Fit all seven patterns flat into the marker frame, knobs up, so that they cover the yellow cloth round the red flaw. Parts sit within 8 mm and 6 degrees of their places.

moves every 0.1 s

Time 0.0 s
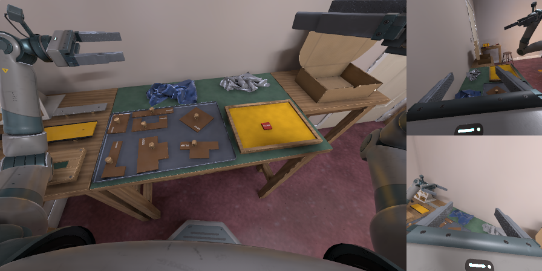C553 R558522346438515577578500562128e632588307 L436551382592510537537506407128e371604297

R500499499 L500499499
B499501505
B496504516
R499499498 B492508532
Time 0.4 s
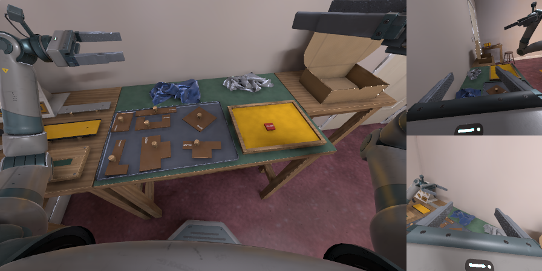C553 R558522346438515577578500562128e633587306 L436551382592511537536506407128e371604299

B487512547
B484515558
B482517566
B481517570
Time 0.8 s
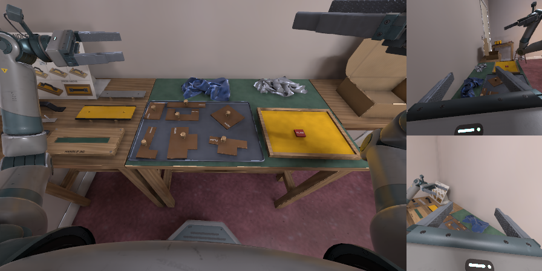C553 R558522346438515577578500563128e636587305 L436551382592510537537506407128e374604302

L501499499 B481517569
B483516565
B486514557
B489511545
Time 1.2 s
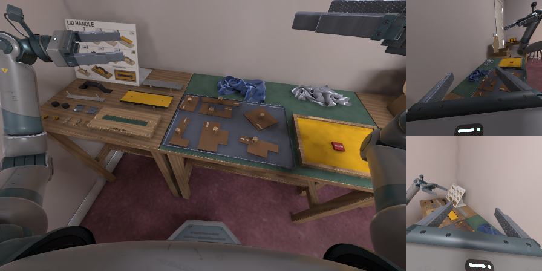C552 R558522346438516577578500562128e635587306 L436551382592510537537506407128e374604300

B492507530
B496503514
hold
hold
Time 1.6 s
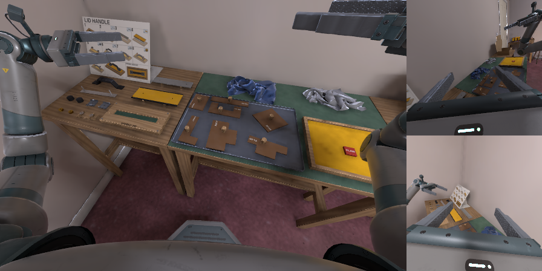C552 R558522346438515577578500562128e632588307 L436551383592510537537506407128e371604298

hold
hold
hold
hold
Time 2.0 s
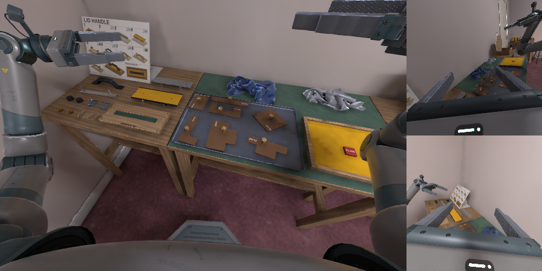C552 R558522346438515577578500562128e632587307 L436551382592510537537506407128e371604298

hold
R504508505498502499500 L495499501500498500500
R507519511495504499500 L488499504500495500500
R513534520490507498500 L478499508500491500500
R518547527486510497500 L471499510500488500500
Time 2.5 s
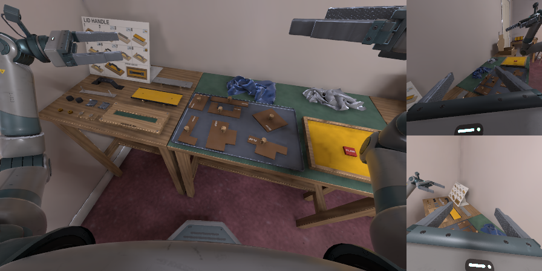C553 R559527349441520578580502560128e633590306 L433551384591510541540506409128e370604296

R522559532483512496500 L463499513500486500500
R525568535480514495500 L458499513500484500500
R527574535478516495500e515513475 L454498514500483500500
R528577533477517494460e514509478 L453499512500483500500
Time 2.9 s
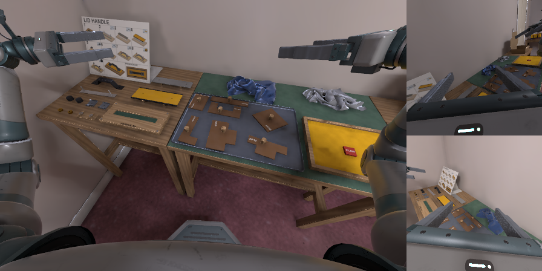C553 R566547360453538580588509547128e635596300 L420551388583510555555506417128e365603290

R528580530476518494460e515503480 L455498511500485500500
R527581527475518494460e514498485 L458499509501486500500
R525583524474519493460e515490489 L464499507500488500500
R524583520473519493500e511487496 L470499505500490500500
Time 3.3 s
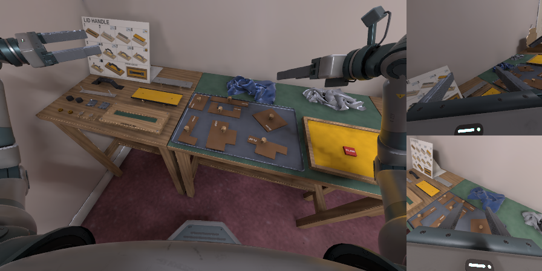C552 R574572370472562573596513526053e640596294 L406551391573510567567506426128e361603284

R521582515473520493500e507482503 L478498503500493500500
R518580511472520493500e504478510 L484499502500495500500
R514572506473520493500e500476516
R510564502475518494500e495476520
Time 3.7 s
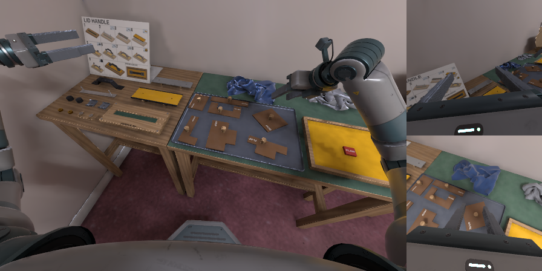C552 R580598375491583555600509502052e642590296 L400551392569510572572505431128e360602282

R506552499479516494500e492481521
R502541497483513495500e491483520
R500528497487510497500e492486517
R499518497491507498500e493489513
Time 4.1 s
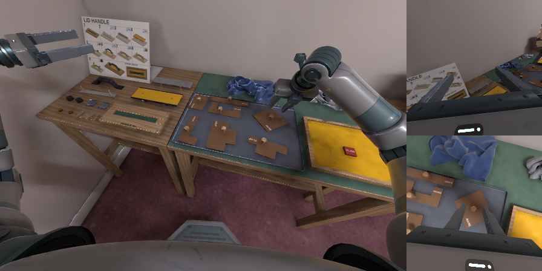C553 R581613375504593537599502485052e640584302 L400551392568510572572505431128e360602282

R500510498494504499500e496493508
R500505498
hold
hold
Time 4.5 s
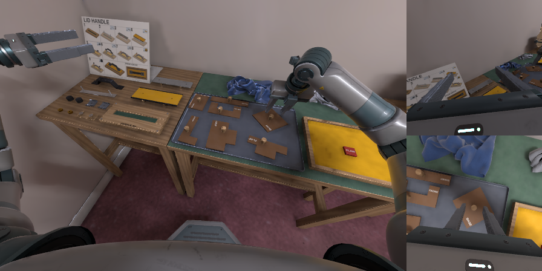C553 R581616374506595532598500481052e639582303 L400551392568510572572505431128e360602282

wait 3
L501498498
R501499498 L501497498
hold
L501498498
R501499499
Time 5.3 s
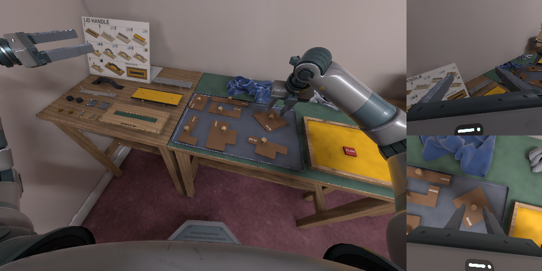C553 R581616374506595532598500481052e639582303 L400551392568510572572505431128e359602282

hold
hold
R500509501e501497500
R500518503e503497498
R501524504e503500497
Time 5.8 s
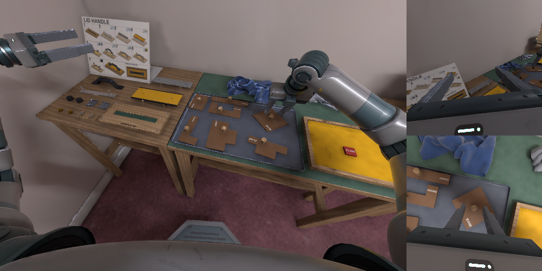C553 R581619375506595532598500481052e640581303 L400551392568510572572505431128e360602282

R501523504
R501517503
R501511501
hold
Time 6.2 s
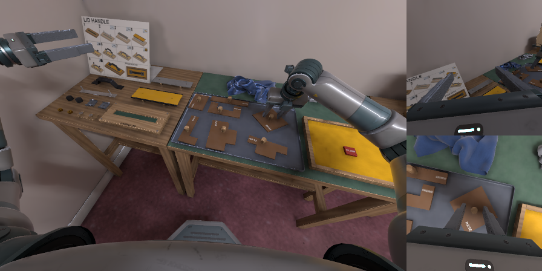C553 R581624376506595532598500481052e640582302 L400551392568510572572505431128e359602282

hold
hold
R500499499500500500460
R500499499500500500460
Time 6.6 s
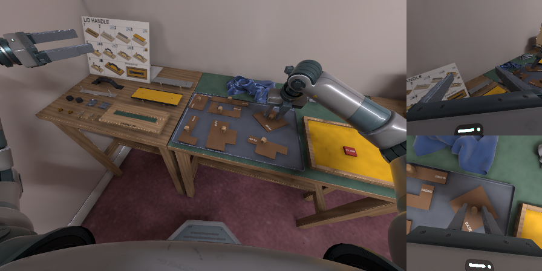C553 R581625376506595532598500481028e640582302 L400551392568510572572505431128e359602282

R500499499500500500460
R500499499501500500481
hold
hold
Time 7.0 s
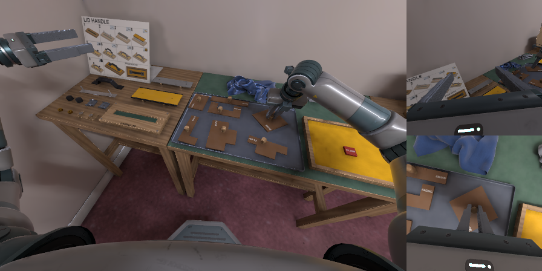C553 R581625376506595532598500481018e640582302 L400551392568510572572505431128e359602282

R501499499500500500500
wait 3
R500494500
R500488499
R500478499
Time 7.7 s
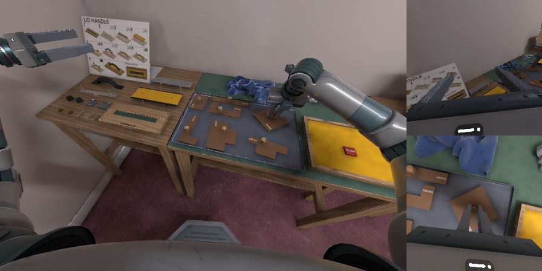C553 R581623376506594532598500481018e640582302 L400551392568510572572505431128e359602282

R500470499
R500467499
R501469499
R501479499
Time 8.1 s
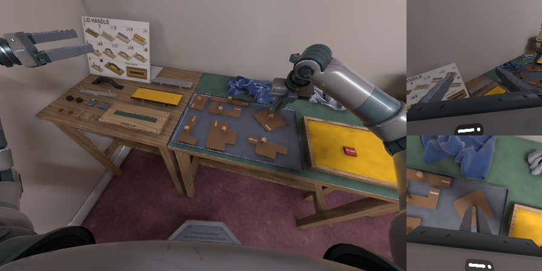C553 R581613376506594532598500481000e640578304 L400551392568510572572505431128e359602282

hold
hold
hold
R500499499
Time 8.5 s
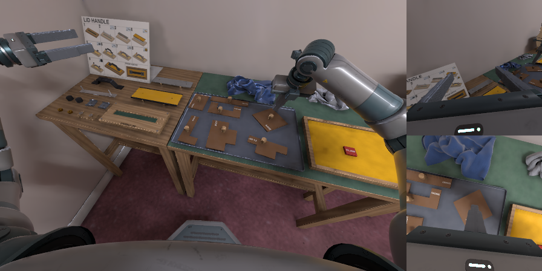C553 R581612376506594532598500481000e640577305 L400551392568510572572505431128e359602282

R501499499500500500540
R501499499500500500540
R501499499500500500540
hold
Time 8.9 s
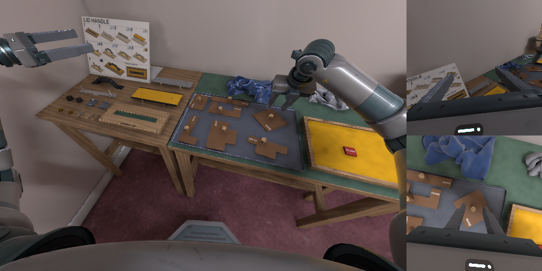C553 R581611376506595532598500481052e640576305 L400551392568510572572505431128e359602282

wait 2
R499516498
R499531498
R499538498
R500533500
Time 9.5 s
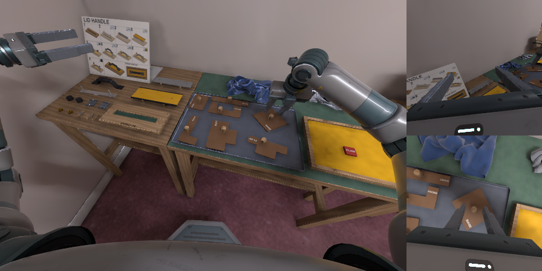C553 R581619376506595532598500481052e640580303 L400551392568510572572505431128e359602282

R500522500
R500513500
hold
hold
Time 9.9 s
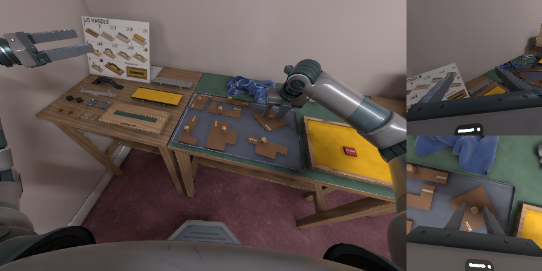C553 R580625376506595532598500481052e640583302 L400551392568510572572505431128e359602282

hold
R501499499500500500460
R501499499500500500460
R501499499500500500460
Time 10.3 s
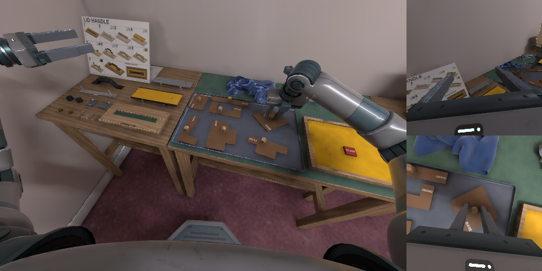C553 R580625376506595532598500481022e640583302 L400551392568510572572505431128e359602282

R501499499500500500478
hold
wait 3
R500494499
R500488499
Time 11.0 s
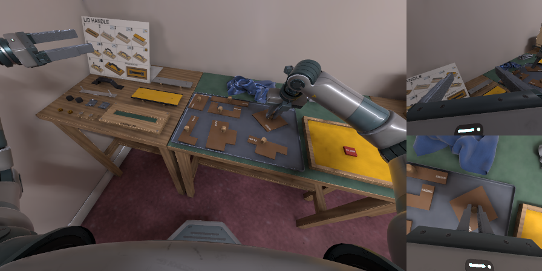C553 R581624376506595532598500481018e640583302 L400551392568510572572505431128e359602282

R500477499
R500470499
R500467499
R501470499e501480507
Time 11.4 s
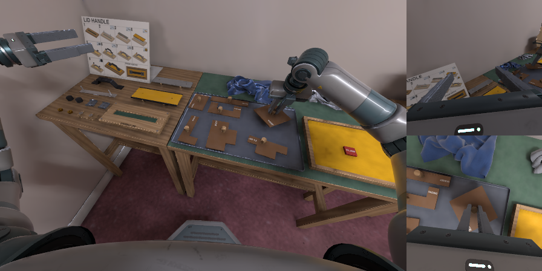C553 R580616376506595532598500481018e639579304 L400551392568510572572505431128e359602282

R500479499e501485505
Re502489502
hold
R501498499
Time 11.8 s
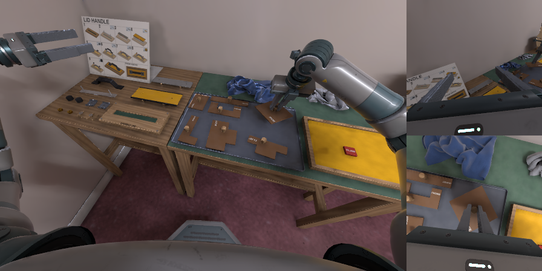C553 R580612376506595532598500481018e640575305 L400551392568510572572505431128e359602282

hold
hold
R509496493501502500500
R519493487501504500500
R532491477500507500500
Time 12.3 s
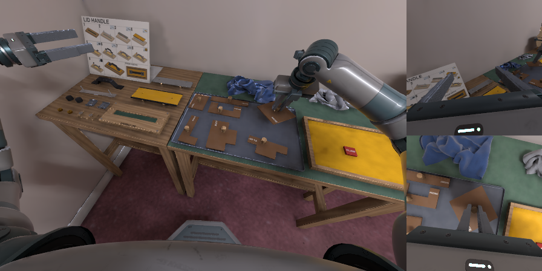C553 R584611374507594532598500479018e642575303 L400551392568510572572505431128e359602282

R544490469500509500500
R554490462500511500500
R561490458500513500500
R565491455499514500500
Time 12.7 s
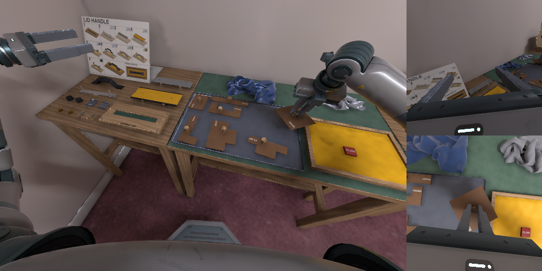C553 R600608363511594532594500467018e652572291 L400551392568510572572505431128e359602282

R567493453499515500500
R568494453499515500500
R568496452500515500500
R567496452500514500500
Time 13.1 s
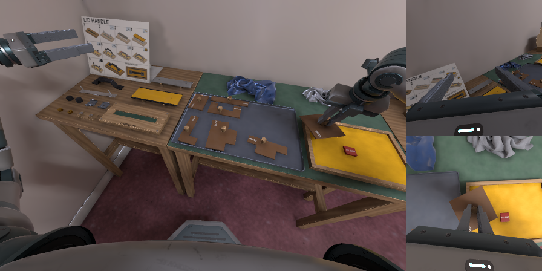C552 R621607349515594529588500452018e663566270 L400551392568510572572505431128e359602282

R567498452500514500500
R567500452500514500500
R567502452500515500500
R567503453500515499500
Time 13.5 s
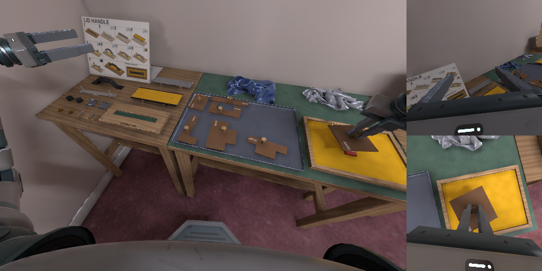C552 R643607335519595526579501439018e670555245 L400551392568510572572505431128e359602282

R566504453499515500500
R563505456499514500500e498463441
R558506459500512500500
R550506464500511499500
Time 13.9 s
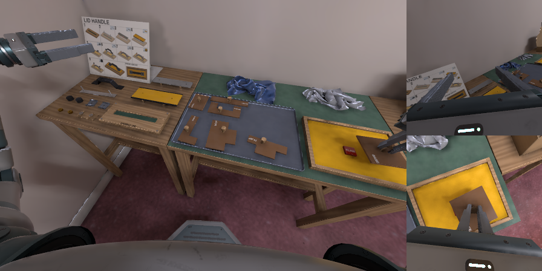C552 R662609322523595523570501428018e670542226 L400551392568510572572505431128e359602282

R542507470500509499500
R531508477500507499500
R522510484500505500500
R512514490
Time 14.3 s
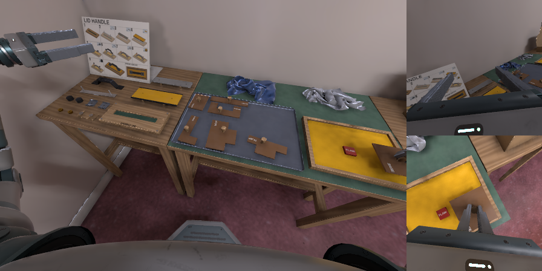C552 R672612315525595521564500423018e668536218 L400551393568510572572505431128e359602282

R506518495
R502518497
R500516499
R499511499
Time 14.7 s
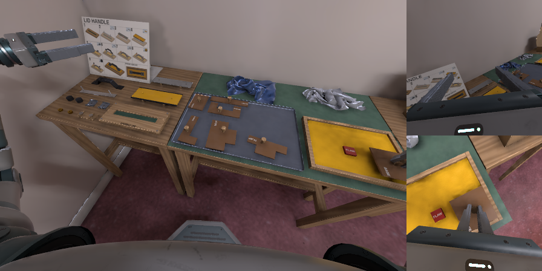C552 R673618314525595521563500423018e668536218 L400551392568510572572505431128e359602282

R499507499
hold
hold
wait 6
R500500499
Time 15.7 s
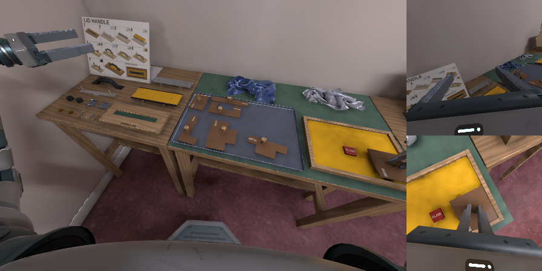C552 R673620314525595521563500423018e668536218 L400551392568510572572505431128e359602282

R500501499
R500503499
R499505499
R499506499
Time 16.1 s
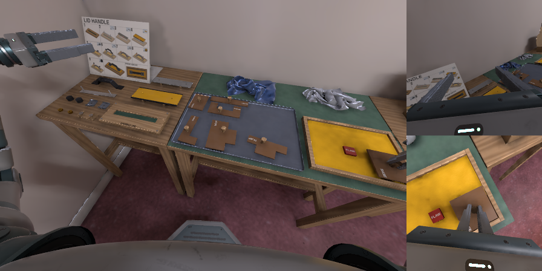C552 R673621314525595521563500423018e668536218 L400551392568510572572505431128e359602282

R499505498
R501503496
R502502495
R502501495
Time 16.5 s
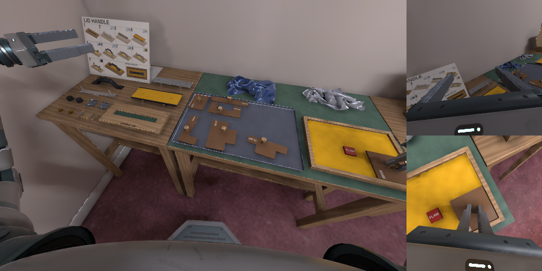C552 R674622313525595521563500423018e668536218 L400551392568510572572505431128e359602282

R501501497
hold
R500500499
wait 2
R500500499500500500515
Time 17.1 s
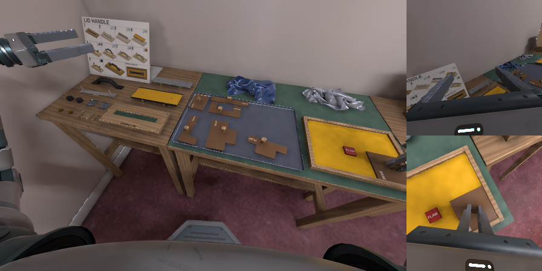C552 R674623313525595521563500423018e668536218 L400551392568510572572505431128e359602282

hold
hold
hold
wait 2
R499494499
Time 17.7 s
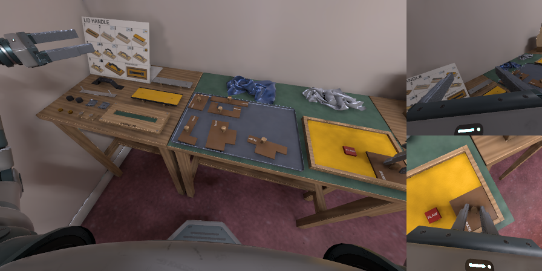C552 R674623313525595520563500423033e668536218 L400551392568510572572505431128e359602282

R498489498
R497481497
R495475497
R490474500500499500500
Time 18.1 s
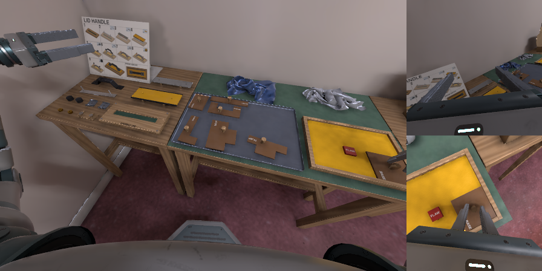C552 R673618312525595521563500423033e668535216 L400551392568510572572505431128e359602282

R483477506500498500519
R469485515500497500500
R456490523501496500500
R442492531501494499500
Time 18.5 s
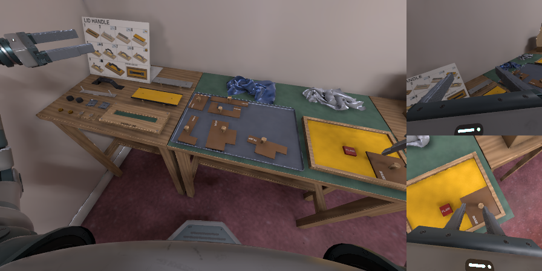C552 R665613316524595521566500424052e669537220 L400551393568510572572505431128e359602283

R432491536501493499500
R427491539501493499500
R424491540501493499500
R424491540501493499500e494551583
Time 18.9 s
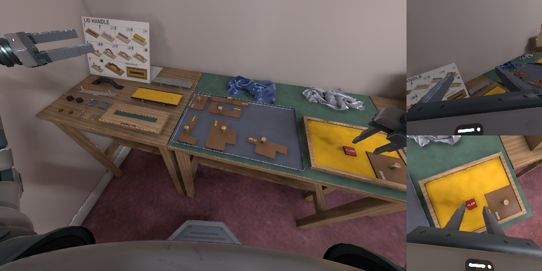C552 R643610328524594524571500430052e670551238 L400551393568510572572505431128e359602282

R423492540501492499500e485546590
R423492541501492499500
R422493541501492499500
R422494541501492500500e466519590
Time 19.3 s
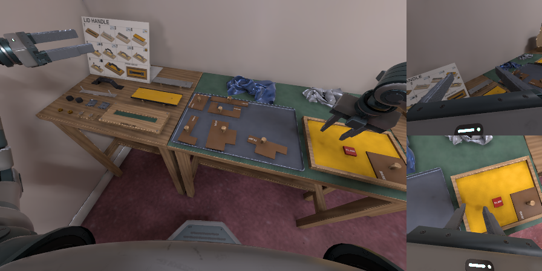C552 R619608341523594527577500436052e665565266 L400551392568510572572505431128e359602282

R422495541501492500500e465499584
R423496540501492499500e462479580
R423497540501492499500e460469575
R424498540502492499500e453473572
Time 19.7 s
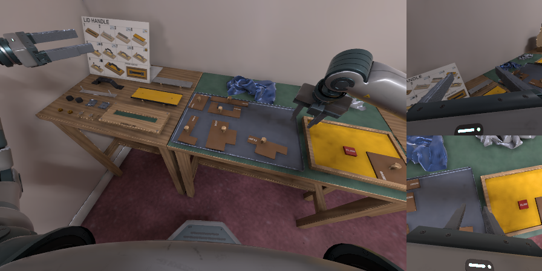C552 R594608353521593529582500443052e652562293 L400551392568510572572505431128e359602282

R424499540502492500500e449475567
R424500540502492500500e445481563
R424500540501492500500
R423501540501492500500
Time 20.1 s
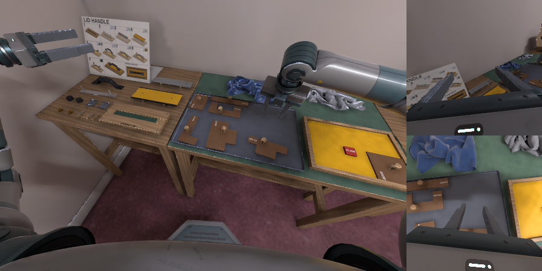C553 R570608366519593532586500450052e636555313 L400551392568510572572505431128e359602282

R423502540501492500500
R423504540502492500500
R423505540502492500500
R424506540502492500500
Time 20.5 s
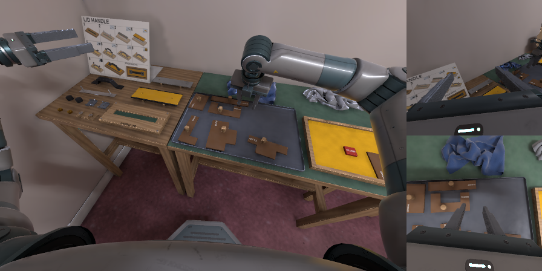C553 R546609379517592534590499457052e614555328 L400551392568510572572505431128e359602282

R424507540502492500500e429502531
R424508540502492500500e427501527
R424508540502492500500
R428509538502492500500
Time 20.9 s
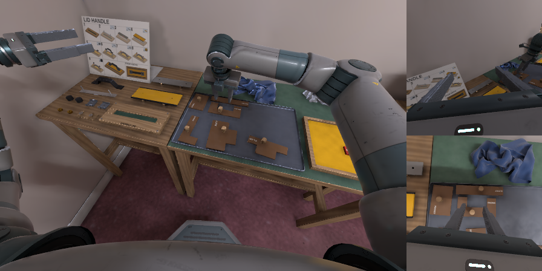C553 R522611392515592536594499465052e591556337 L400551392568510572572505431128e360602282

R434509535502493501500
R444509530502494501500
R455509524502495501500
R466508518502496501500
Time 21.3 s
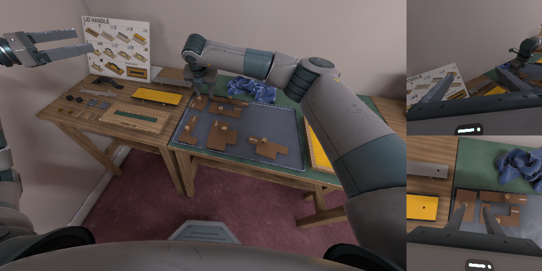C553 R502614402512592538596499471052e572556341 L401551392568510572572505431128e360602281

R477507513
R487504507501498501500
hold
hold
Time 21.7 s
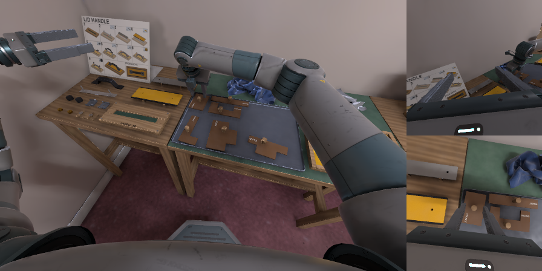C553 R496616405511591539596500473052e565557341 L401551392568510572572505431128e360602281

R500499500
hold
hold
R502507501
R503514502
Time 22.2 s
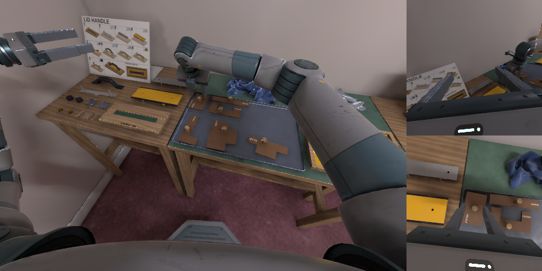C553 R496617406510591539597500474052e565558341 L401551392568510572572505431128e360602282

R504520504
R503520504
R502516502
R501510501
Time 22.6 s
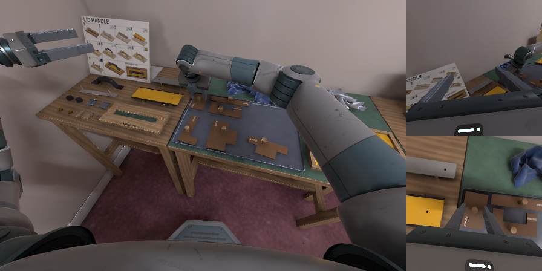C553 R496624407511591539596500474052e565561341 L401551392568510572572505431128e360602281

hold
hold
hold
R501499499500500500460
R501499499500500500460
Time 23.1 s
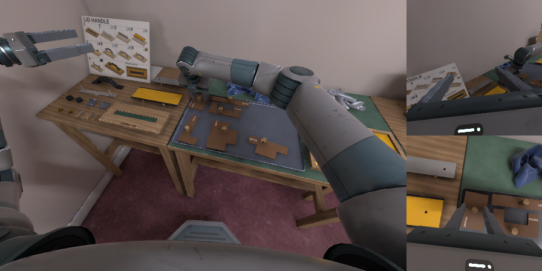C553 R497624407511591539596500474052e565562341 L401551392568510572572505431128e360602282

R501499499500500500460
R501499499500500500477
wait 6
R502499498
hold
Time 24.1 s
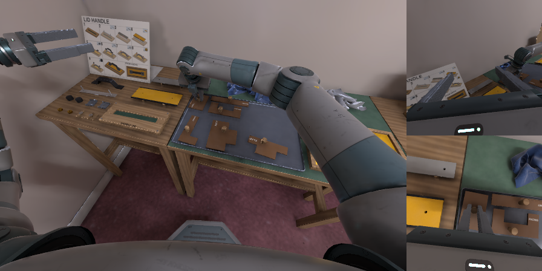C553 R497624407511591539597500474018e565562341 L401551392568510572572505431128e360602282

hold
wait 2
R501494499
R501488499
R501477499
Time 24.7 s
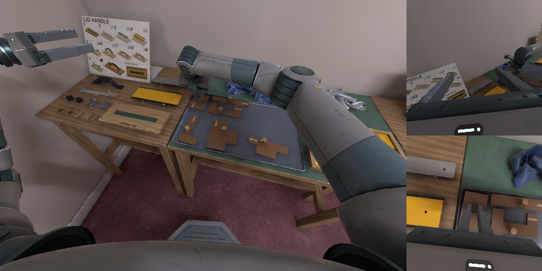C553 R497623407511591539596500474018e565561341 L401551392568510572572505431128e360602281

R501469499
R501466499
R501469499
R501478499
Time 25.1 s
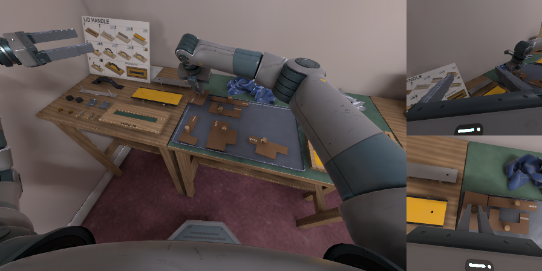C553 R497614407511591539596500474018e566556341 L401551392568510572572505431128e360602282

hold
hold
hold
hold
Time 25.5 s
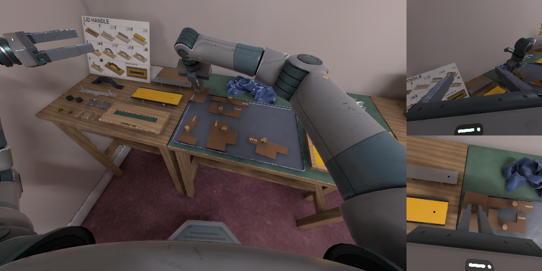C553 R497611407511591539596500474018e565555341 L401551392568510572572505431128e360602281

R511497495
R522495491
R539493485
R553492480
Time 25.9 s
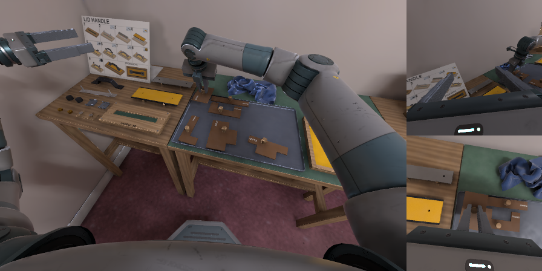C553 R504610405511591540597500474018e572554341 L401551392568510572572505431128e360602281

R566492476500499500500
R574492472
R579493470
R582493469
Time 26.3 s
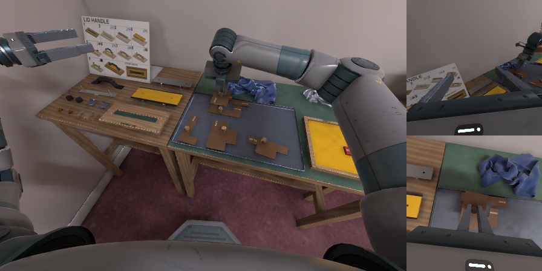C553 R527608397510591541597501475018e595554336 L400551392568510572572505431128e360602282

R583494469
R583495469e574498463
R583496469e571496459
R582496469
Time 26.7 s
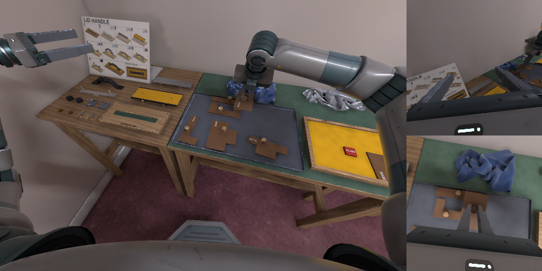C553 R553607388510591540597500475018e619554326 L400551392568510572572505431128e360602282

R582497469499499500500
R582496469
R582497469
R582498469e557497436
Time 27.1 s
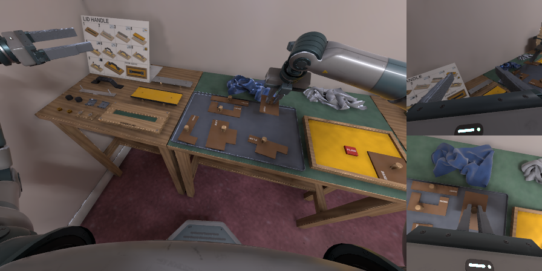C553 R578605379509591540597501476018e640553309 L400550392568510572572505431128e359601282

R582499469
R582499469
R582500469
R582500469500499499500
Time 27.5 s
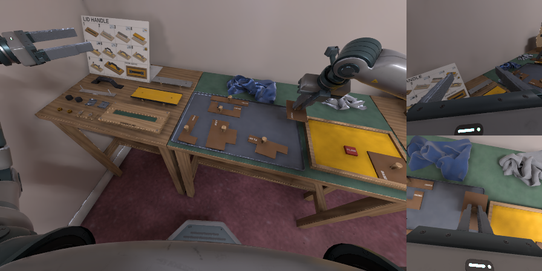C553 R604605370509591540597501476018e657552287 L400550392568510572572505431128e359601282

R582501470e532495428
R582501470
R582501469
R582502469
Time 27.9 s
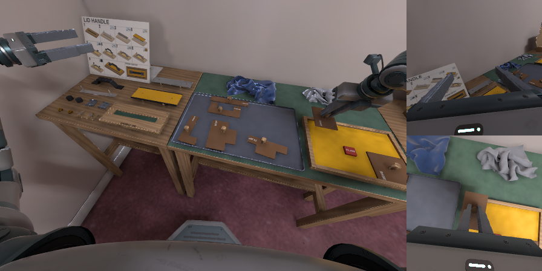C552 R630607361509591540597500477018e666552264 L400550392568510572572505431128e359602282

R581503469
R582503470
R582504469
R581504470500499499500
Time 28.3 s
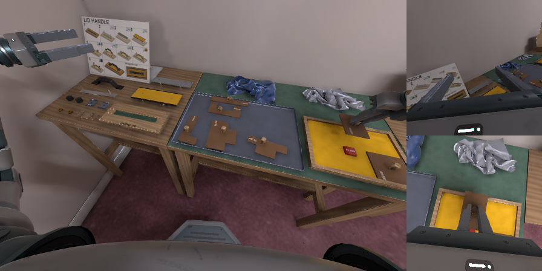C552 R655608352509591540597500477018e670551245 L400550392568510572572505431128e359602282

R577505471
R570504473
R560504477
R550504480
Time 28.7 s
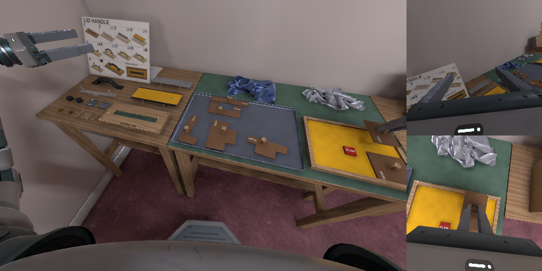C552 R677610345509591540598500478018e670550233 L400550392568510572572505431128e359602282

R537505485
R526508489
R515513494
R507517497
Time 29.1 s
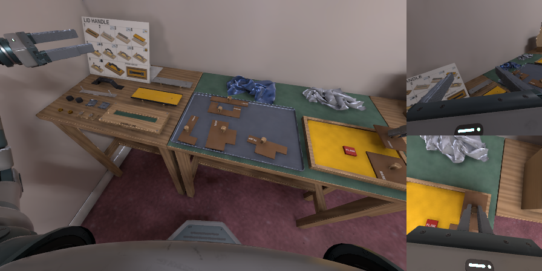C552 R686613342509591540598500478018e670549230 L400550392568510572572505431128e359602282

R503518498500500500500
R501516498
R500511499
R499506499
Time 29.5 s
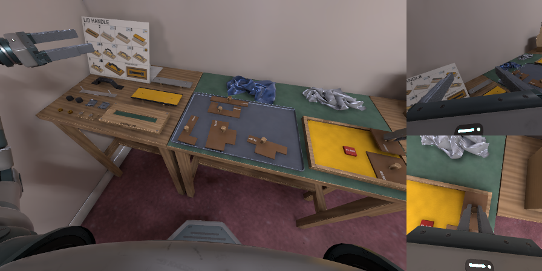C552 R686618341509591540598500478018e670549230 L400550392568510572572505431128e359602282

hold
R499501499
hold
hold
hold
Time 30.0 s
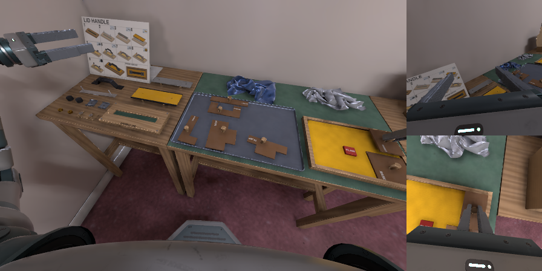C552 R686619341509591540598500478018e670549230 L400550392568510572572505431128e359602282

hold
hold
R499498499
R498498499
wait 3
R499500500
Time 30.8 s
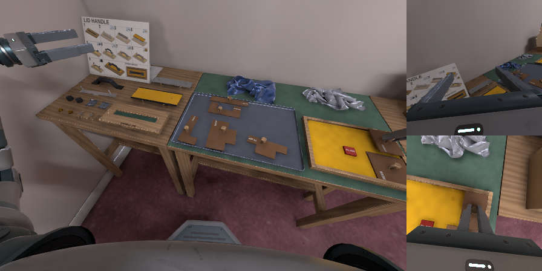C552 R686619341509591540598500478018e670549230 L400550392568510572572505431128e359602282

R499502500
R499505500
R499506500
R499506500
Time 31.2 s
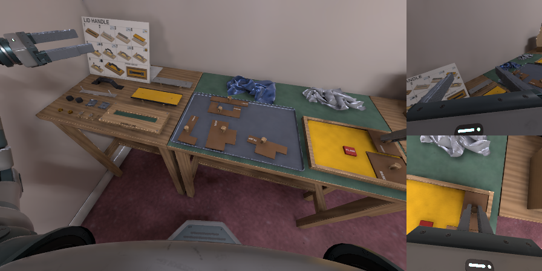C552 R686621342509591540598500478018e670550231 L400550392568510572572505431128e359602282

R500505500
R501503499
R503501499
R502501498
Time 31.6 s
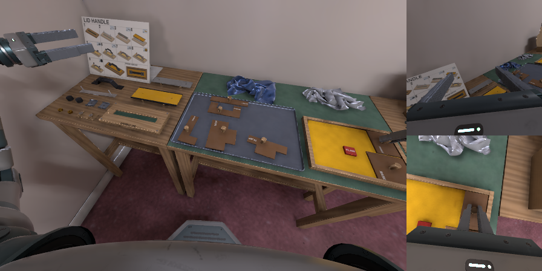C552 R686622342509591540598500478018e670550231 L400550392568510572572505431128e359602282

R502501498
hold
R500500499
hold
hold
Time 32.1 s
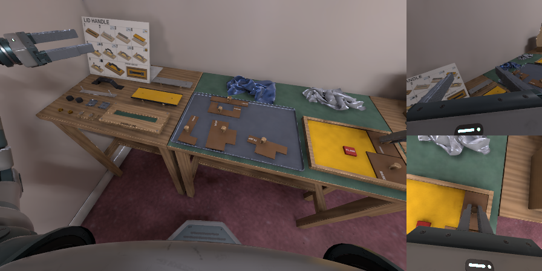C552 R686622342509591540598500478018e670550231 L400551392568510572572505431128e359602282

R500500499500500500515
hold
hold
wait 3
R499495499
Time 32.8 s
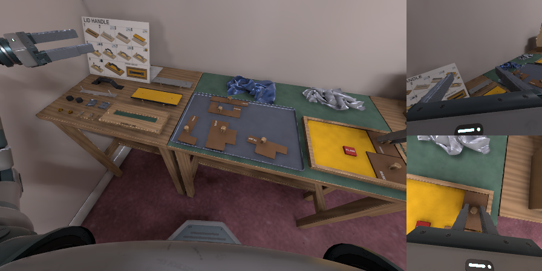C552 R686623342509591540598500478033e670550231 L400550392568510572572505431128e359602282

R499489497
R499481496
R497475495
R492474498
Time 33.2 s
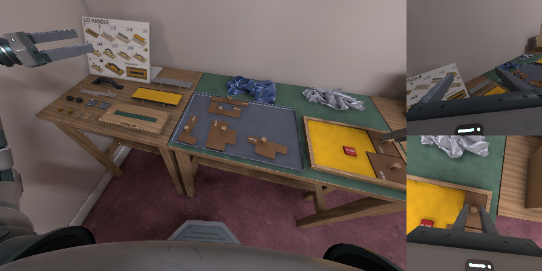C552 R686617341509591540598500478033e670549230 L400550392568510572572505431128e359602282

R484476503500500500519
R470483511
R456489519
R442491526
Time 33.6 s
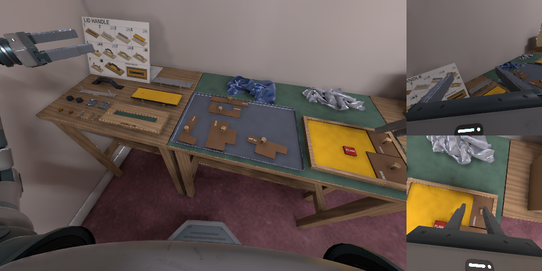C552 R676612344509591540598500478052e670549231 L400550392568510572572505431128e359602282

R433490530
R427489532
R425490533e497505551 Le500499501
R424491534e494503556
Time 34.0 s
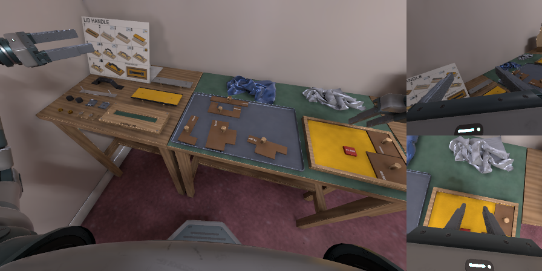C552 R654610354509591539597500478052e670551244 L400550392568510572572505431128e359602282

R424491534
R424492533
R424494533
R424495533
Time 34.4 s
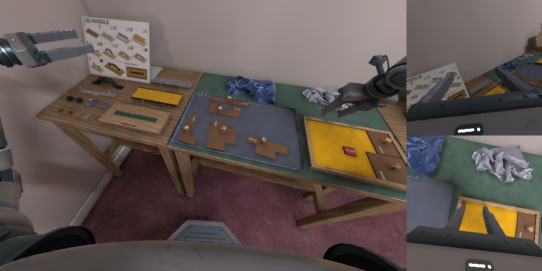C552 R630608365509591540597500478052e667553262 L400551392568510572572505431128e359602282

R424497534499500500500e475503571
R424498534e470502572
R424499534e465500572
R424500533
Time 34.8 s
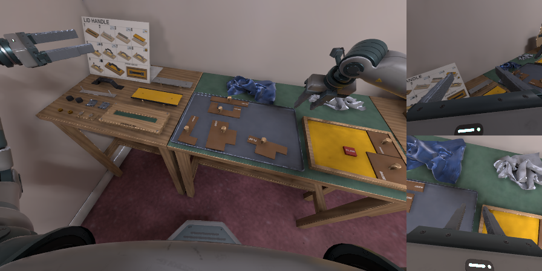C553 R606607376509592538597499478052e658553284 L400551392568510572572505431128e359602282

R424501533
R424503533
R424504533
R424506533
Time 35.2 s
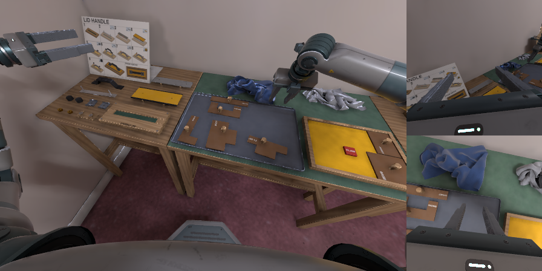C553 R582608386510592538597499478052e644554305 L400551392568510572572505431128e359602282

R424506533e441505556
R424508533500500501500e437503553
R425509533
R429509531
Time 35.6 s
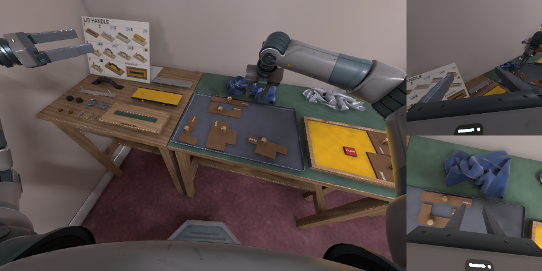C553 R558611397509592538597499477052e625556322 L400551392568510572572505431128e359602281

R435510529
R444510524
R454509520
R466508514
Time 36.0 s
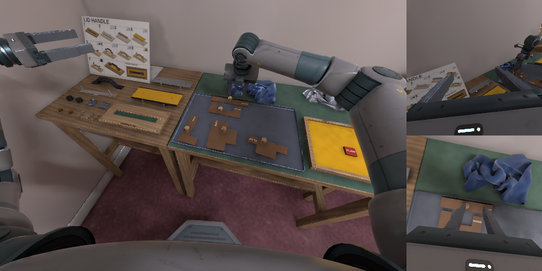C553 R541615405509592537597499477052e607557332 L400551392568510572572505431128e360602281

R477506510
R487504505
hold
hold
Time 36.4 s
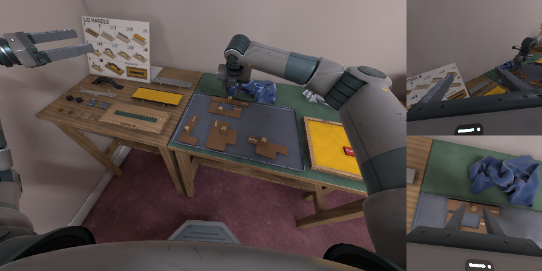C553 R536616407509592538597500478052e601558334 L400551392568510572572505431128e360602281

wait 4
R502499499
hold
hold
hold
R502508501
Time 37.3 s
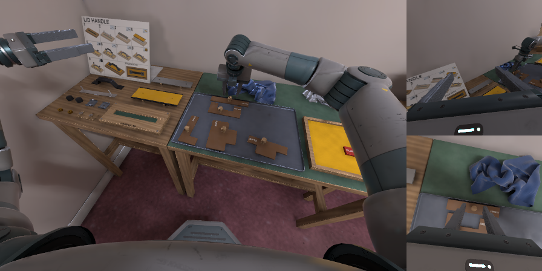C553 R536616407509592538597500478052e601559334 L400551392568510572572505431128e359602281

R502516502
R502521503
R502521503
R502515502
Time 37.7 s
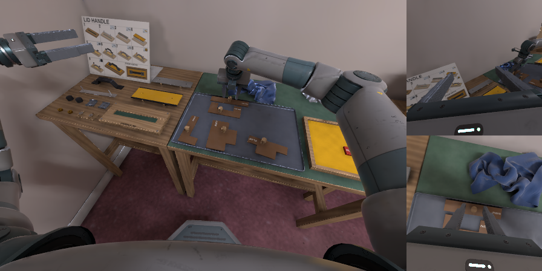C553 R536622408509592538597500478052e601562334 L400551392568510572572505431128e360602281

R501510500
R501505500
hold
hold
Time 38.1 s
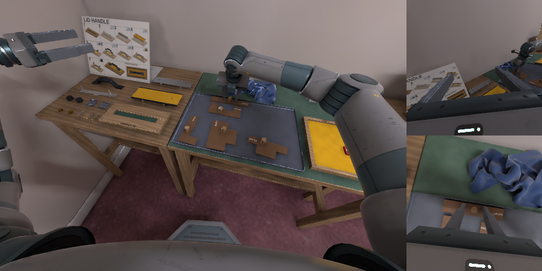C553 R537625408509592538597500478052e601563334 L400551392568510572572505431128e360602281

R501499499500500500460
R501499499500500500460
R501499499500500500460
R501499499500500500481
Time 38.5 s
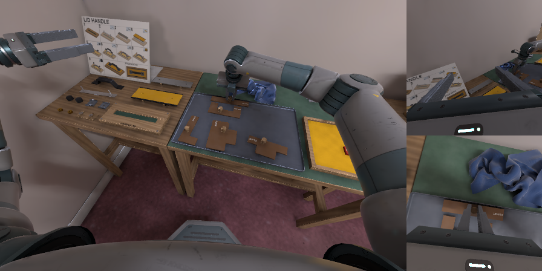C553 R537625408509592538597500478018e601563334 L400551392568510572572505431128e360602281

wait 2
R500493499
R500487499
R500477499
R501470498
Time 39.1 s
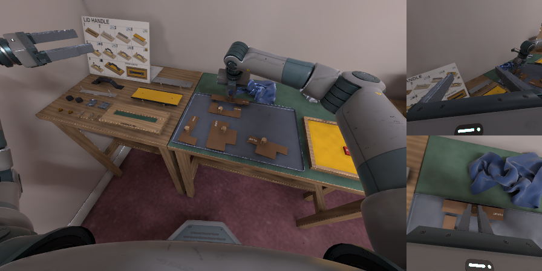C553 R536621408509592538597500478018e600562334 L400551392568510572572505431128e360602281

R501467498
R501469499
R501478499
hold
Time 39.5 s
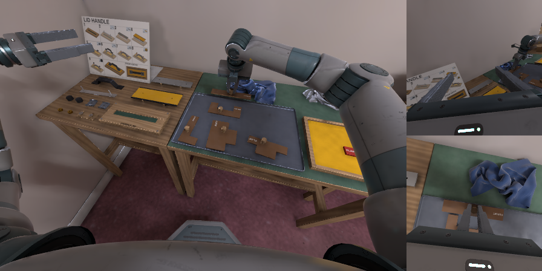C553 R537612408509592538597500478018e601557334 L400551392568510572572505431128e360602281

hold
hold
hold
R510496495
R521494490
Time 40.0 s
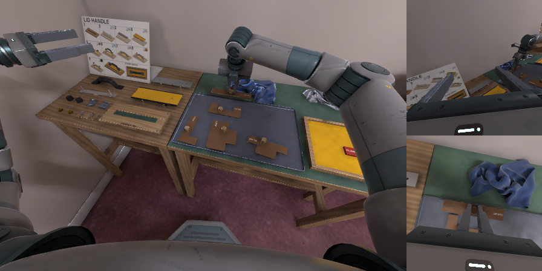C553 R537612408509592538597499478018e601556334 L400551392568510572572505431128e360602281

R537491484e535494485
R551491478
R563490473
R571491469
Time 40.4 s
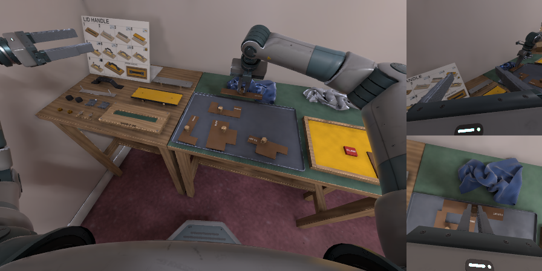C553 R551609403509592538597500478018e614554328 L400550392568510572572505431128e359602281

R575491467500501500500
R577493466
R577494466
R578495466e555498447
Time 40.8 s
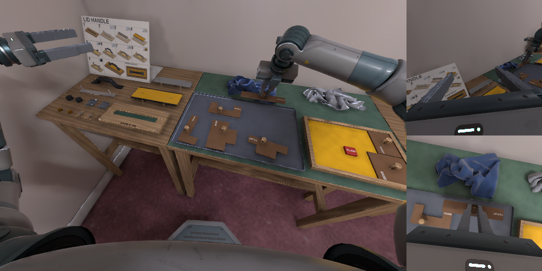C553 R574606393509592539597500477018e634554314 L400550392568510572572505431128e359601282

R578497466499501500500e553497443
R578498466e548497442
R578500466e545498439
R577500466
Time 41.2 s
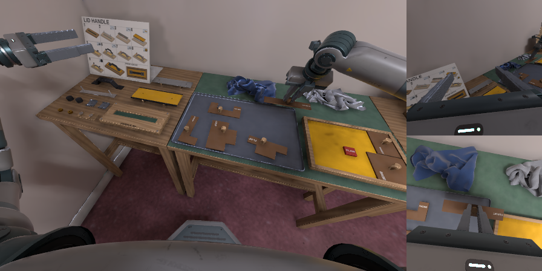C553 R599606383509592538597500476018e651553296 L400551392568510572572505431128e359602282

R578501466
R577502466
R578504466
R577505467500501499500
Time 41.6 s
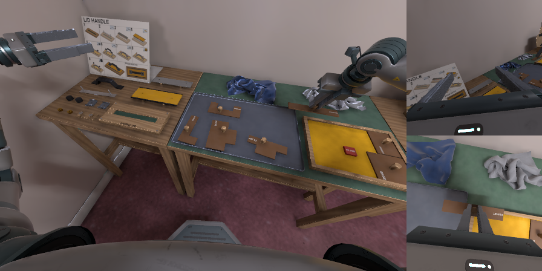C552 R623607373509592538597500476018e662553276 L400550392568510572572505431128e359602282

R573507468
R567507471
R557506475
R547506479
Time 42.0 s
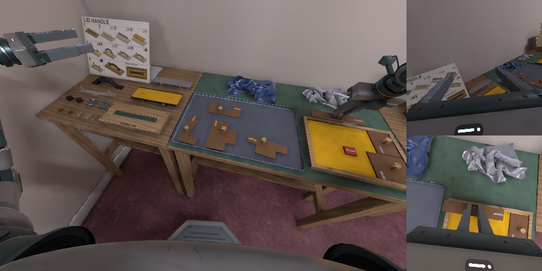C552 R645610364510592538597500476018e667553259 L400550392568510572572505431128e359602282

R536507484
R525509488
R514514492
R507518496
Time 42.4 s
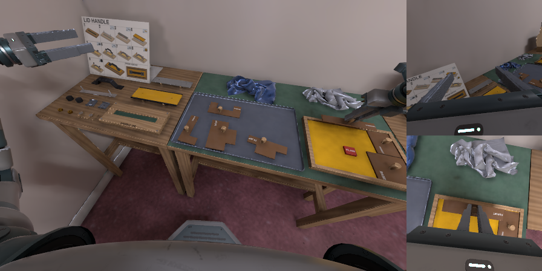C552 R654613360510592538597499476018e669553252 L400550392568510572572505431128e359602282

R502519498
R501516499
R500511499
R500506499
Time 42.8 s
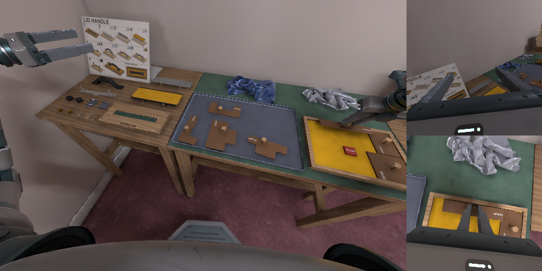C552 R655618360510592538597499476018e669554252 L400550392568510572572505431128e359602282

R499503499
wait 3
R500499499
hold
hold
R499499499
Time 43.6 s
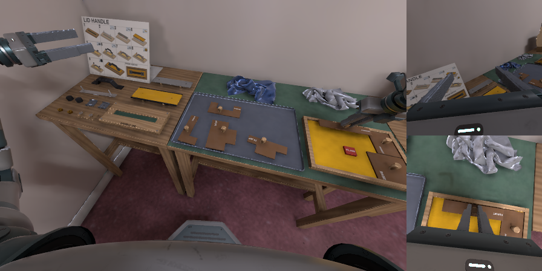C552 R655619360510592538597499476018e669554252 L400550392568510572572505431128e359602282

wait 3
R499500499
R499502499
R500504499
R500506500
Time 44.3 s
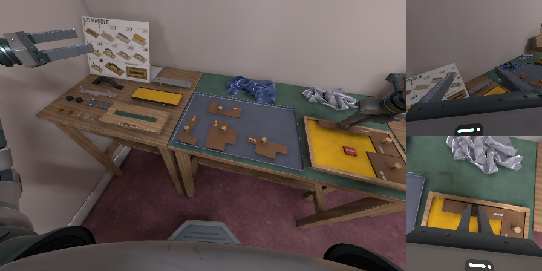C552 R655620360510592538597499476018e669554252 L400550392568510572572505431128e359602282

R500506500
R500505500
R502503500
R504501501
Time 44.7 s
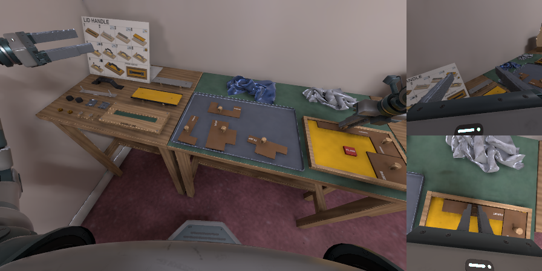C552 R655622360510592538597499476018e669555252 L400550392568510572572505431128e359602282

R504501501
R502501500
hold
R500500499
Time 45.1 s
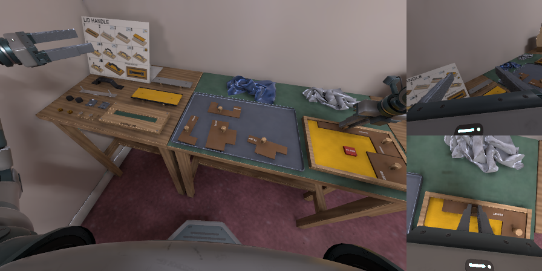C552 R656623361510592538597499476018e669555252 L400550392568510572572505431128e359602282

hold
hold
R500500499500500500515
hold
hold
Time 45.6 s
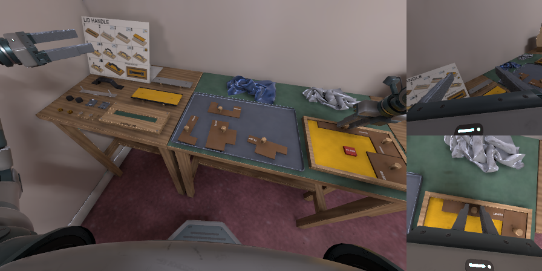C552 R656623361510592538597500475033e669555252 L400550392568510572572505431128e359602282

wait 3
R499494499
R499489498
R499481496
R498475494
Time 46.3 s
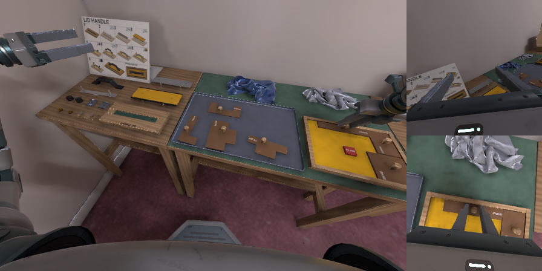C552 R656621360510592538597499476033e669554252 L400550392568510572572505431128e359602282

R492472494500502500500e501493500
R483474494500504500519e500493504
R469480493499508500500
R455485491498511500500
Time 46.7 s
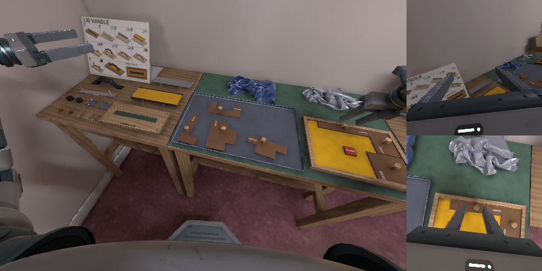C552 R651613359511592537596500472052e669553252 L400551392568510572572505431128e359602282

R442487488498515501500
R432487487498518501500
R426488485498520501500
R423490484498520502500e484500554
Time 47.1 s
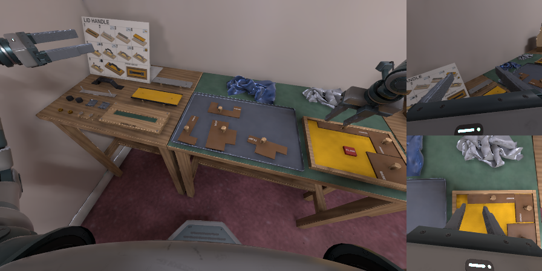C552 R632609355517593533589499455052e667553262 L400551392568510572572505431128e359602282

R423493484498520502500e480499560 Le500499500
R423496484497520502500e475499565
R423499484497520502500e469500569
R423502484498521502500
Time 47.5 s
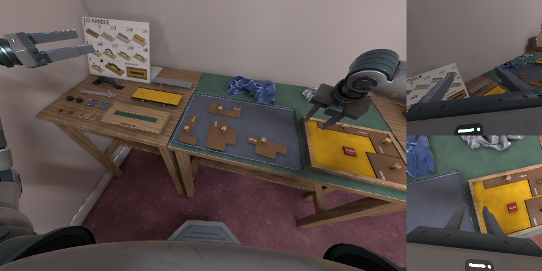C552 R607608350522594526578500437052e660553281 L400551392568510572572505431128e359602282

R422506484498521502500e458497572
R423509484498520503500e453485569 Le500501502
R427511485498519503500e450475564
R434512486498518502500e451475557
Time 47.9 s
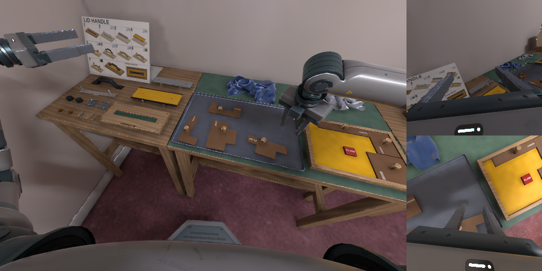C553 R583610345524595519562500422052e646549302 L400551392568510572572505431128e359602281

R444514487499516502500e456488547
R454513489499513502500e460497538
R465513492499510502500
R475511494
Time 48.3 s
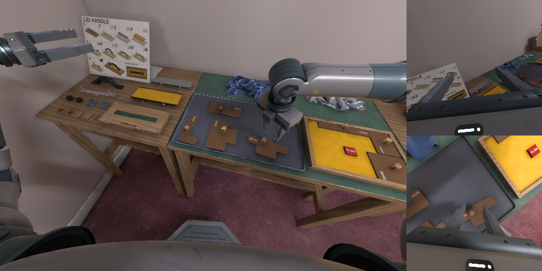C553 R567614342526596514549500413052e633546316 L400550392568510572572505431128e359601282

R486507496500504501500
hold
hold
hold
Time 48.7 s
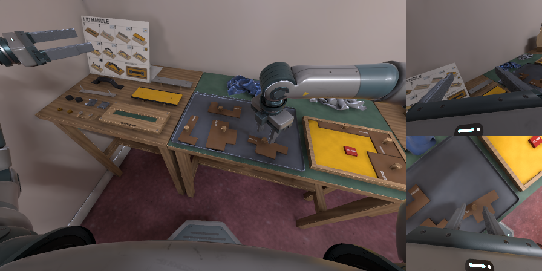C553 R563616341526596513546500411052e630547318 L400550392568510572572505431128e359601282

hold
R501508499
R502515500
R504521500
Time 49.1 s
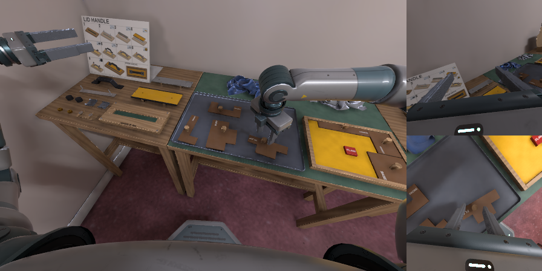C553 R564619341526596513546500411052e630548318 L400550392568510572572505431128e359601282

R504521500
R503516500
R502511499
hold
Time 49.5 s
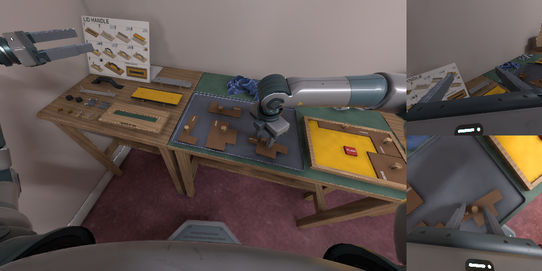C553 R564624341526596513546500411052e630552318 L400550392568510572572505431128e359601282

hold
hold
R501499499500500500460
R501499500500500500460
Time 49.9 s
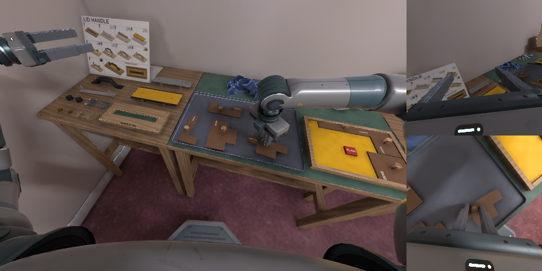C553 R564624341526596513546500411019e630553318 L400550392568510572572505431128e359601282

R501499500500500500469
hold
hold
hold
R501494499
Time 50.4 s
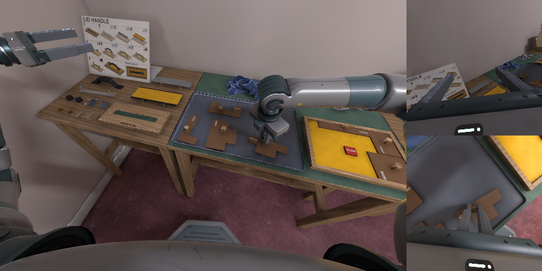C553 R564624341526596513546500411018e630553318 L400550392568510572572505431128e359601282

R501488499
R501478499
R501470498
R501467499e501477499
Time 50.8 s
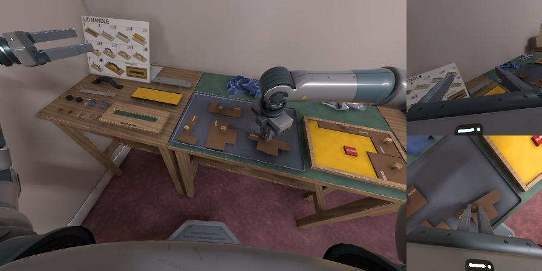C553 R564618341525596513546500411018e631550318 L400550392568510572572505431128e359601282

R500470498e501473499
R500479499e499479500
Re499486500
hold
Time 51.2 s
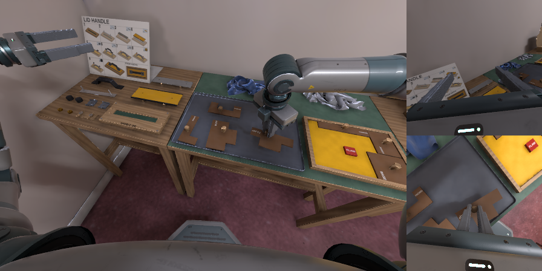C552 R564612341526596513546500411018e631543317 L400550392568510572572505431128e359601282

R501498499
hold
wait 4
R502500499
hold
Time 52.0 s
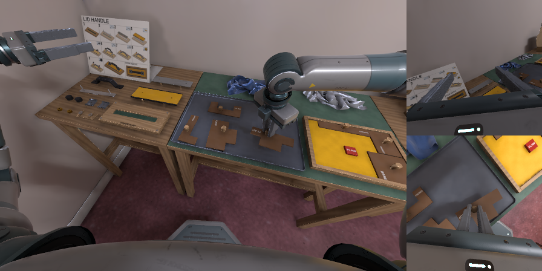C553 R564611341526596513546500411018e631542317 L400550392568510572572505431128e359601282

hold
R501499499
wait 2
R506496500500495500500
R512494500500490500500
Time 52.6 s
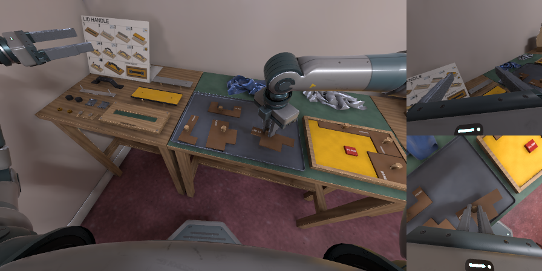C553 R565611341526596513547500412018e631542317 L400550392568510572572505431128e359601282

R520491501500483500500
R527490502500478500500
R534490503500472500500
R538490503500468500500
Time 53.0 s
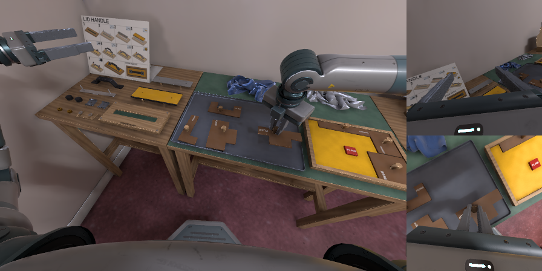C553 R572608342522596518565500424018e640541309 L400550392568510572572505431128e359601282

R540491503501466500500
R541492504501465500500e543503444
R542494504501465500500e539503442
R542496504500464500500
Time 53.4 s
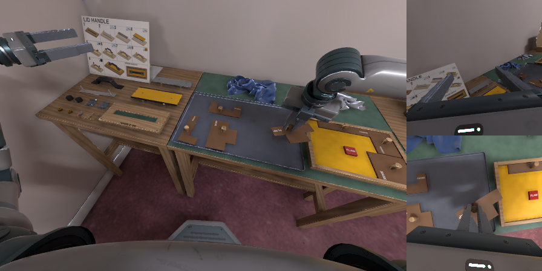C552 R584606344513596525588500453018e653542292 L400550392568510572572505431128e359601282

R542498503500464499500
R542499503501464499500
R542500503501464500500
R542502503501464500500
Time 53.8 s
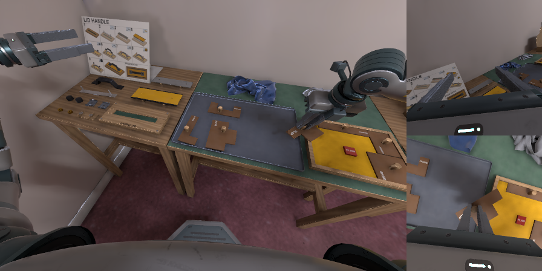C552 R597606345503596528600500490018e663545274 L400551392568510572572505431128e359602282

R542503504501464500500
R541505504501464499500
R539506503501466499500
R536507503501469499500
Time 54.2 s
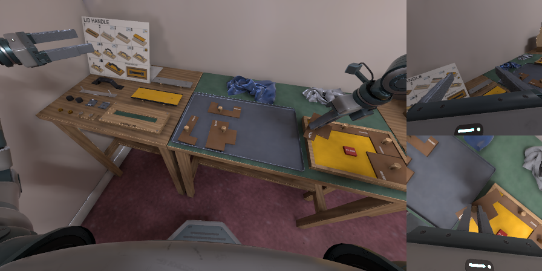C552 R610608347491596528596500529018e667548261 L400551392568510572572505431128e359602282

R531507502501473500500
R525507501500478500500
R518508501500483499500
R513510500500488499500
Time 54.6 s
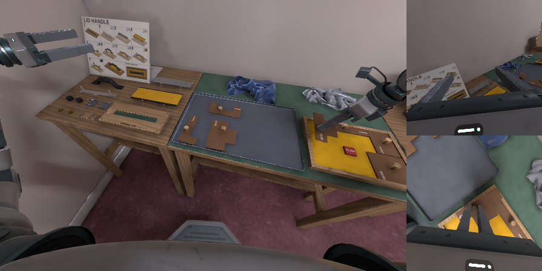C552 R619611348484596525585500553018e668549256 L400551392568510572572505431128e359602282

R508514500
R504518499
R502519499
R501516499
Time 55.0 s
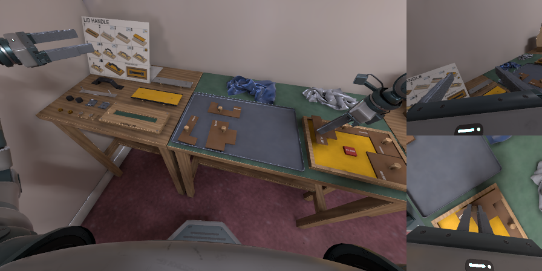C552 R621616348484596524582500558018e668550255 L400551392568510572572505431128e359602282

R500511499
hold
R499503499
hold
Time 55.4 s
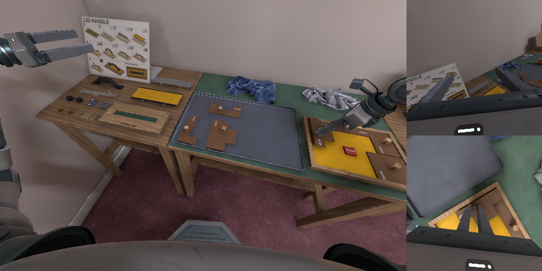C552 R621619348484596524582500558018e668551255 L400551392568510572572505431128e359602282

hold
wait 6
R499500499500499500500
R498502499
R498504499
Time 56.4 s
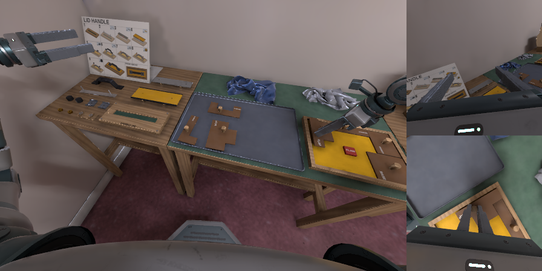C552 R620620348484596524581500558018e668551255 L400551392568510572572505431128e359602282

R499506499
R499506499
R500505499
R499503501
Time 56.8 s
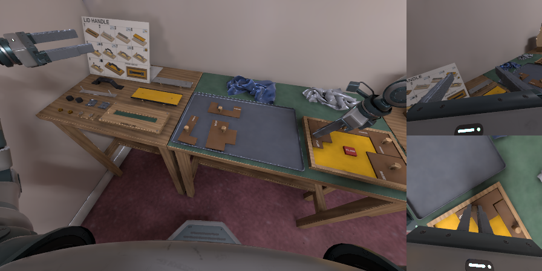C552 R620622348483596524581500558018e668552256 L400551392568510572572505431128e359602282

R499502503e499497506
hold
R499501501
R499501500
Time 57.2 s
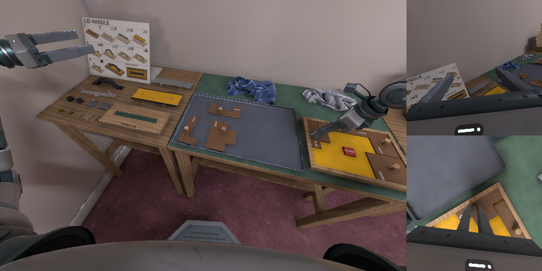C552 R620623349484596523581500558018e668552257 L400552392568510572572505431128e359602281

hold
hold
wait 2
R499500499500500500515
hold
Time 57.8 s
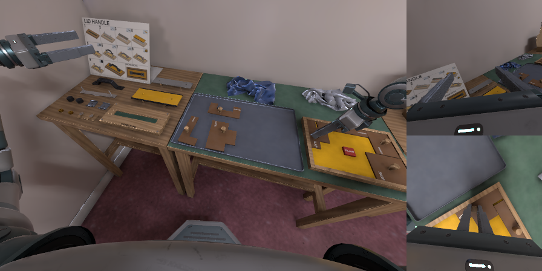C552 R620624349484596523581500558023e668552257 L400552392568510572572505431128e359602281

hold
R500499499
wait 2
R501494499
R501489498
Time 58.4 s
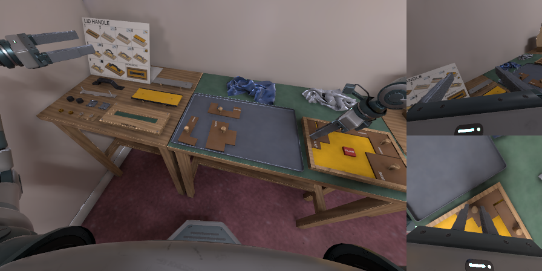C552 R620624349484596523581500558033e668552257 L400552392568510572572505431128e359602281

R502481497
R501475496
R494473497500503500500
R484474499500508500519
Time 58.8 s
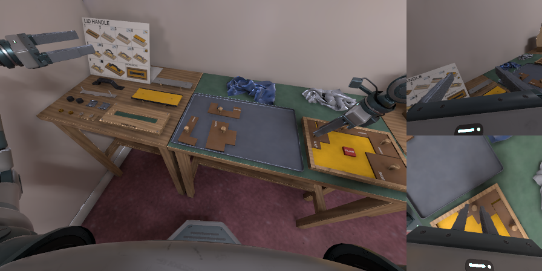C552 R620617348484596524582500558033e668551256 L400552392568510572572505431128e359602281

R468480502500514500500
R454486504500521500500
R439487506500527500500e486492548
R429487506500532500500e479488563
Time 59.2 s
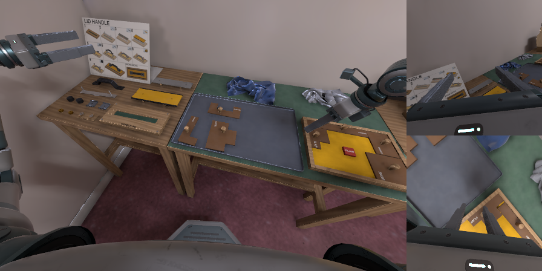C552 R607612349489596526591500541052e666549264 L400552392568510572572505431128e359602282

R422487506500535500500e471486575
R420489506500536500500e462485583
R419493506501537501500e451486588
R419496506501537501500e441488590
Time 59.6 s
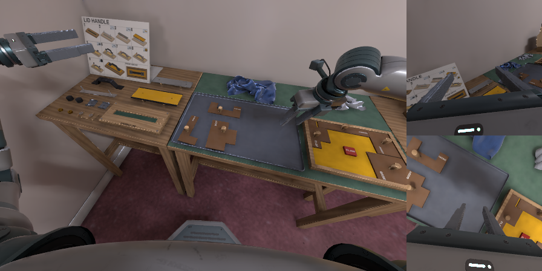C552 R583608351500596528600499504052e656544288 L400551392568510572572505431128e359602282

R419499505501537501500e431490589
R419502505500537501500e421493586
R418506505500537501500e413495580
R419509505500537501500
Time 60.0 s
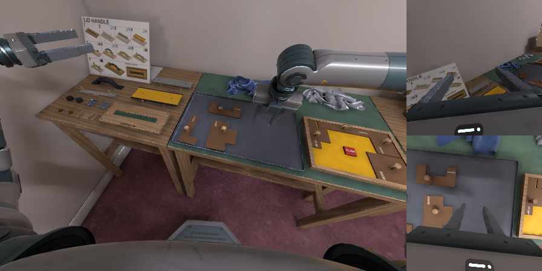C553 R557608353510596526593500464052e633541315 L400551392568510572572505431128e359602281

R424512504501535500500
R430513504501532500500
R440514503501528500500
R451514502501523501500
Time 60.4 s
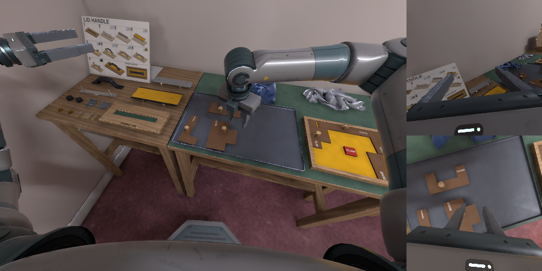C553 R535612355520596521575499433052e606542332 L400551392568510572572505431128e359601281

R463512501500517501500
R475510500500512501500
R485507500
hold
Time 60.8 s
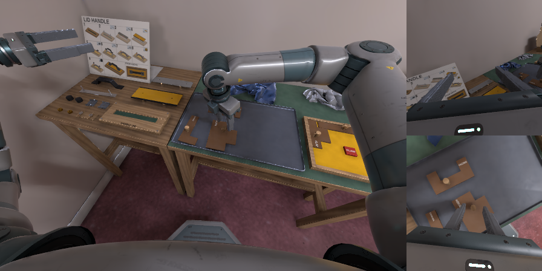C553 R524616355522596517563499422052e594546337 L400551392568510572572505431128e359601281

hold
hold
hold
R502507500
R504515500
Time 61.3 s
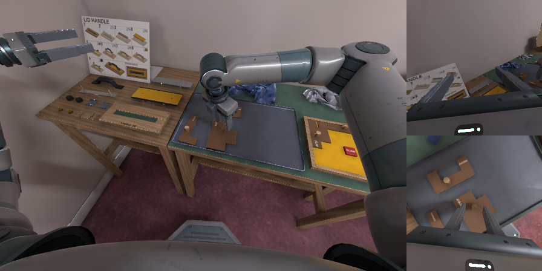C553 R524617355522596518562500422052e593546337 L400551392568510572572505431128e359601281

R505520501
R505521501
R503516501
R502510500
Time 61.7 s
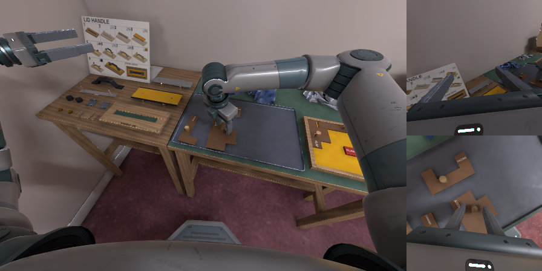C553 R525623356522596517562500422052e594550337 L400551392568510572572505431128e359601281

hold
hold
hold
R501500499500500500460
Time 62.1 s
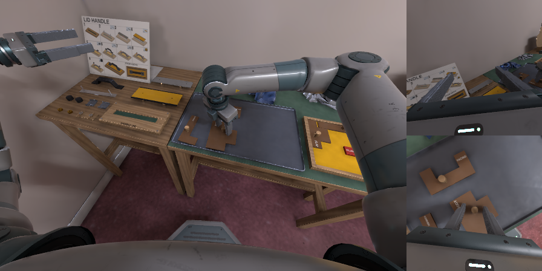C553 R525624356522596518562500422052e594551337 L400551392568510572572505431128e359601281

R501499499500500500460
R501499499500500500460
R501499499500500500481
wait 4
R501499498
hold
hold
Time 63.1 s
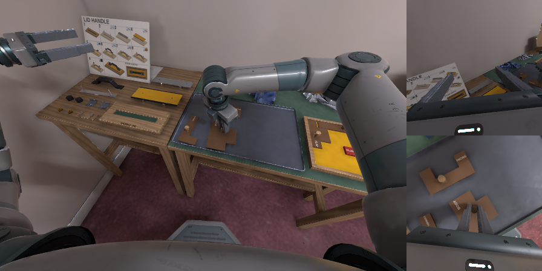C553 R525625356522596517562500422018e594551337 L400551392568510572572505431128e359601281

hold
R501494499e499495501
R501488499e499490500
R501478499
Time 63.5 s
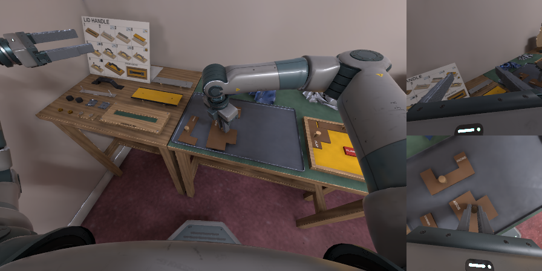C553 R525623356522596517562500422018e594550337 L400551392568510572572505431128e359601281

R501470499
R501466499
R501469499
R501478499
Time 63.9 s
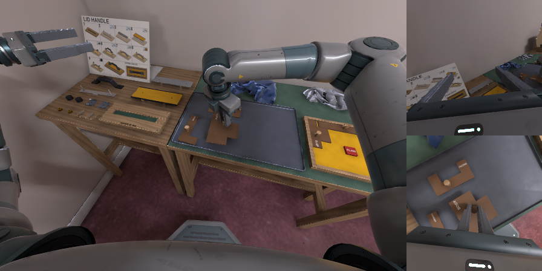C553 R525613356522596518562500422018e595544336 L400550392568510572572505431128e359601281

hold
hold
hold
hold
R511496496501496500500
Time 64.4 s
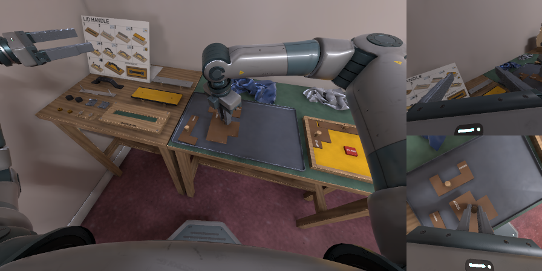C553 R525611356522596517562500422018e595542336 L400550392568510572572505431128e359601281

R522493492501491500500
R540490488500483500500
R553489483500477500500
R566489479499472500500e579494460
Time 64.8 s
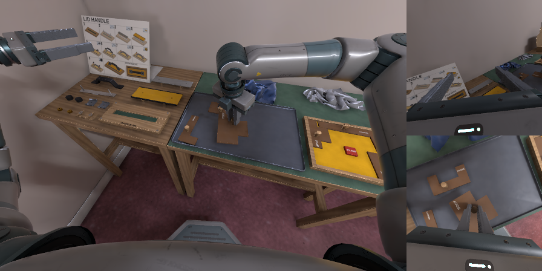C553 R535609353519596521573500432018e607541332 L400550392568510572572505431128e359601281

R575490476499468500500e587495447
R580491475499466500500
R582493474500465500500
R582495474500465500500
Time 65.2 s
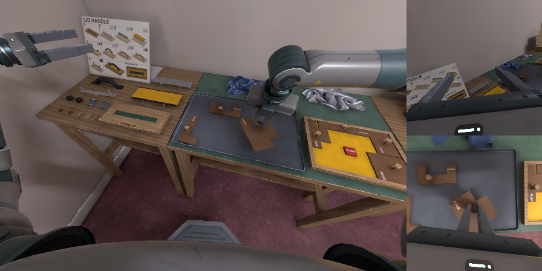C553 R559607347510596526593501462018e635540313 L400551392568510572572505431128e359602281

R582497473500464499500
R582499473500464499500e572513392
R582501473500464499500e560513388
R583503473500464499500e548513386
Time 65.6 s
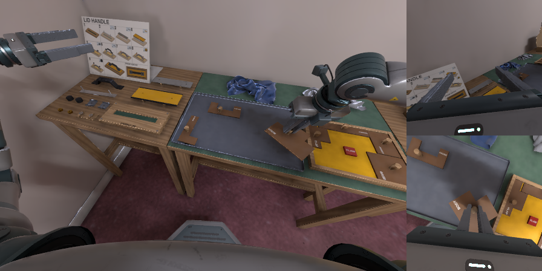C552 R584606339500596528600500500018e660545281 L400551392568510572572505431128e359602281

R582505474500464499500e536513390
R578507475501466499500
R571507477501469499500
R561508480501473499500
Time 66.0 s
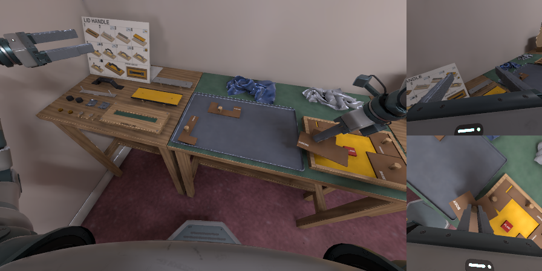C552 R609609332490596526593500537018e669549248 L400551392568510572572505431128e359602282

R550507483500478499500
R538509487500483499500
R526510491500488499500
R516515494
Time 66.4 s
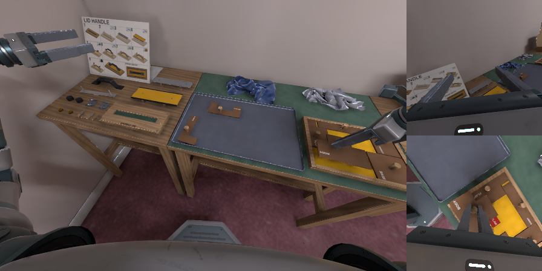C552 R623612328485596524583500555018e670550235 L400551392568510572572505431128e359602282

R507518497500496500500
R503519498
R501516499
R500511499
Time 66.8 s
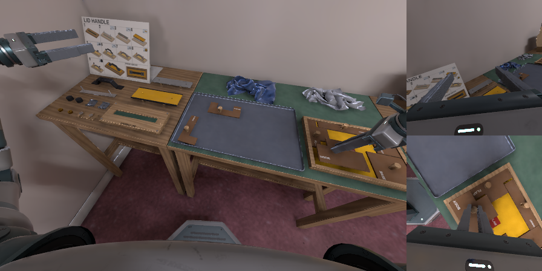C552 R625617327484596523581500558018e670551234 L400551392568510572572505431128e359602282

R500507499
hold
hold
hold
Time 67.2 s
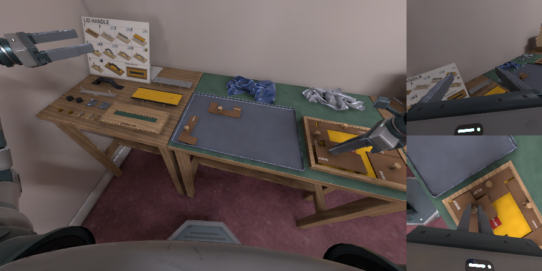C552 R625619327484596523581500558018e670551234 L400551392568510572572505431128e359602282

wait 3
R499499499
hold
hold
R498500499
R497502498
R497504498
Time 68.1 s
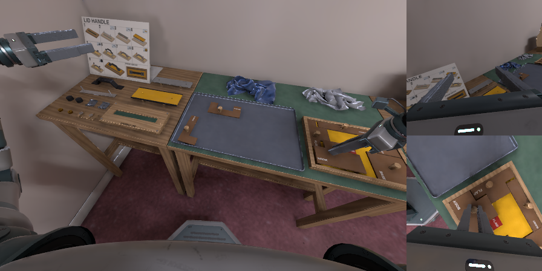C552 R624620327484596523581500558018e670551234 L400551392568510572572505431128e359602282

R498506499
R500506499
R500505499
R500503499
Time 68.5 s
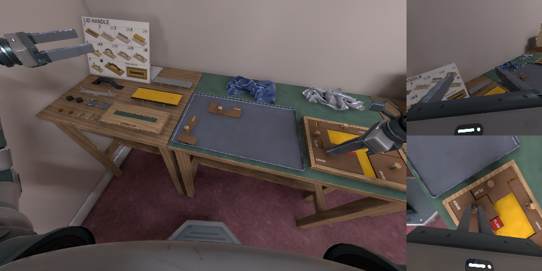C552 R624622327484596523581500558018e670551234 L400551392568510572572505431128e359602282

R499502498
hold
R499501499
R499501499
hold
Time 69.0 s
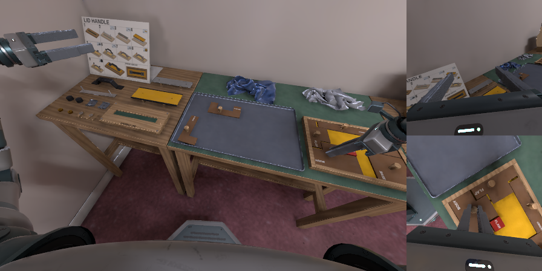C552 R624623327484596523581500558018e670551234 L400551392568510572572505431128e359602282

hold
R499500499500500500515
hold
R500500500
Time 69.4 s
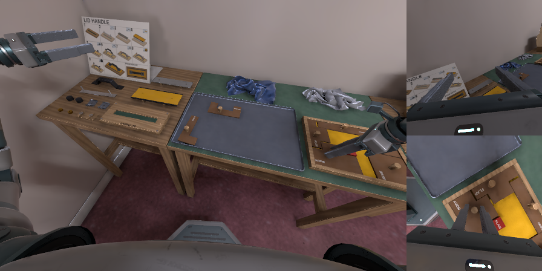C552 R624623327484596523581500558033e670551234 L400551392568510572572505431128e359602282

hold
hold
R500499499
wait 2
R500495499
R501490498
R501481497
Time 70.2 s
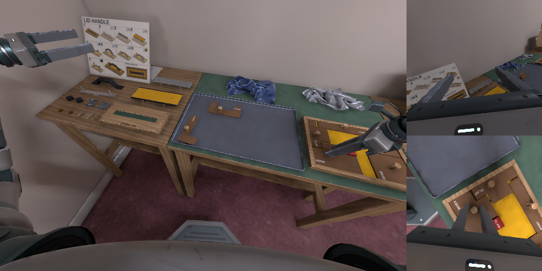C552 R624621327484596523581500558033e670551234 L400551392568510572572505431128e359602282

R501475496
R494473498500499500500
R484476501500498500519
R467482506501495500500
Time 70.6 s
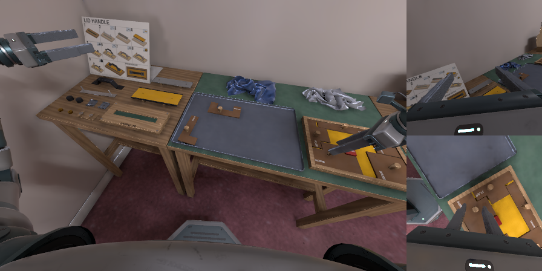C552 R621614327483596523581500559052e670551234 L400551392568510572572505431128e359602282

R452488511501492500500
R436490514501489500500
R426490516500487501500e493492566 Le500500500
R420489517500486501500
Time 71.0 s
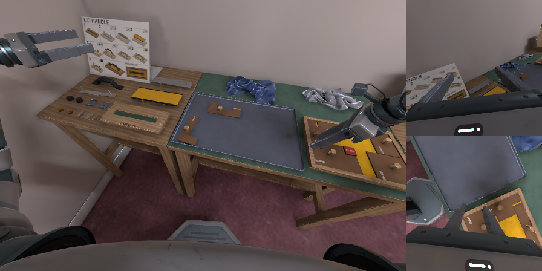C552 R602611331481596521573500568052e669550248 L400551392568510572572505431128e359602282

R417489517500486501500
R416490517501486501500
R415492517501486501500e471490583
R416494517501486501500e464490583
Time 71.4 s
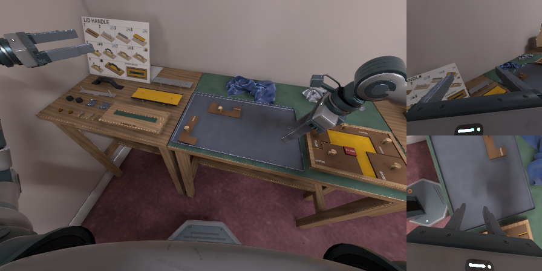C552 R575608337477596519562499578052e663546274 L400551392568510572572505431128e359602282

R416496517501486501500e456491583
R416498517501486501500e451493580
R415499518501486502500e446495576
R416501518501485502500
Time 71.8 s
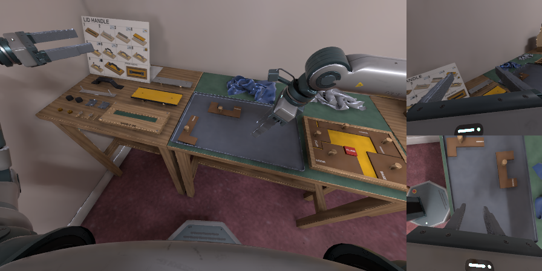C553 R549607342474595515549499587052e648543299 L400550392568510572572505431128e359601281

R416503517500486502500
R416504517500486502500
R416506517501486502500e430503557
R416508517501486501500
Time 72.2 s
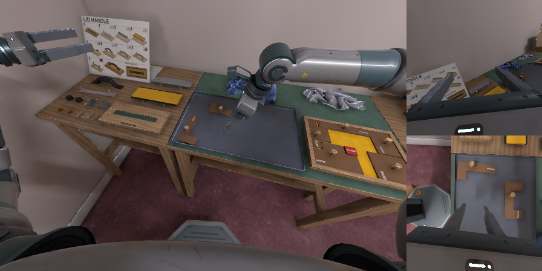C553 R522609348471595511535500594052e628543320 L400550392568510572572505431128e359601281

R417509517501486501500
R422511516501486501500
R428511515501488502500
R439511513501489502500
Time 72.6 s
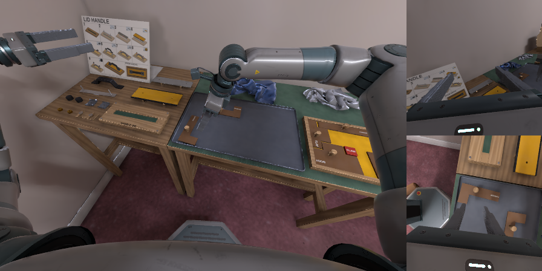C553 R498612353469595506521500598052e605546333 L400551392568510572572505431128e359601281

R450510511501491502500
R463509508501494501500
R474508505501496501500
R485505503
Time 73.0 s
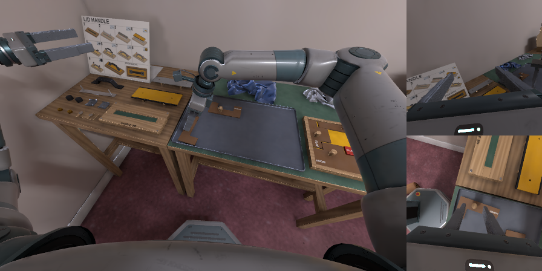C553 R486616355468595504514500599052e592549337 L400550392568510572572505431128e359601281

hold
hold
hold
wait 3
R502499499
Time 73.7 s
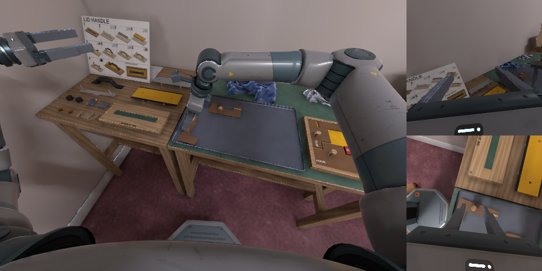C553 R484616356468594505514500599052e590550338 L400550392568510572572505431128e359601281

hold
hold
hold
hold
R500507499
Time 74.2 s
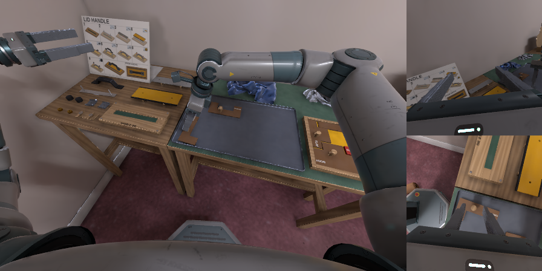C553 R485616356467594505514500599052e590550338 L400550392568510572572505431128e359601281

R499515499e496506501
R498521499e496510501
R498521500e495512501
R499516500
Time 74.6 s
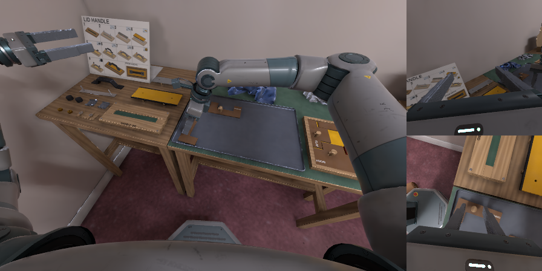C553 R484623356468594504514500599052e590552338 L400551392568510572572505431128e359601281

R499509499
R500504499
hold
hold
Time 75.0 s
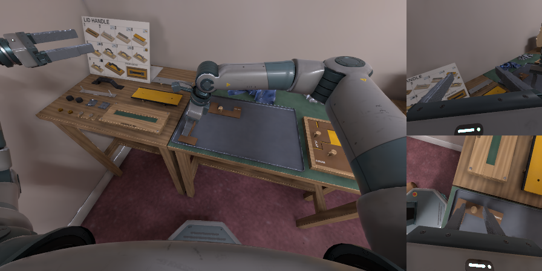C553 R484625356467594505514500599052e589554338 L400551392568510572572505431128e359601281

R501500499500500500460
R501499499500500500460
R501499499500500500460
R501499499500500500481
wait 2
R501494499
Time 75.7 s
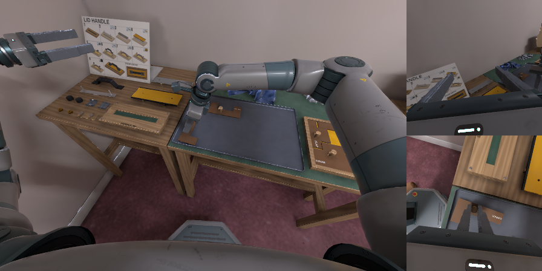C553 R484625356468595504513500599018e589554338 L400551392568510572572505431128e359601281

R501488499
R501477499
R501470499
R501467499
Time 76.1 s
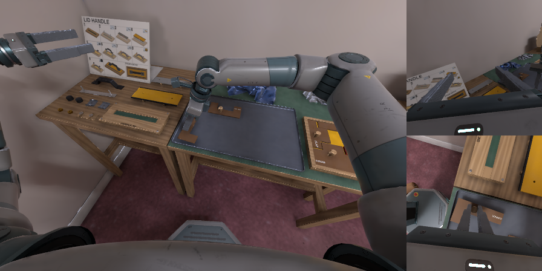C553 R484620356468594504514500599018e589551338 L400551392568510572572505431128e359601281

R501469499
R500479498
R500487499
hold
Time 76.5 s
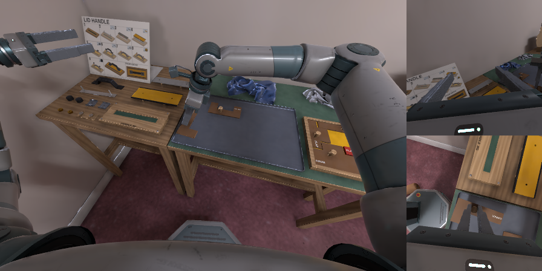C553 R484612356468595505514500599018e589547338 L400551392568510572572505431128e359602281

hold
R501499499
hold
R503499499
R510497497500504500500
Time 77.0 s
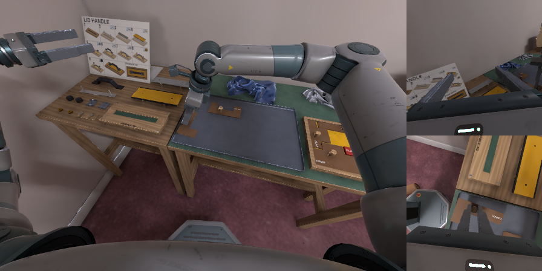C553 R484612356468595504514500599018e589547338 L400551392568510572572505431128e359601281

R521495496500510500500
R535493493500518500500
R548493492500524500500
R560492490500530500500e551488480
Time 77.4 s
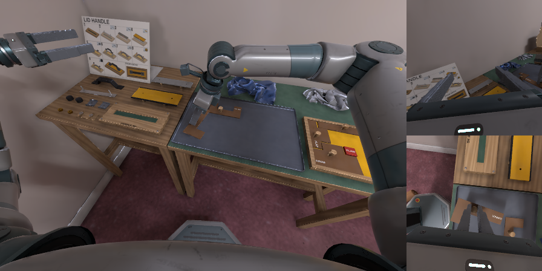C553 R495610354469594511532500595018e598545335 L400551392568510572572505431128e359601281

R568492489500534500500e557487475
R573492487500536500500
R575493487500537500500
R576494487500538500500
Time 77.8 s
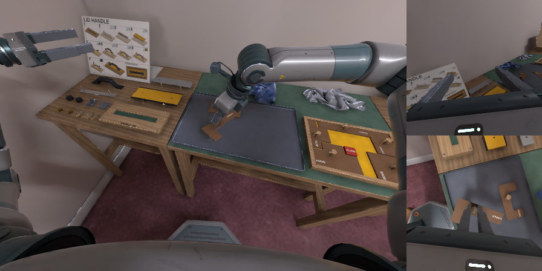C553 R517608351475594522566500575018e616541327 L400551392568510572572505431128e359601281

R576495487499539500500e551494465
R576496487499539500500e547496464
R576496487499538499500e544495463
R576497486500538499500e543498461
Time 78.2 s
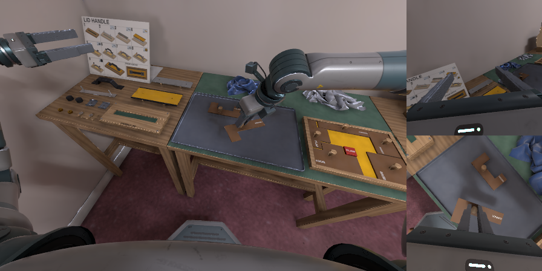C553 R541607348486594530591501542018e632540316 L400551392568510572572505431128e359601281

R576497486500538499500e542499459
R577498486500539500500e541501456
R577498486500539500500e538501455
R577499486500539499500
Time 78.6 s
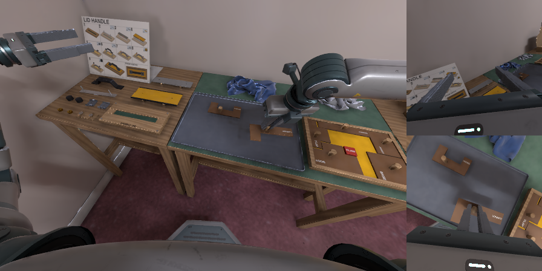C552 R565606344499594533600501500018e646540302 L400551392568510572572505431128e359601281

R576499486500538499500
R576500486499538499500
R576500486500538500500
R576501486500538500500e525506453
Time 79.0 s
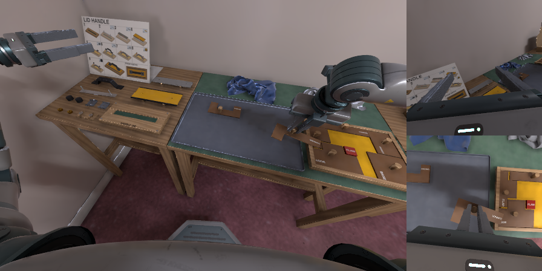C552 R588606340513595530592501460018e656542287 L400551392568510572572505431128e359601281

R576501485500538499500e523506454
R576502485500538499500e520505455
R575502485500538499500e517508458
R576503485500539499500e515507459
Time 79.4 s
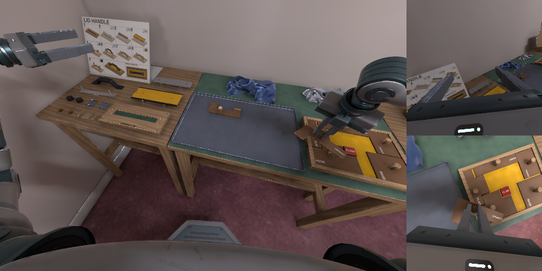C552 R612607336524595522568501426018e664544272 L400551392568510572572505431128e359602282

R575504485500539500500
R575505485500538500500
R574505485500538499500
R571505486500536499500
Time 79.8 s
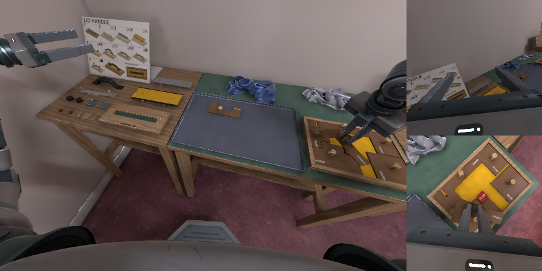C552 R636609332530595510531500405018e667547259 L400551392568510572572505431128e359602282

R565505487500533499500
R555505488500528499500
R546505490500523499500
R534506492500517499500
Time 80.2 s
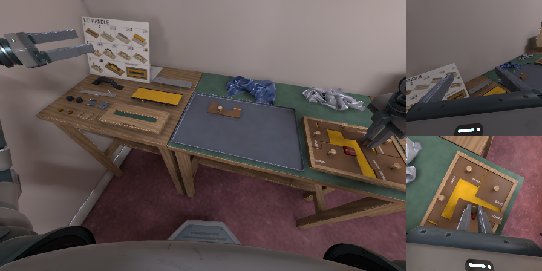C552 R653611329532595500501500400018e669548253 L400551392568510572572505431128e359602282

R524507495500512499500
R514512497500507500500
R507517498500504500500
R502518499
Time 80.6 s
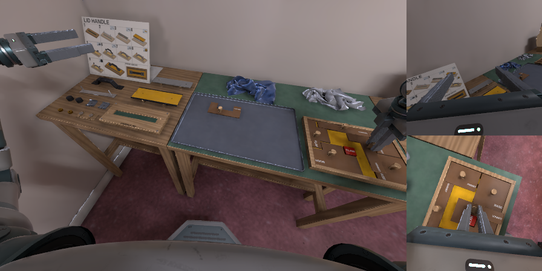C552 R658615328533595497493499400018e669549252 L400551392568510572572505431128e359602282

R500516499
R499511499501500500500
R500507499
R500503499
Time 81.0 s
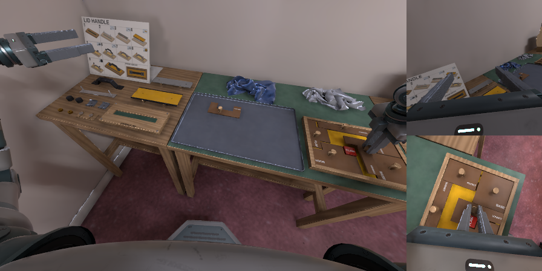C552 R658619328533595498492500400018e669550252 L400551392568510572572505431128e359602282

R500501499
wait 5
R499499499
hold
hold
R498500499
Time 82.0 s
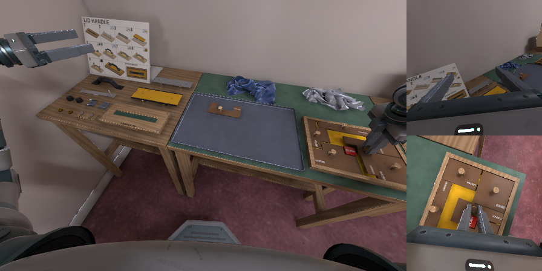C552 R658619328533595498492500400018e669550251 L400551392568510572572505431128e359602282

R498502499
R498504499
R499506499
R500506499
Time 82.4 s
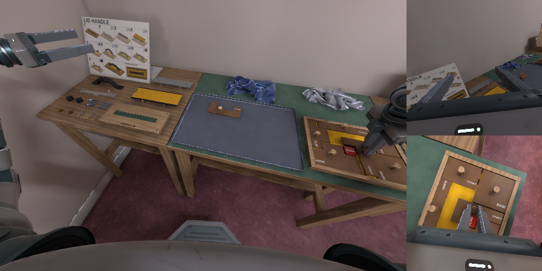C552 R657621328533595498492500400018e669551252 L400551392568510572572505431128e359602282

R500505498
R499503497
R498502496
R498501497
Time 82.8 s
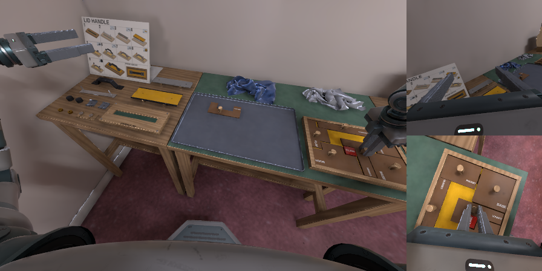C552 R657622328533595498492500400018e669551251 L400551392568510572572505431128e359602282

R498502498
hold
hold
R500500499
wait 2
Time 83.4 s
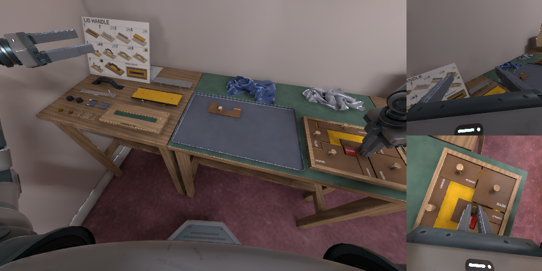C552 R657623327533594498493500400018e669551252 L400551392568510572572505431128e359602282

R500500499501500500515
hold
hold
hold
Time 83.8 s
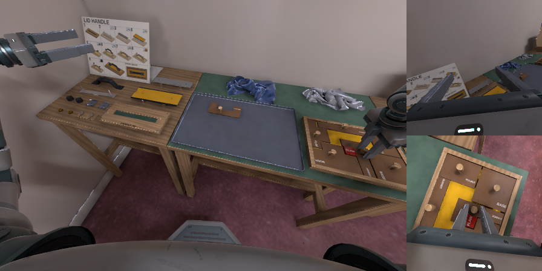C552 R657623327533594498493501400033e669551251 L400551392568510572572505431128e359602282

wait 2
R499495499
R498489499
R497481499
R495475500
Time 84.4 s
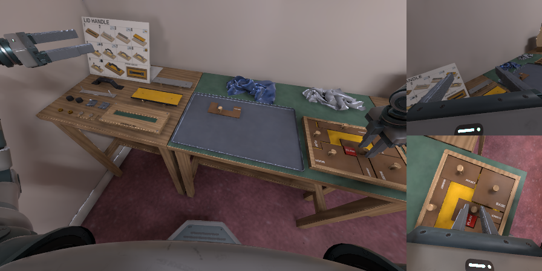C552 R656621327533594498493501400033e669551251 L400551392568510572572505431128e359602282

R491474502500497500500
R486477505500492500519e499492508 Le501501501
R477484510500485500500
R467490515500479500500
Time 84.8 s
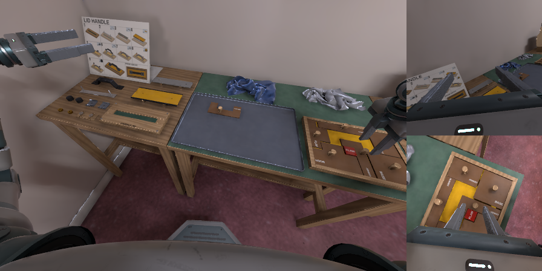C552 R653613329533595501500501400052e669549252 L400551392568510572572505431128e359602282

R457493520500472500500
R450492523500468499500
R445491525500465499500
R443491526500463500500
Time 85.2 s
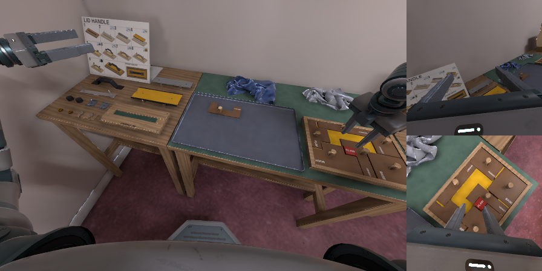C552 R638611336532594511531501405052e667547260 L400551392568510572572505431128e359602282

R443491526500463500500e490492533
R443492526500462500500e489491533
R442493527500462500500
R442494527501462500500
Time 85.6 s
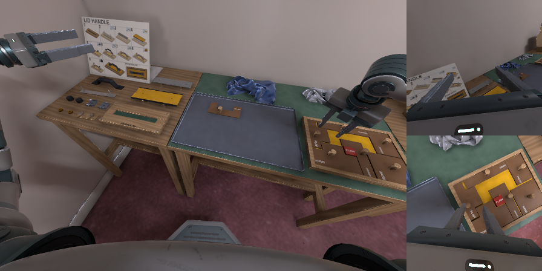C552 R620609344525594523567500426052e664545270 L400551392568510572572505431128e359602282

R442495526501463500500
R442496526501463500500
R442497526501463500500e484495534
R442498526500462500500e483494534
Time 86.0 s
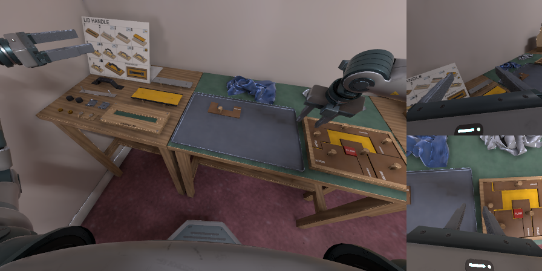C552 R602608353515594531591500458052e660544280 L400551392568510572572505431128e359602282

R442498526501462500500
R442499526501463501500
R442500526501463501500
R442501525501463501500
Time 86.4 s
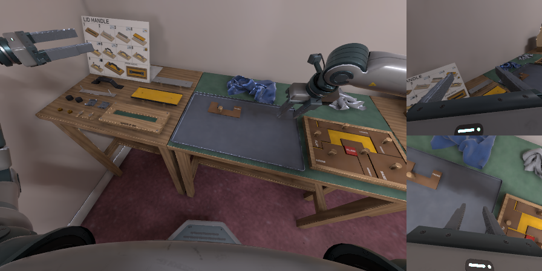C552 R583607361501594535600500498052e654542291 L400550392568510572572505431128e359601282

R442502525501462500500e475499536
R442503526501462500500
R442504525501462501500
R443505525501463501500
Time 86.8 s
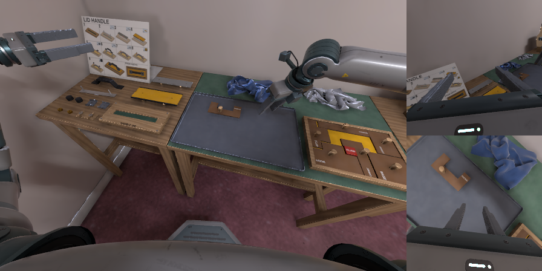C552 R565608369487594532592500539052e646542302 L400550392568510572572505431128e359601281

R443505525501463501500
R442506525501463501500
R442507525501462501500
R443509524501463501500e458509537
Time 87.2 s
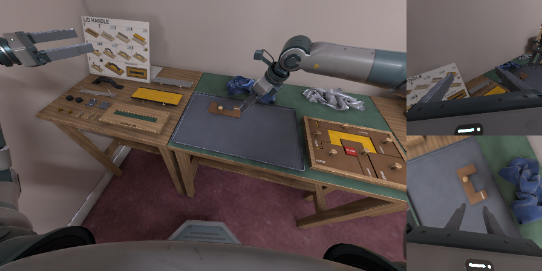C553 R547611377475594524569500572052e635545314 L400550392568510572572505431128e359601281

R446509523501465501500
R451509521501468501500
R458508518501472501500
R465507515501477501500
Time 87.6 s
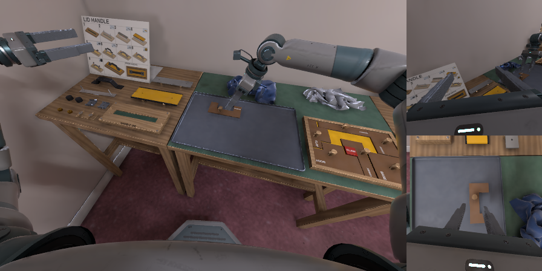C553 R530614384467593513539501592052e621548324 L400550392568510572572505431128e359601281

R474507510501483501500
R482506507501488501500
R490504504501493500500
hold
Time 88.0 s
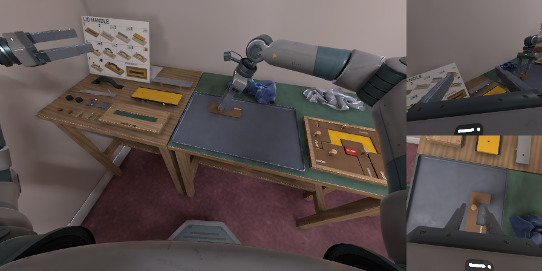C553 R523616387465593508524500597052e614550329 L400550392568510572572505431128e359601281

hold
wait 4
R502499499
hold
hold
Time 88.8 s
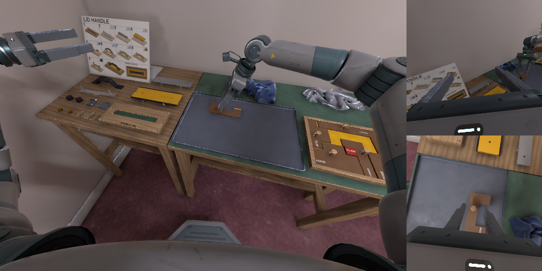C553 R523616388465593508523500597052e614551329 L400550392568510572572505431128e359601281

hold
hold
R501507499
R500515499
R499521499
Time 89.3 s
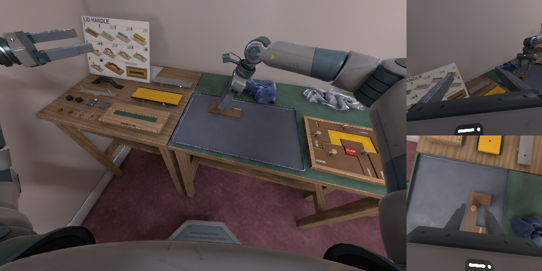C553 R523618388465593508523500597052e614552329 L400550392568510572572505431128e359601281

R498521499
R498516499
R499510499
hold
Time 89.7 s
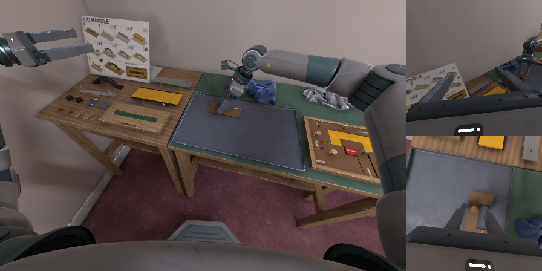C553 R522624388465593508523500597052e613555329 L400550392568510572572505431128e359601281

R500501499
hold
R500499499500500500460
R501499499500500500460
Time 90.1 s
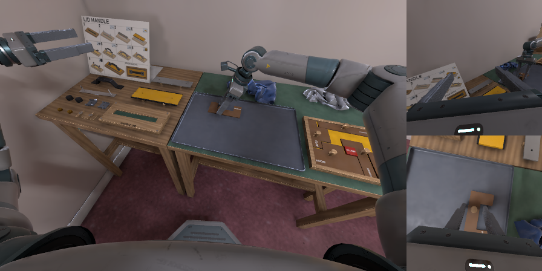C553 R522624388465593508523500597044e613555329 L400550392568510572572505431128e359601281

R501499499500500500460
R501499499500500500481
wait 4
R501494499
R501488499
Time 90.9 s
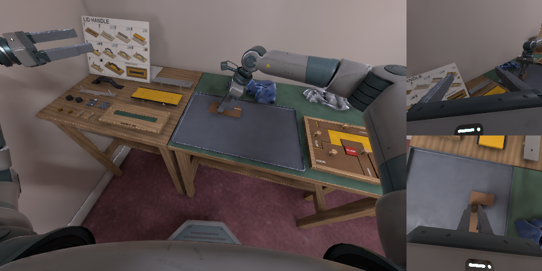C553 R522624388465593508523500597018e613555329 L400550392568510572572505431128e359601281

R501477499
R500469499
R500467499
R501470499
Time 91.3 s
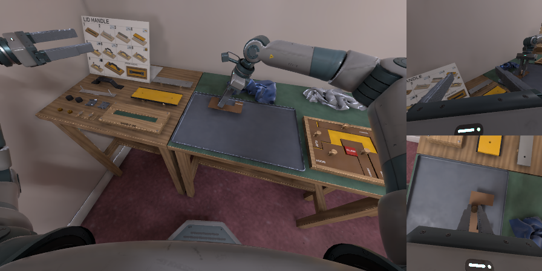C553 R522615388465593508523500597018e613551329 L400550392568510572572505431128e359601281

R501478499
hold
hold
hold
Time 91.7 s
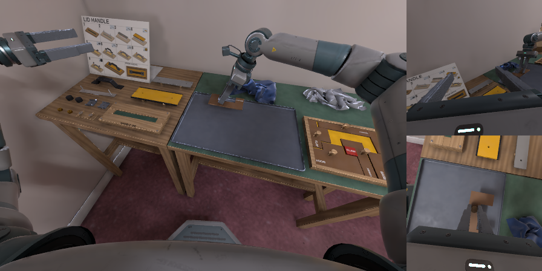C553 R522611388465593508523500597018e613548329 L400550392568510572572505431128e359601281

hold
hold
R507497497500504501500
R515495495500509501500e514493492
R527493491501517500500e524491486
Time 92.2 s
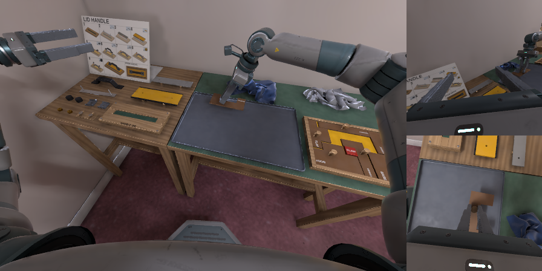C553 R525611387465593510528500596018e615548328 L400550392568510572572505431128e359601281

R537493488500523500500e532489480
R546493486500528500500
R552493485500532500500
R555493484500535500500
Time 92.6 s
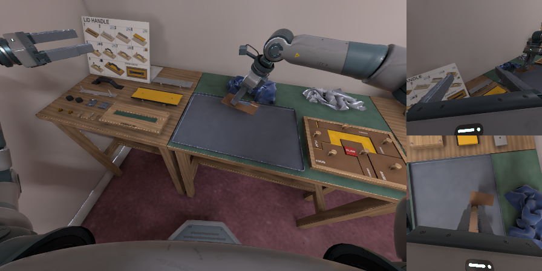C553 R538609383470593521556500583018e626545321 L400551392568510572572505431128e359602281

R556493483500536500500
R557493483500536500500
R558494482499536500500
R558496482499537500500
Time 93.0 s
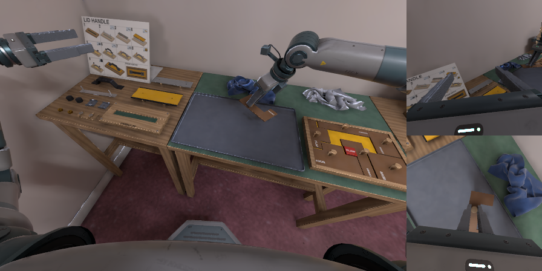C553 R556607378480593531584500555018e638543310 L400551392568510572572505431128e359602281

R558496482500537500500e527496470
R558496483500537500500e524494471
R558496483500537500500
R557497482500537500500
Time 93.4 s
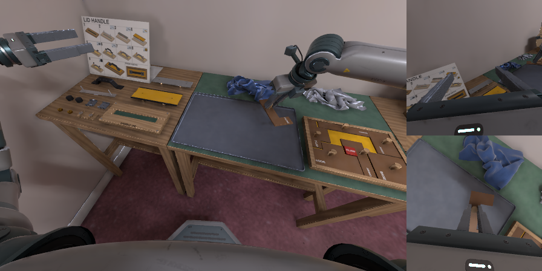C553 R574606374493593536598500518018e647541301 L400550392568510572572505431128e359601281

R557498482500536500500
R557498482500536500500
R558499482500537500500
R558499482499537500500e514499478
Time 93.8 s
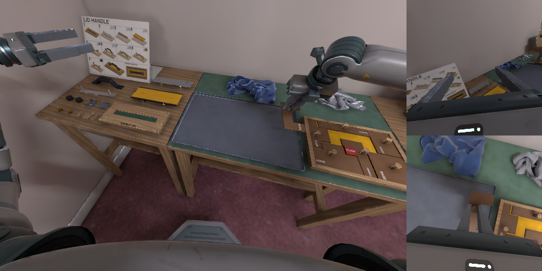C552 R592606368507593536597501478018e653541292 L400550392568510572572505431128e359601282

R558500481499537500500
R557500481500536499500
R557501481500536499500
R557501481500536499500
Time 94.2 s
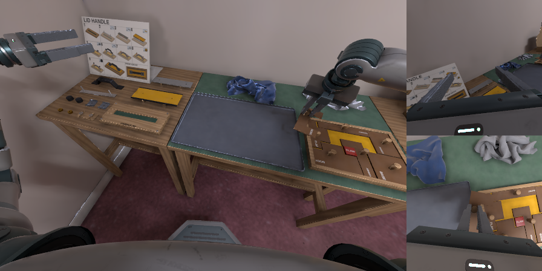C552 R610607363521593530581501442018e657542285 L400551392568510572572505431128e359602281

R557501482500537500500
R557502481500537500500e508500483
R557502481500537500500e506501486
R557503481500537499500e507502485
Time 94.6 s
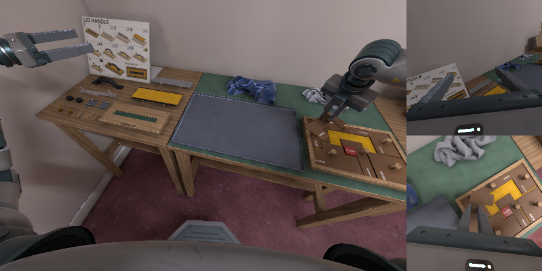C552 R628607358530593519552501414018e660543279 L400551392568510572572505431128e359601282

R556503481500536499500e506505487
R556504481500536499500e505505489
R556504481500536500500e505503488
R553505482500534500500
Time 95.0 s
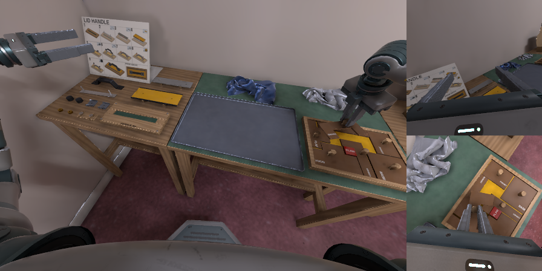C552 R646609352535593505514500401018e663544274 L400551392568510572572505431128e359602281

R549505483500532500500
R541505485500527499500
R534504487500522499500
R525505490500517499500
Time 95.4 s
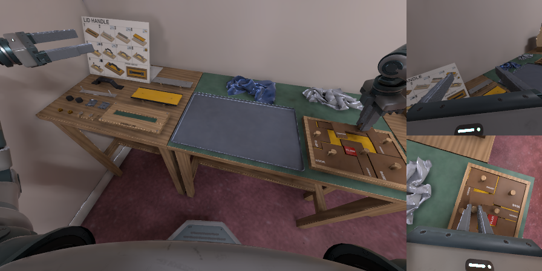C552 R659611348535593495485500401018e664545271 L400551392568510572572505431128e359601282

R518507493500512500500
R510513496
R505518498
R502519499
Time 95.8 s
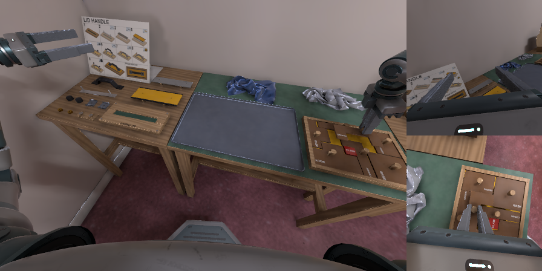C552 R663615347535593492477500403018e664547271 L400551392568510572572505431128e359601282

R501516499
R500511499
hold
R499503499
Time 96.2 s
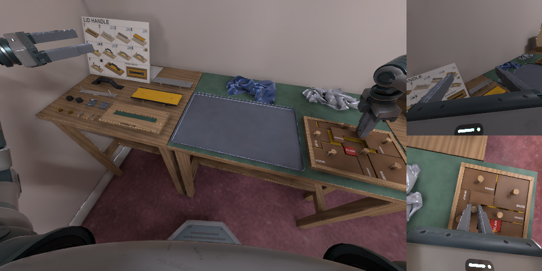C552 R663619347535593492477500403018e664548271 L400551392568510572572505431128e359601282

hold
hold
hold
R500499499
hold
hold
R499499499
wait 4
R499500498
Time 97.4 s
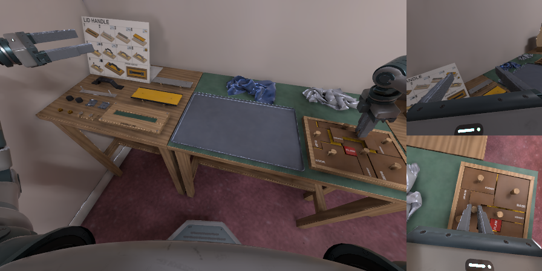C552 R662619347535593492477500403018e664548271 L400551392568510572572505431128e359601282

R499502498500501500500
R499504498
R500506498
R500506499
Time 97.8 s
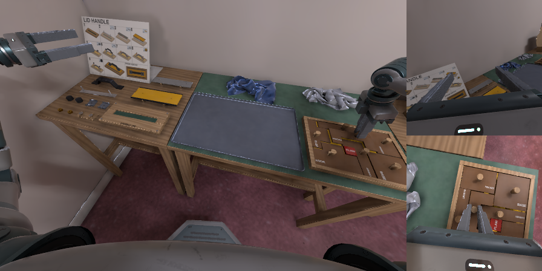C552 R662621347535593491476500403018e664549271 L400551392568510572572505431128e359601282

R500505499
R500504499
R500503499
hold
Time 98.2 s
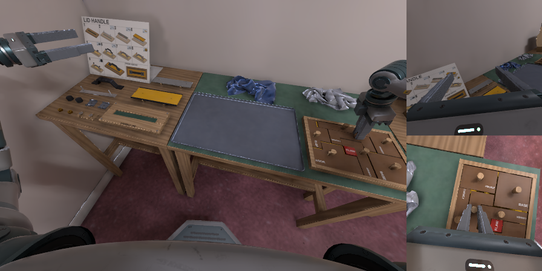C552 R662623347535593491476500403018e664549271 L400551392568510572572505431128e359601282

hold
hold
R500500499500500500515
hold
hold
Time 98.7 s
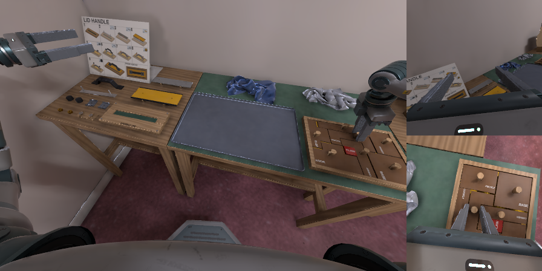C552 R662623347535593491476500403033e664549272 L400551392568510572572505431128e359601282

R500499499
R500498499
R499494499
R498488499
R496477500
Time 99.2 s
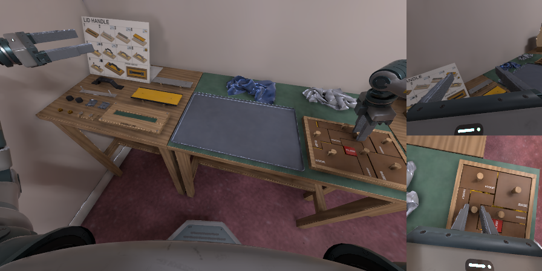C552 R662622347535593491476500403033e664549271 L400551392568510572572505431128e359601282

R493466500500500500540e499487501
R487454496500500500540
R480446490500500500540
R474444483500500500540
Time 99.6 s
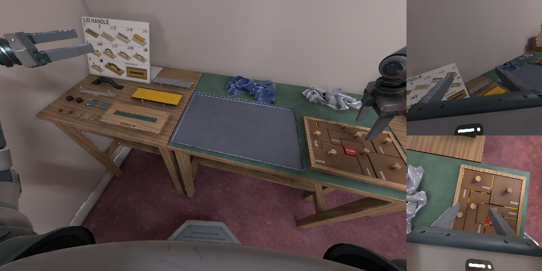C552 R659609346535593492477500403090e664545271 L400551392568510572572505431128e359602281

R472447479500500500537
R474456479
R478466482
R485479487
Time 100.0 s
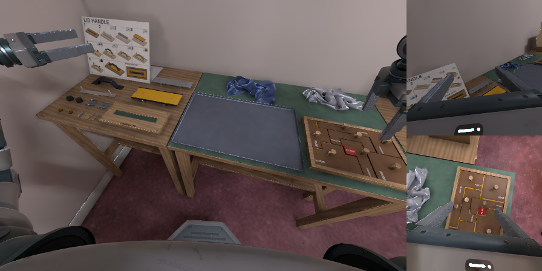C552 R651595340535593492477501403127e664541269 L400551392568510572572505431128e359602282

hold
hold
hold
hold
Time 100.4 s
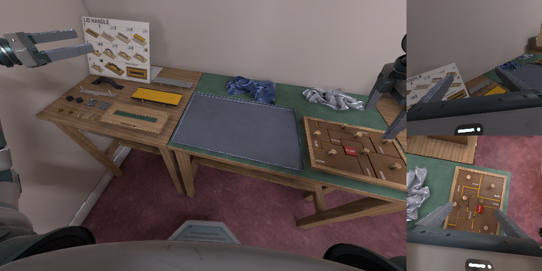C552 R649592338535593492477500403127e664541269 L400551392568510572572505431128e359602282

hold
hold
hold
hold
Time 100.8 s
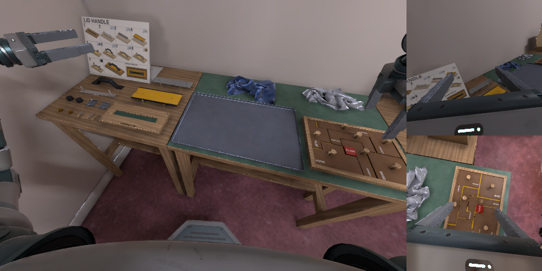C552 R649592338535593492477500403127e664541269 L400551392568510572572505431128e359602282

hold
hold
hold
hold
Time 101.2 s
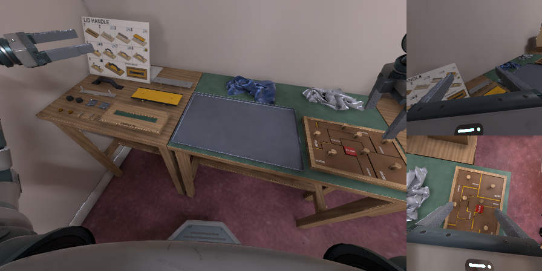C552 R649592338535593492477500403127e664541269 L400551392568510572572505431128e359602282

done
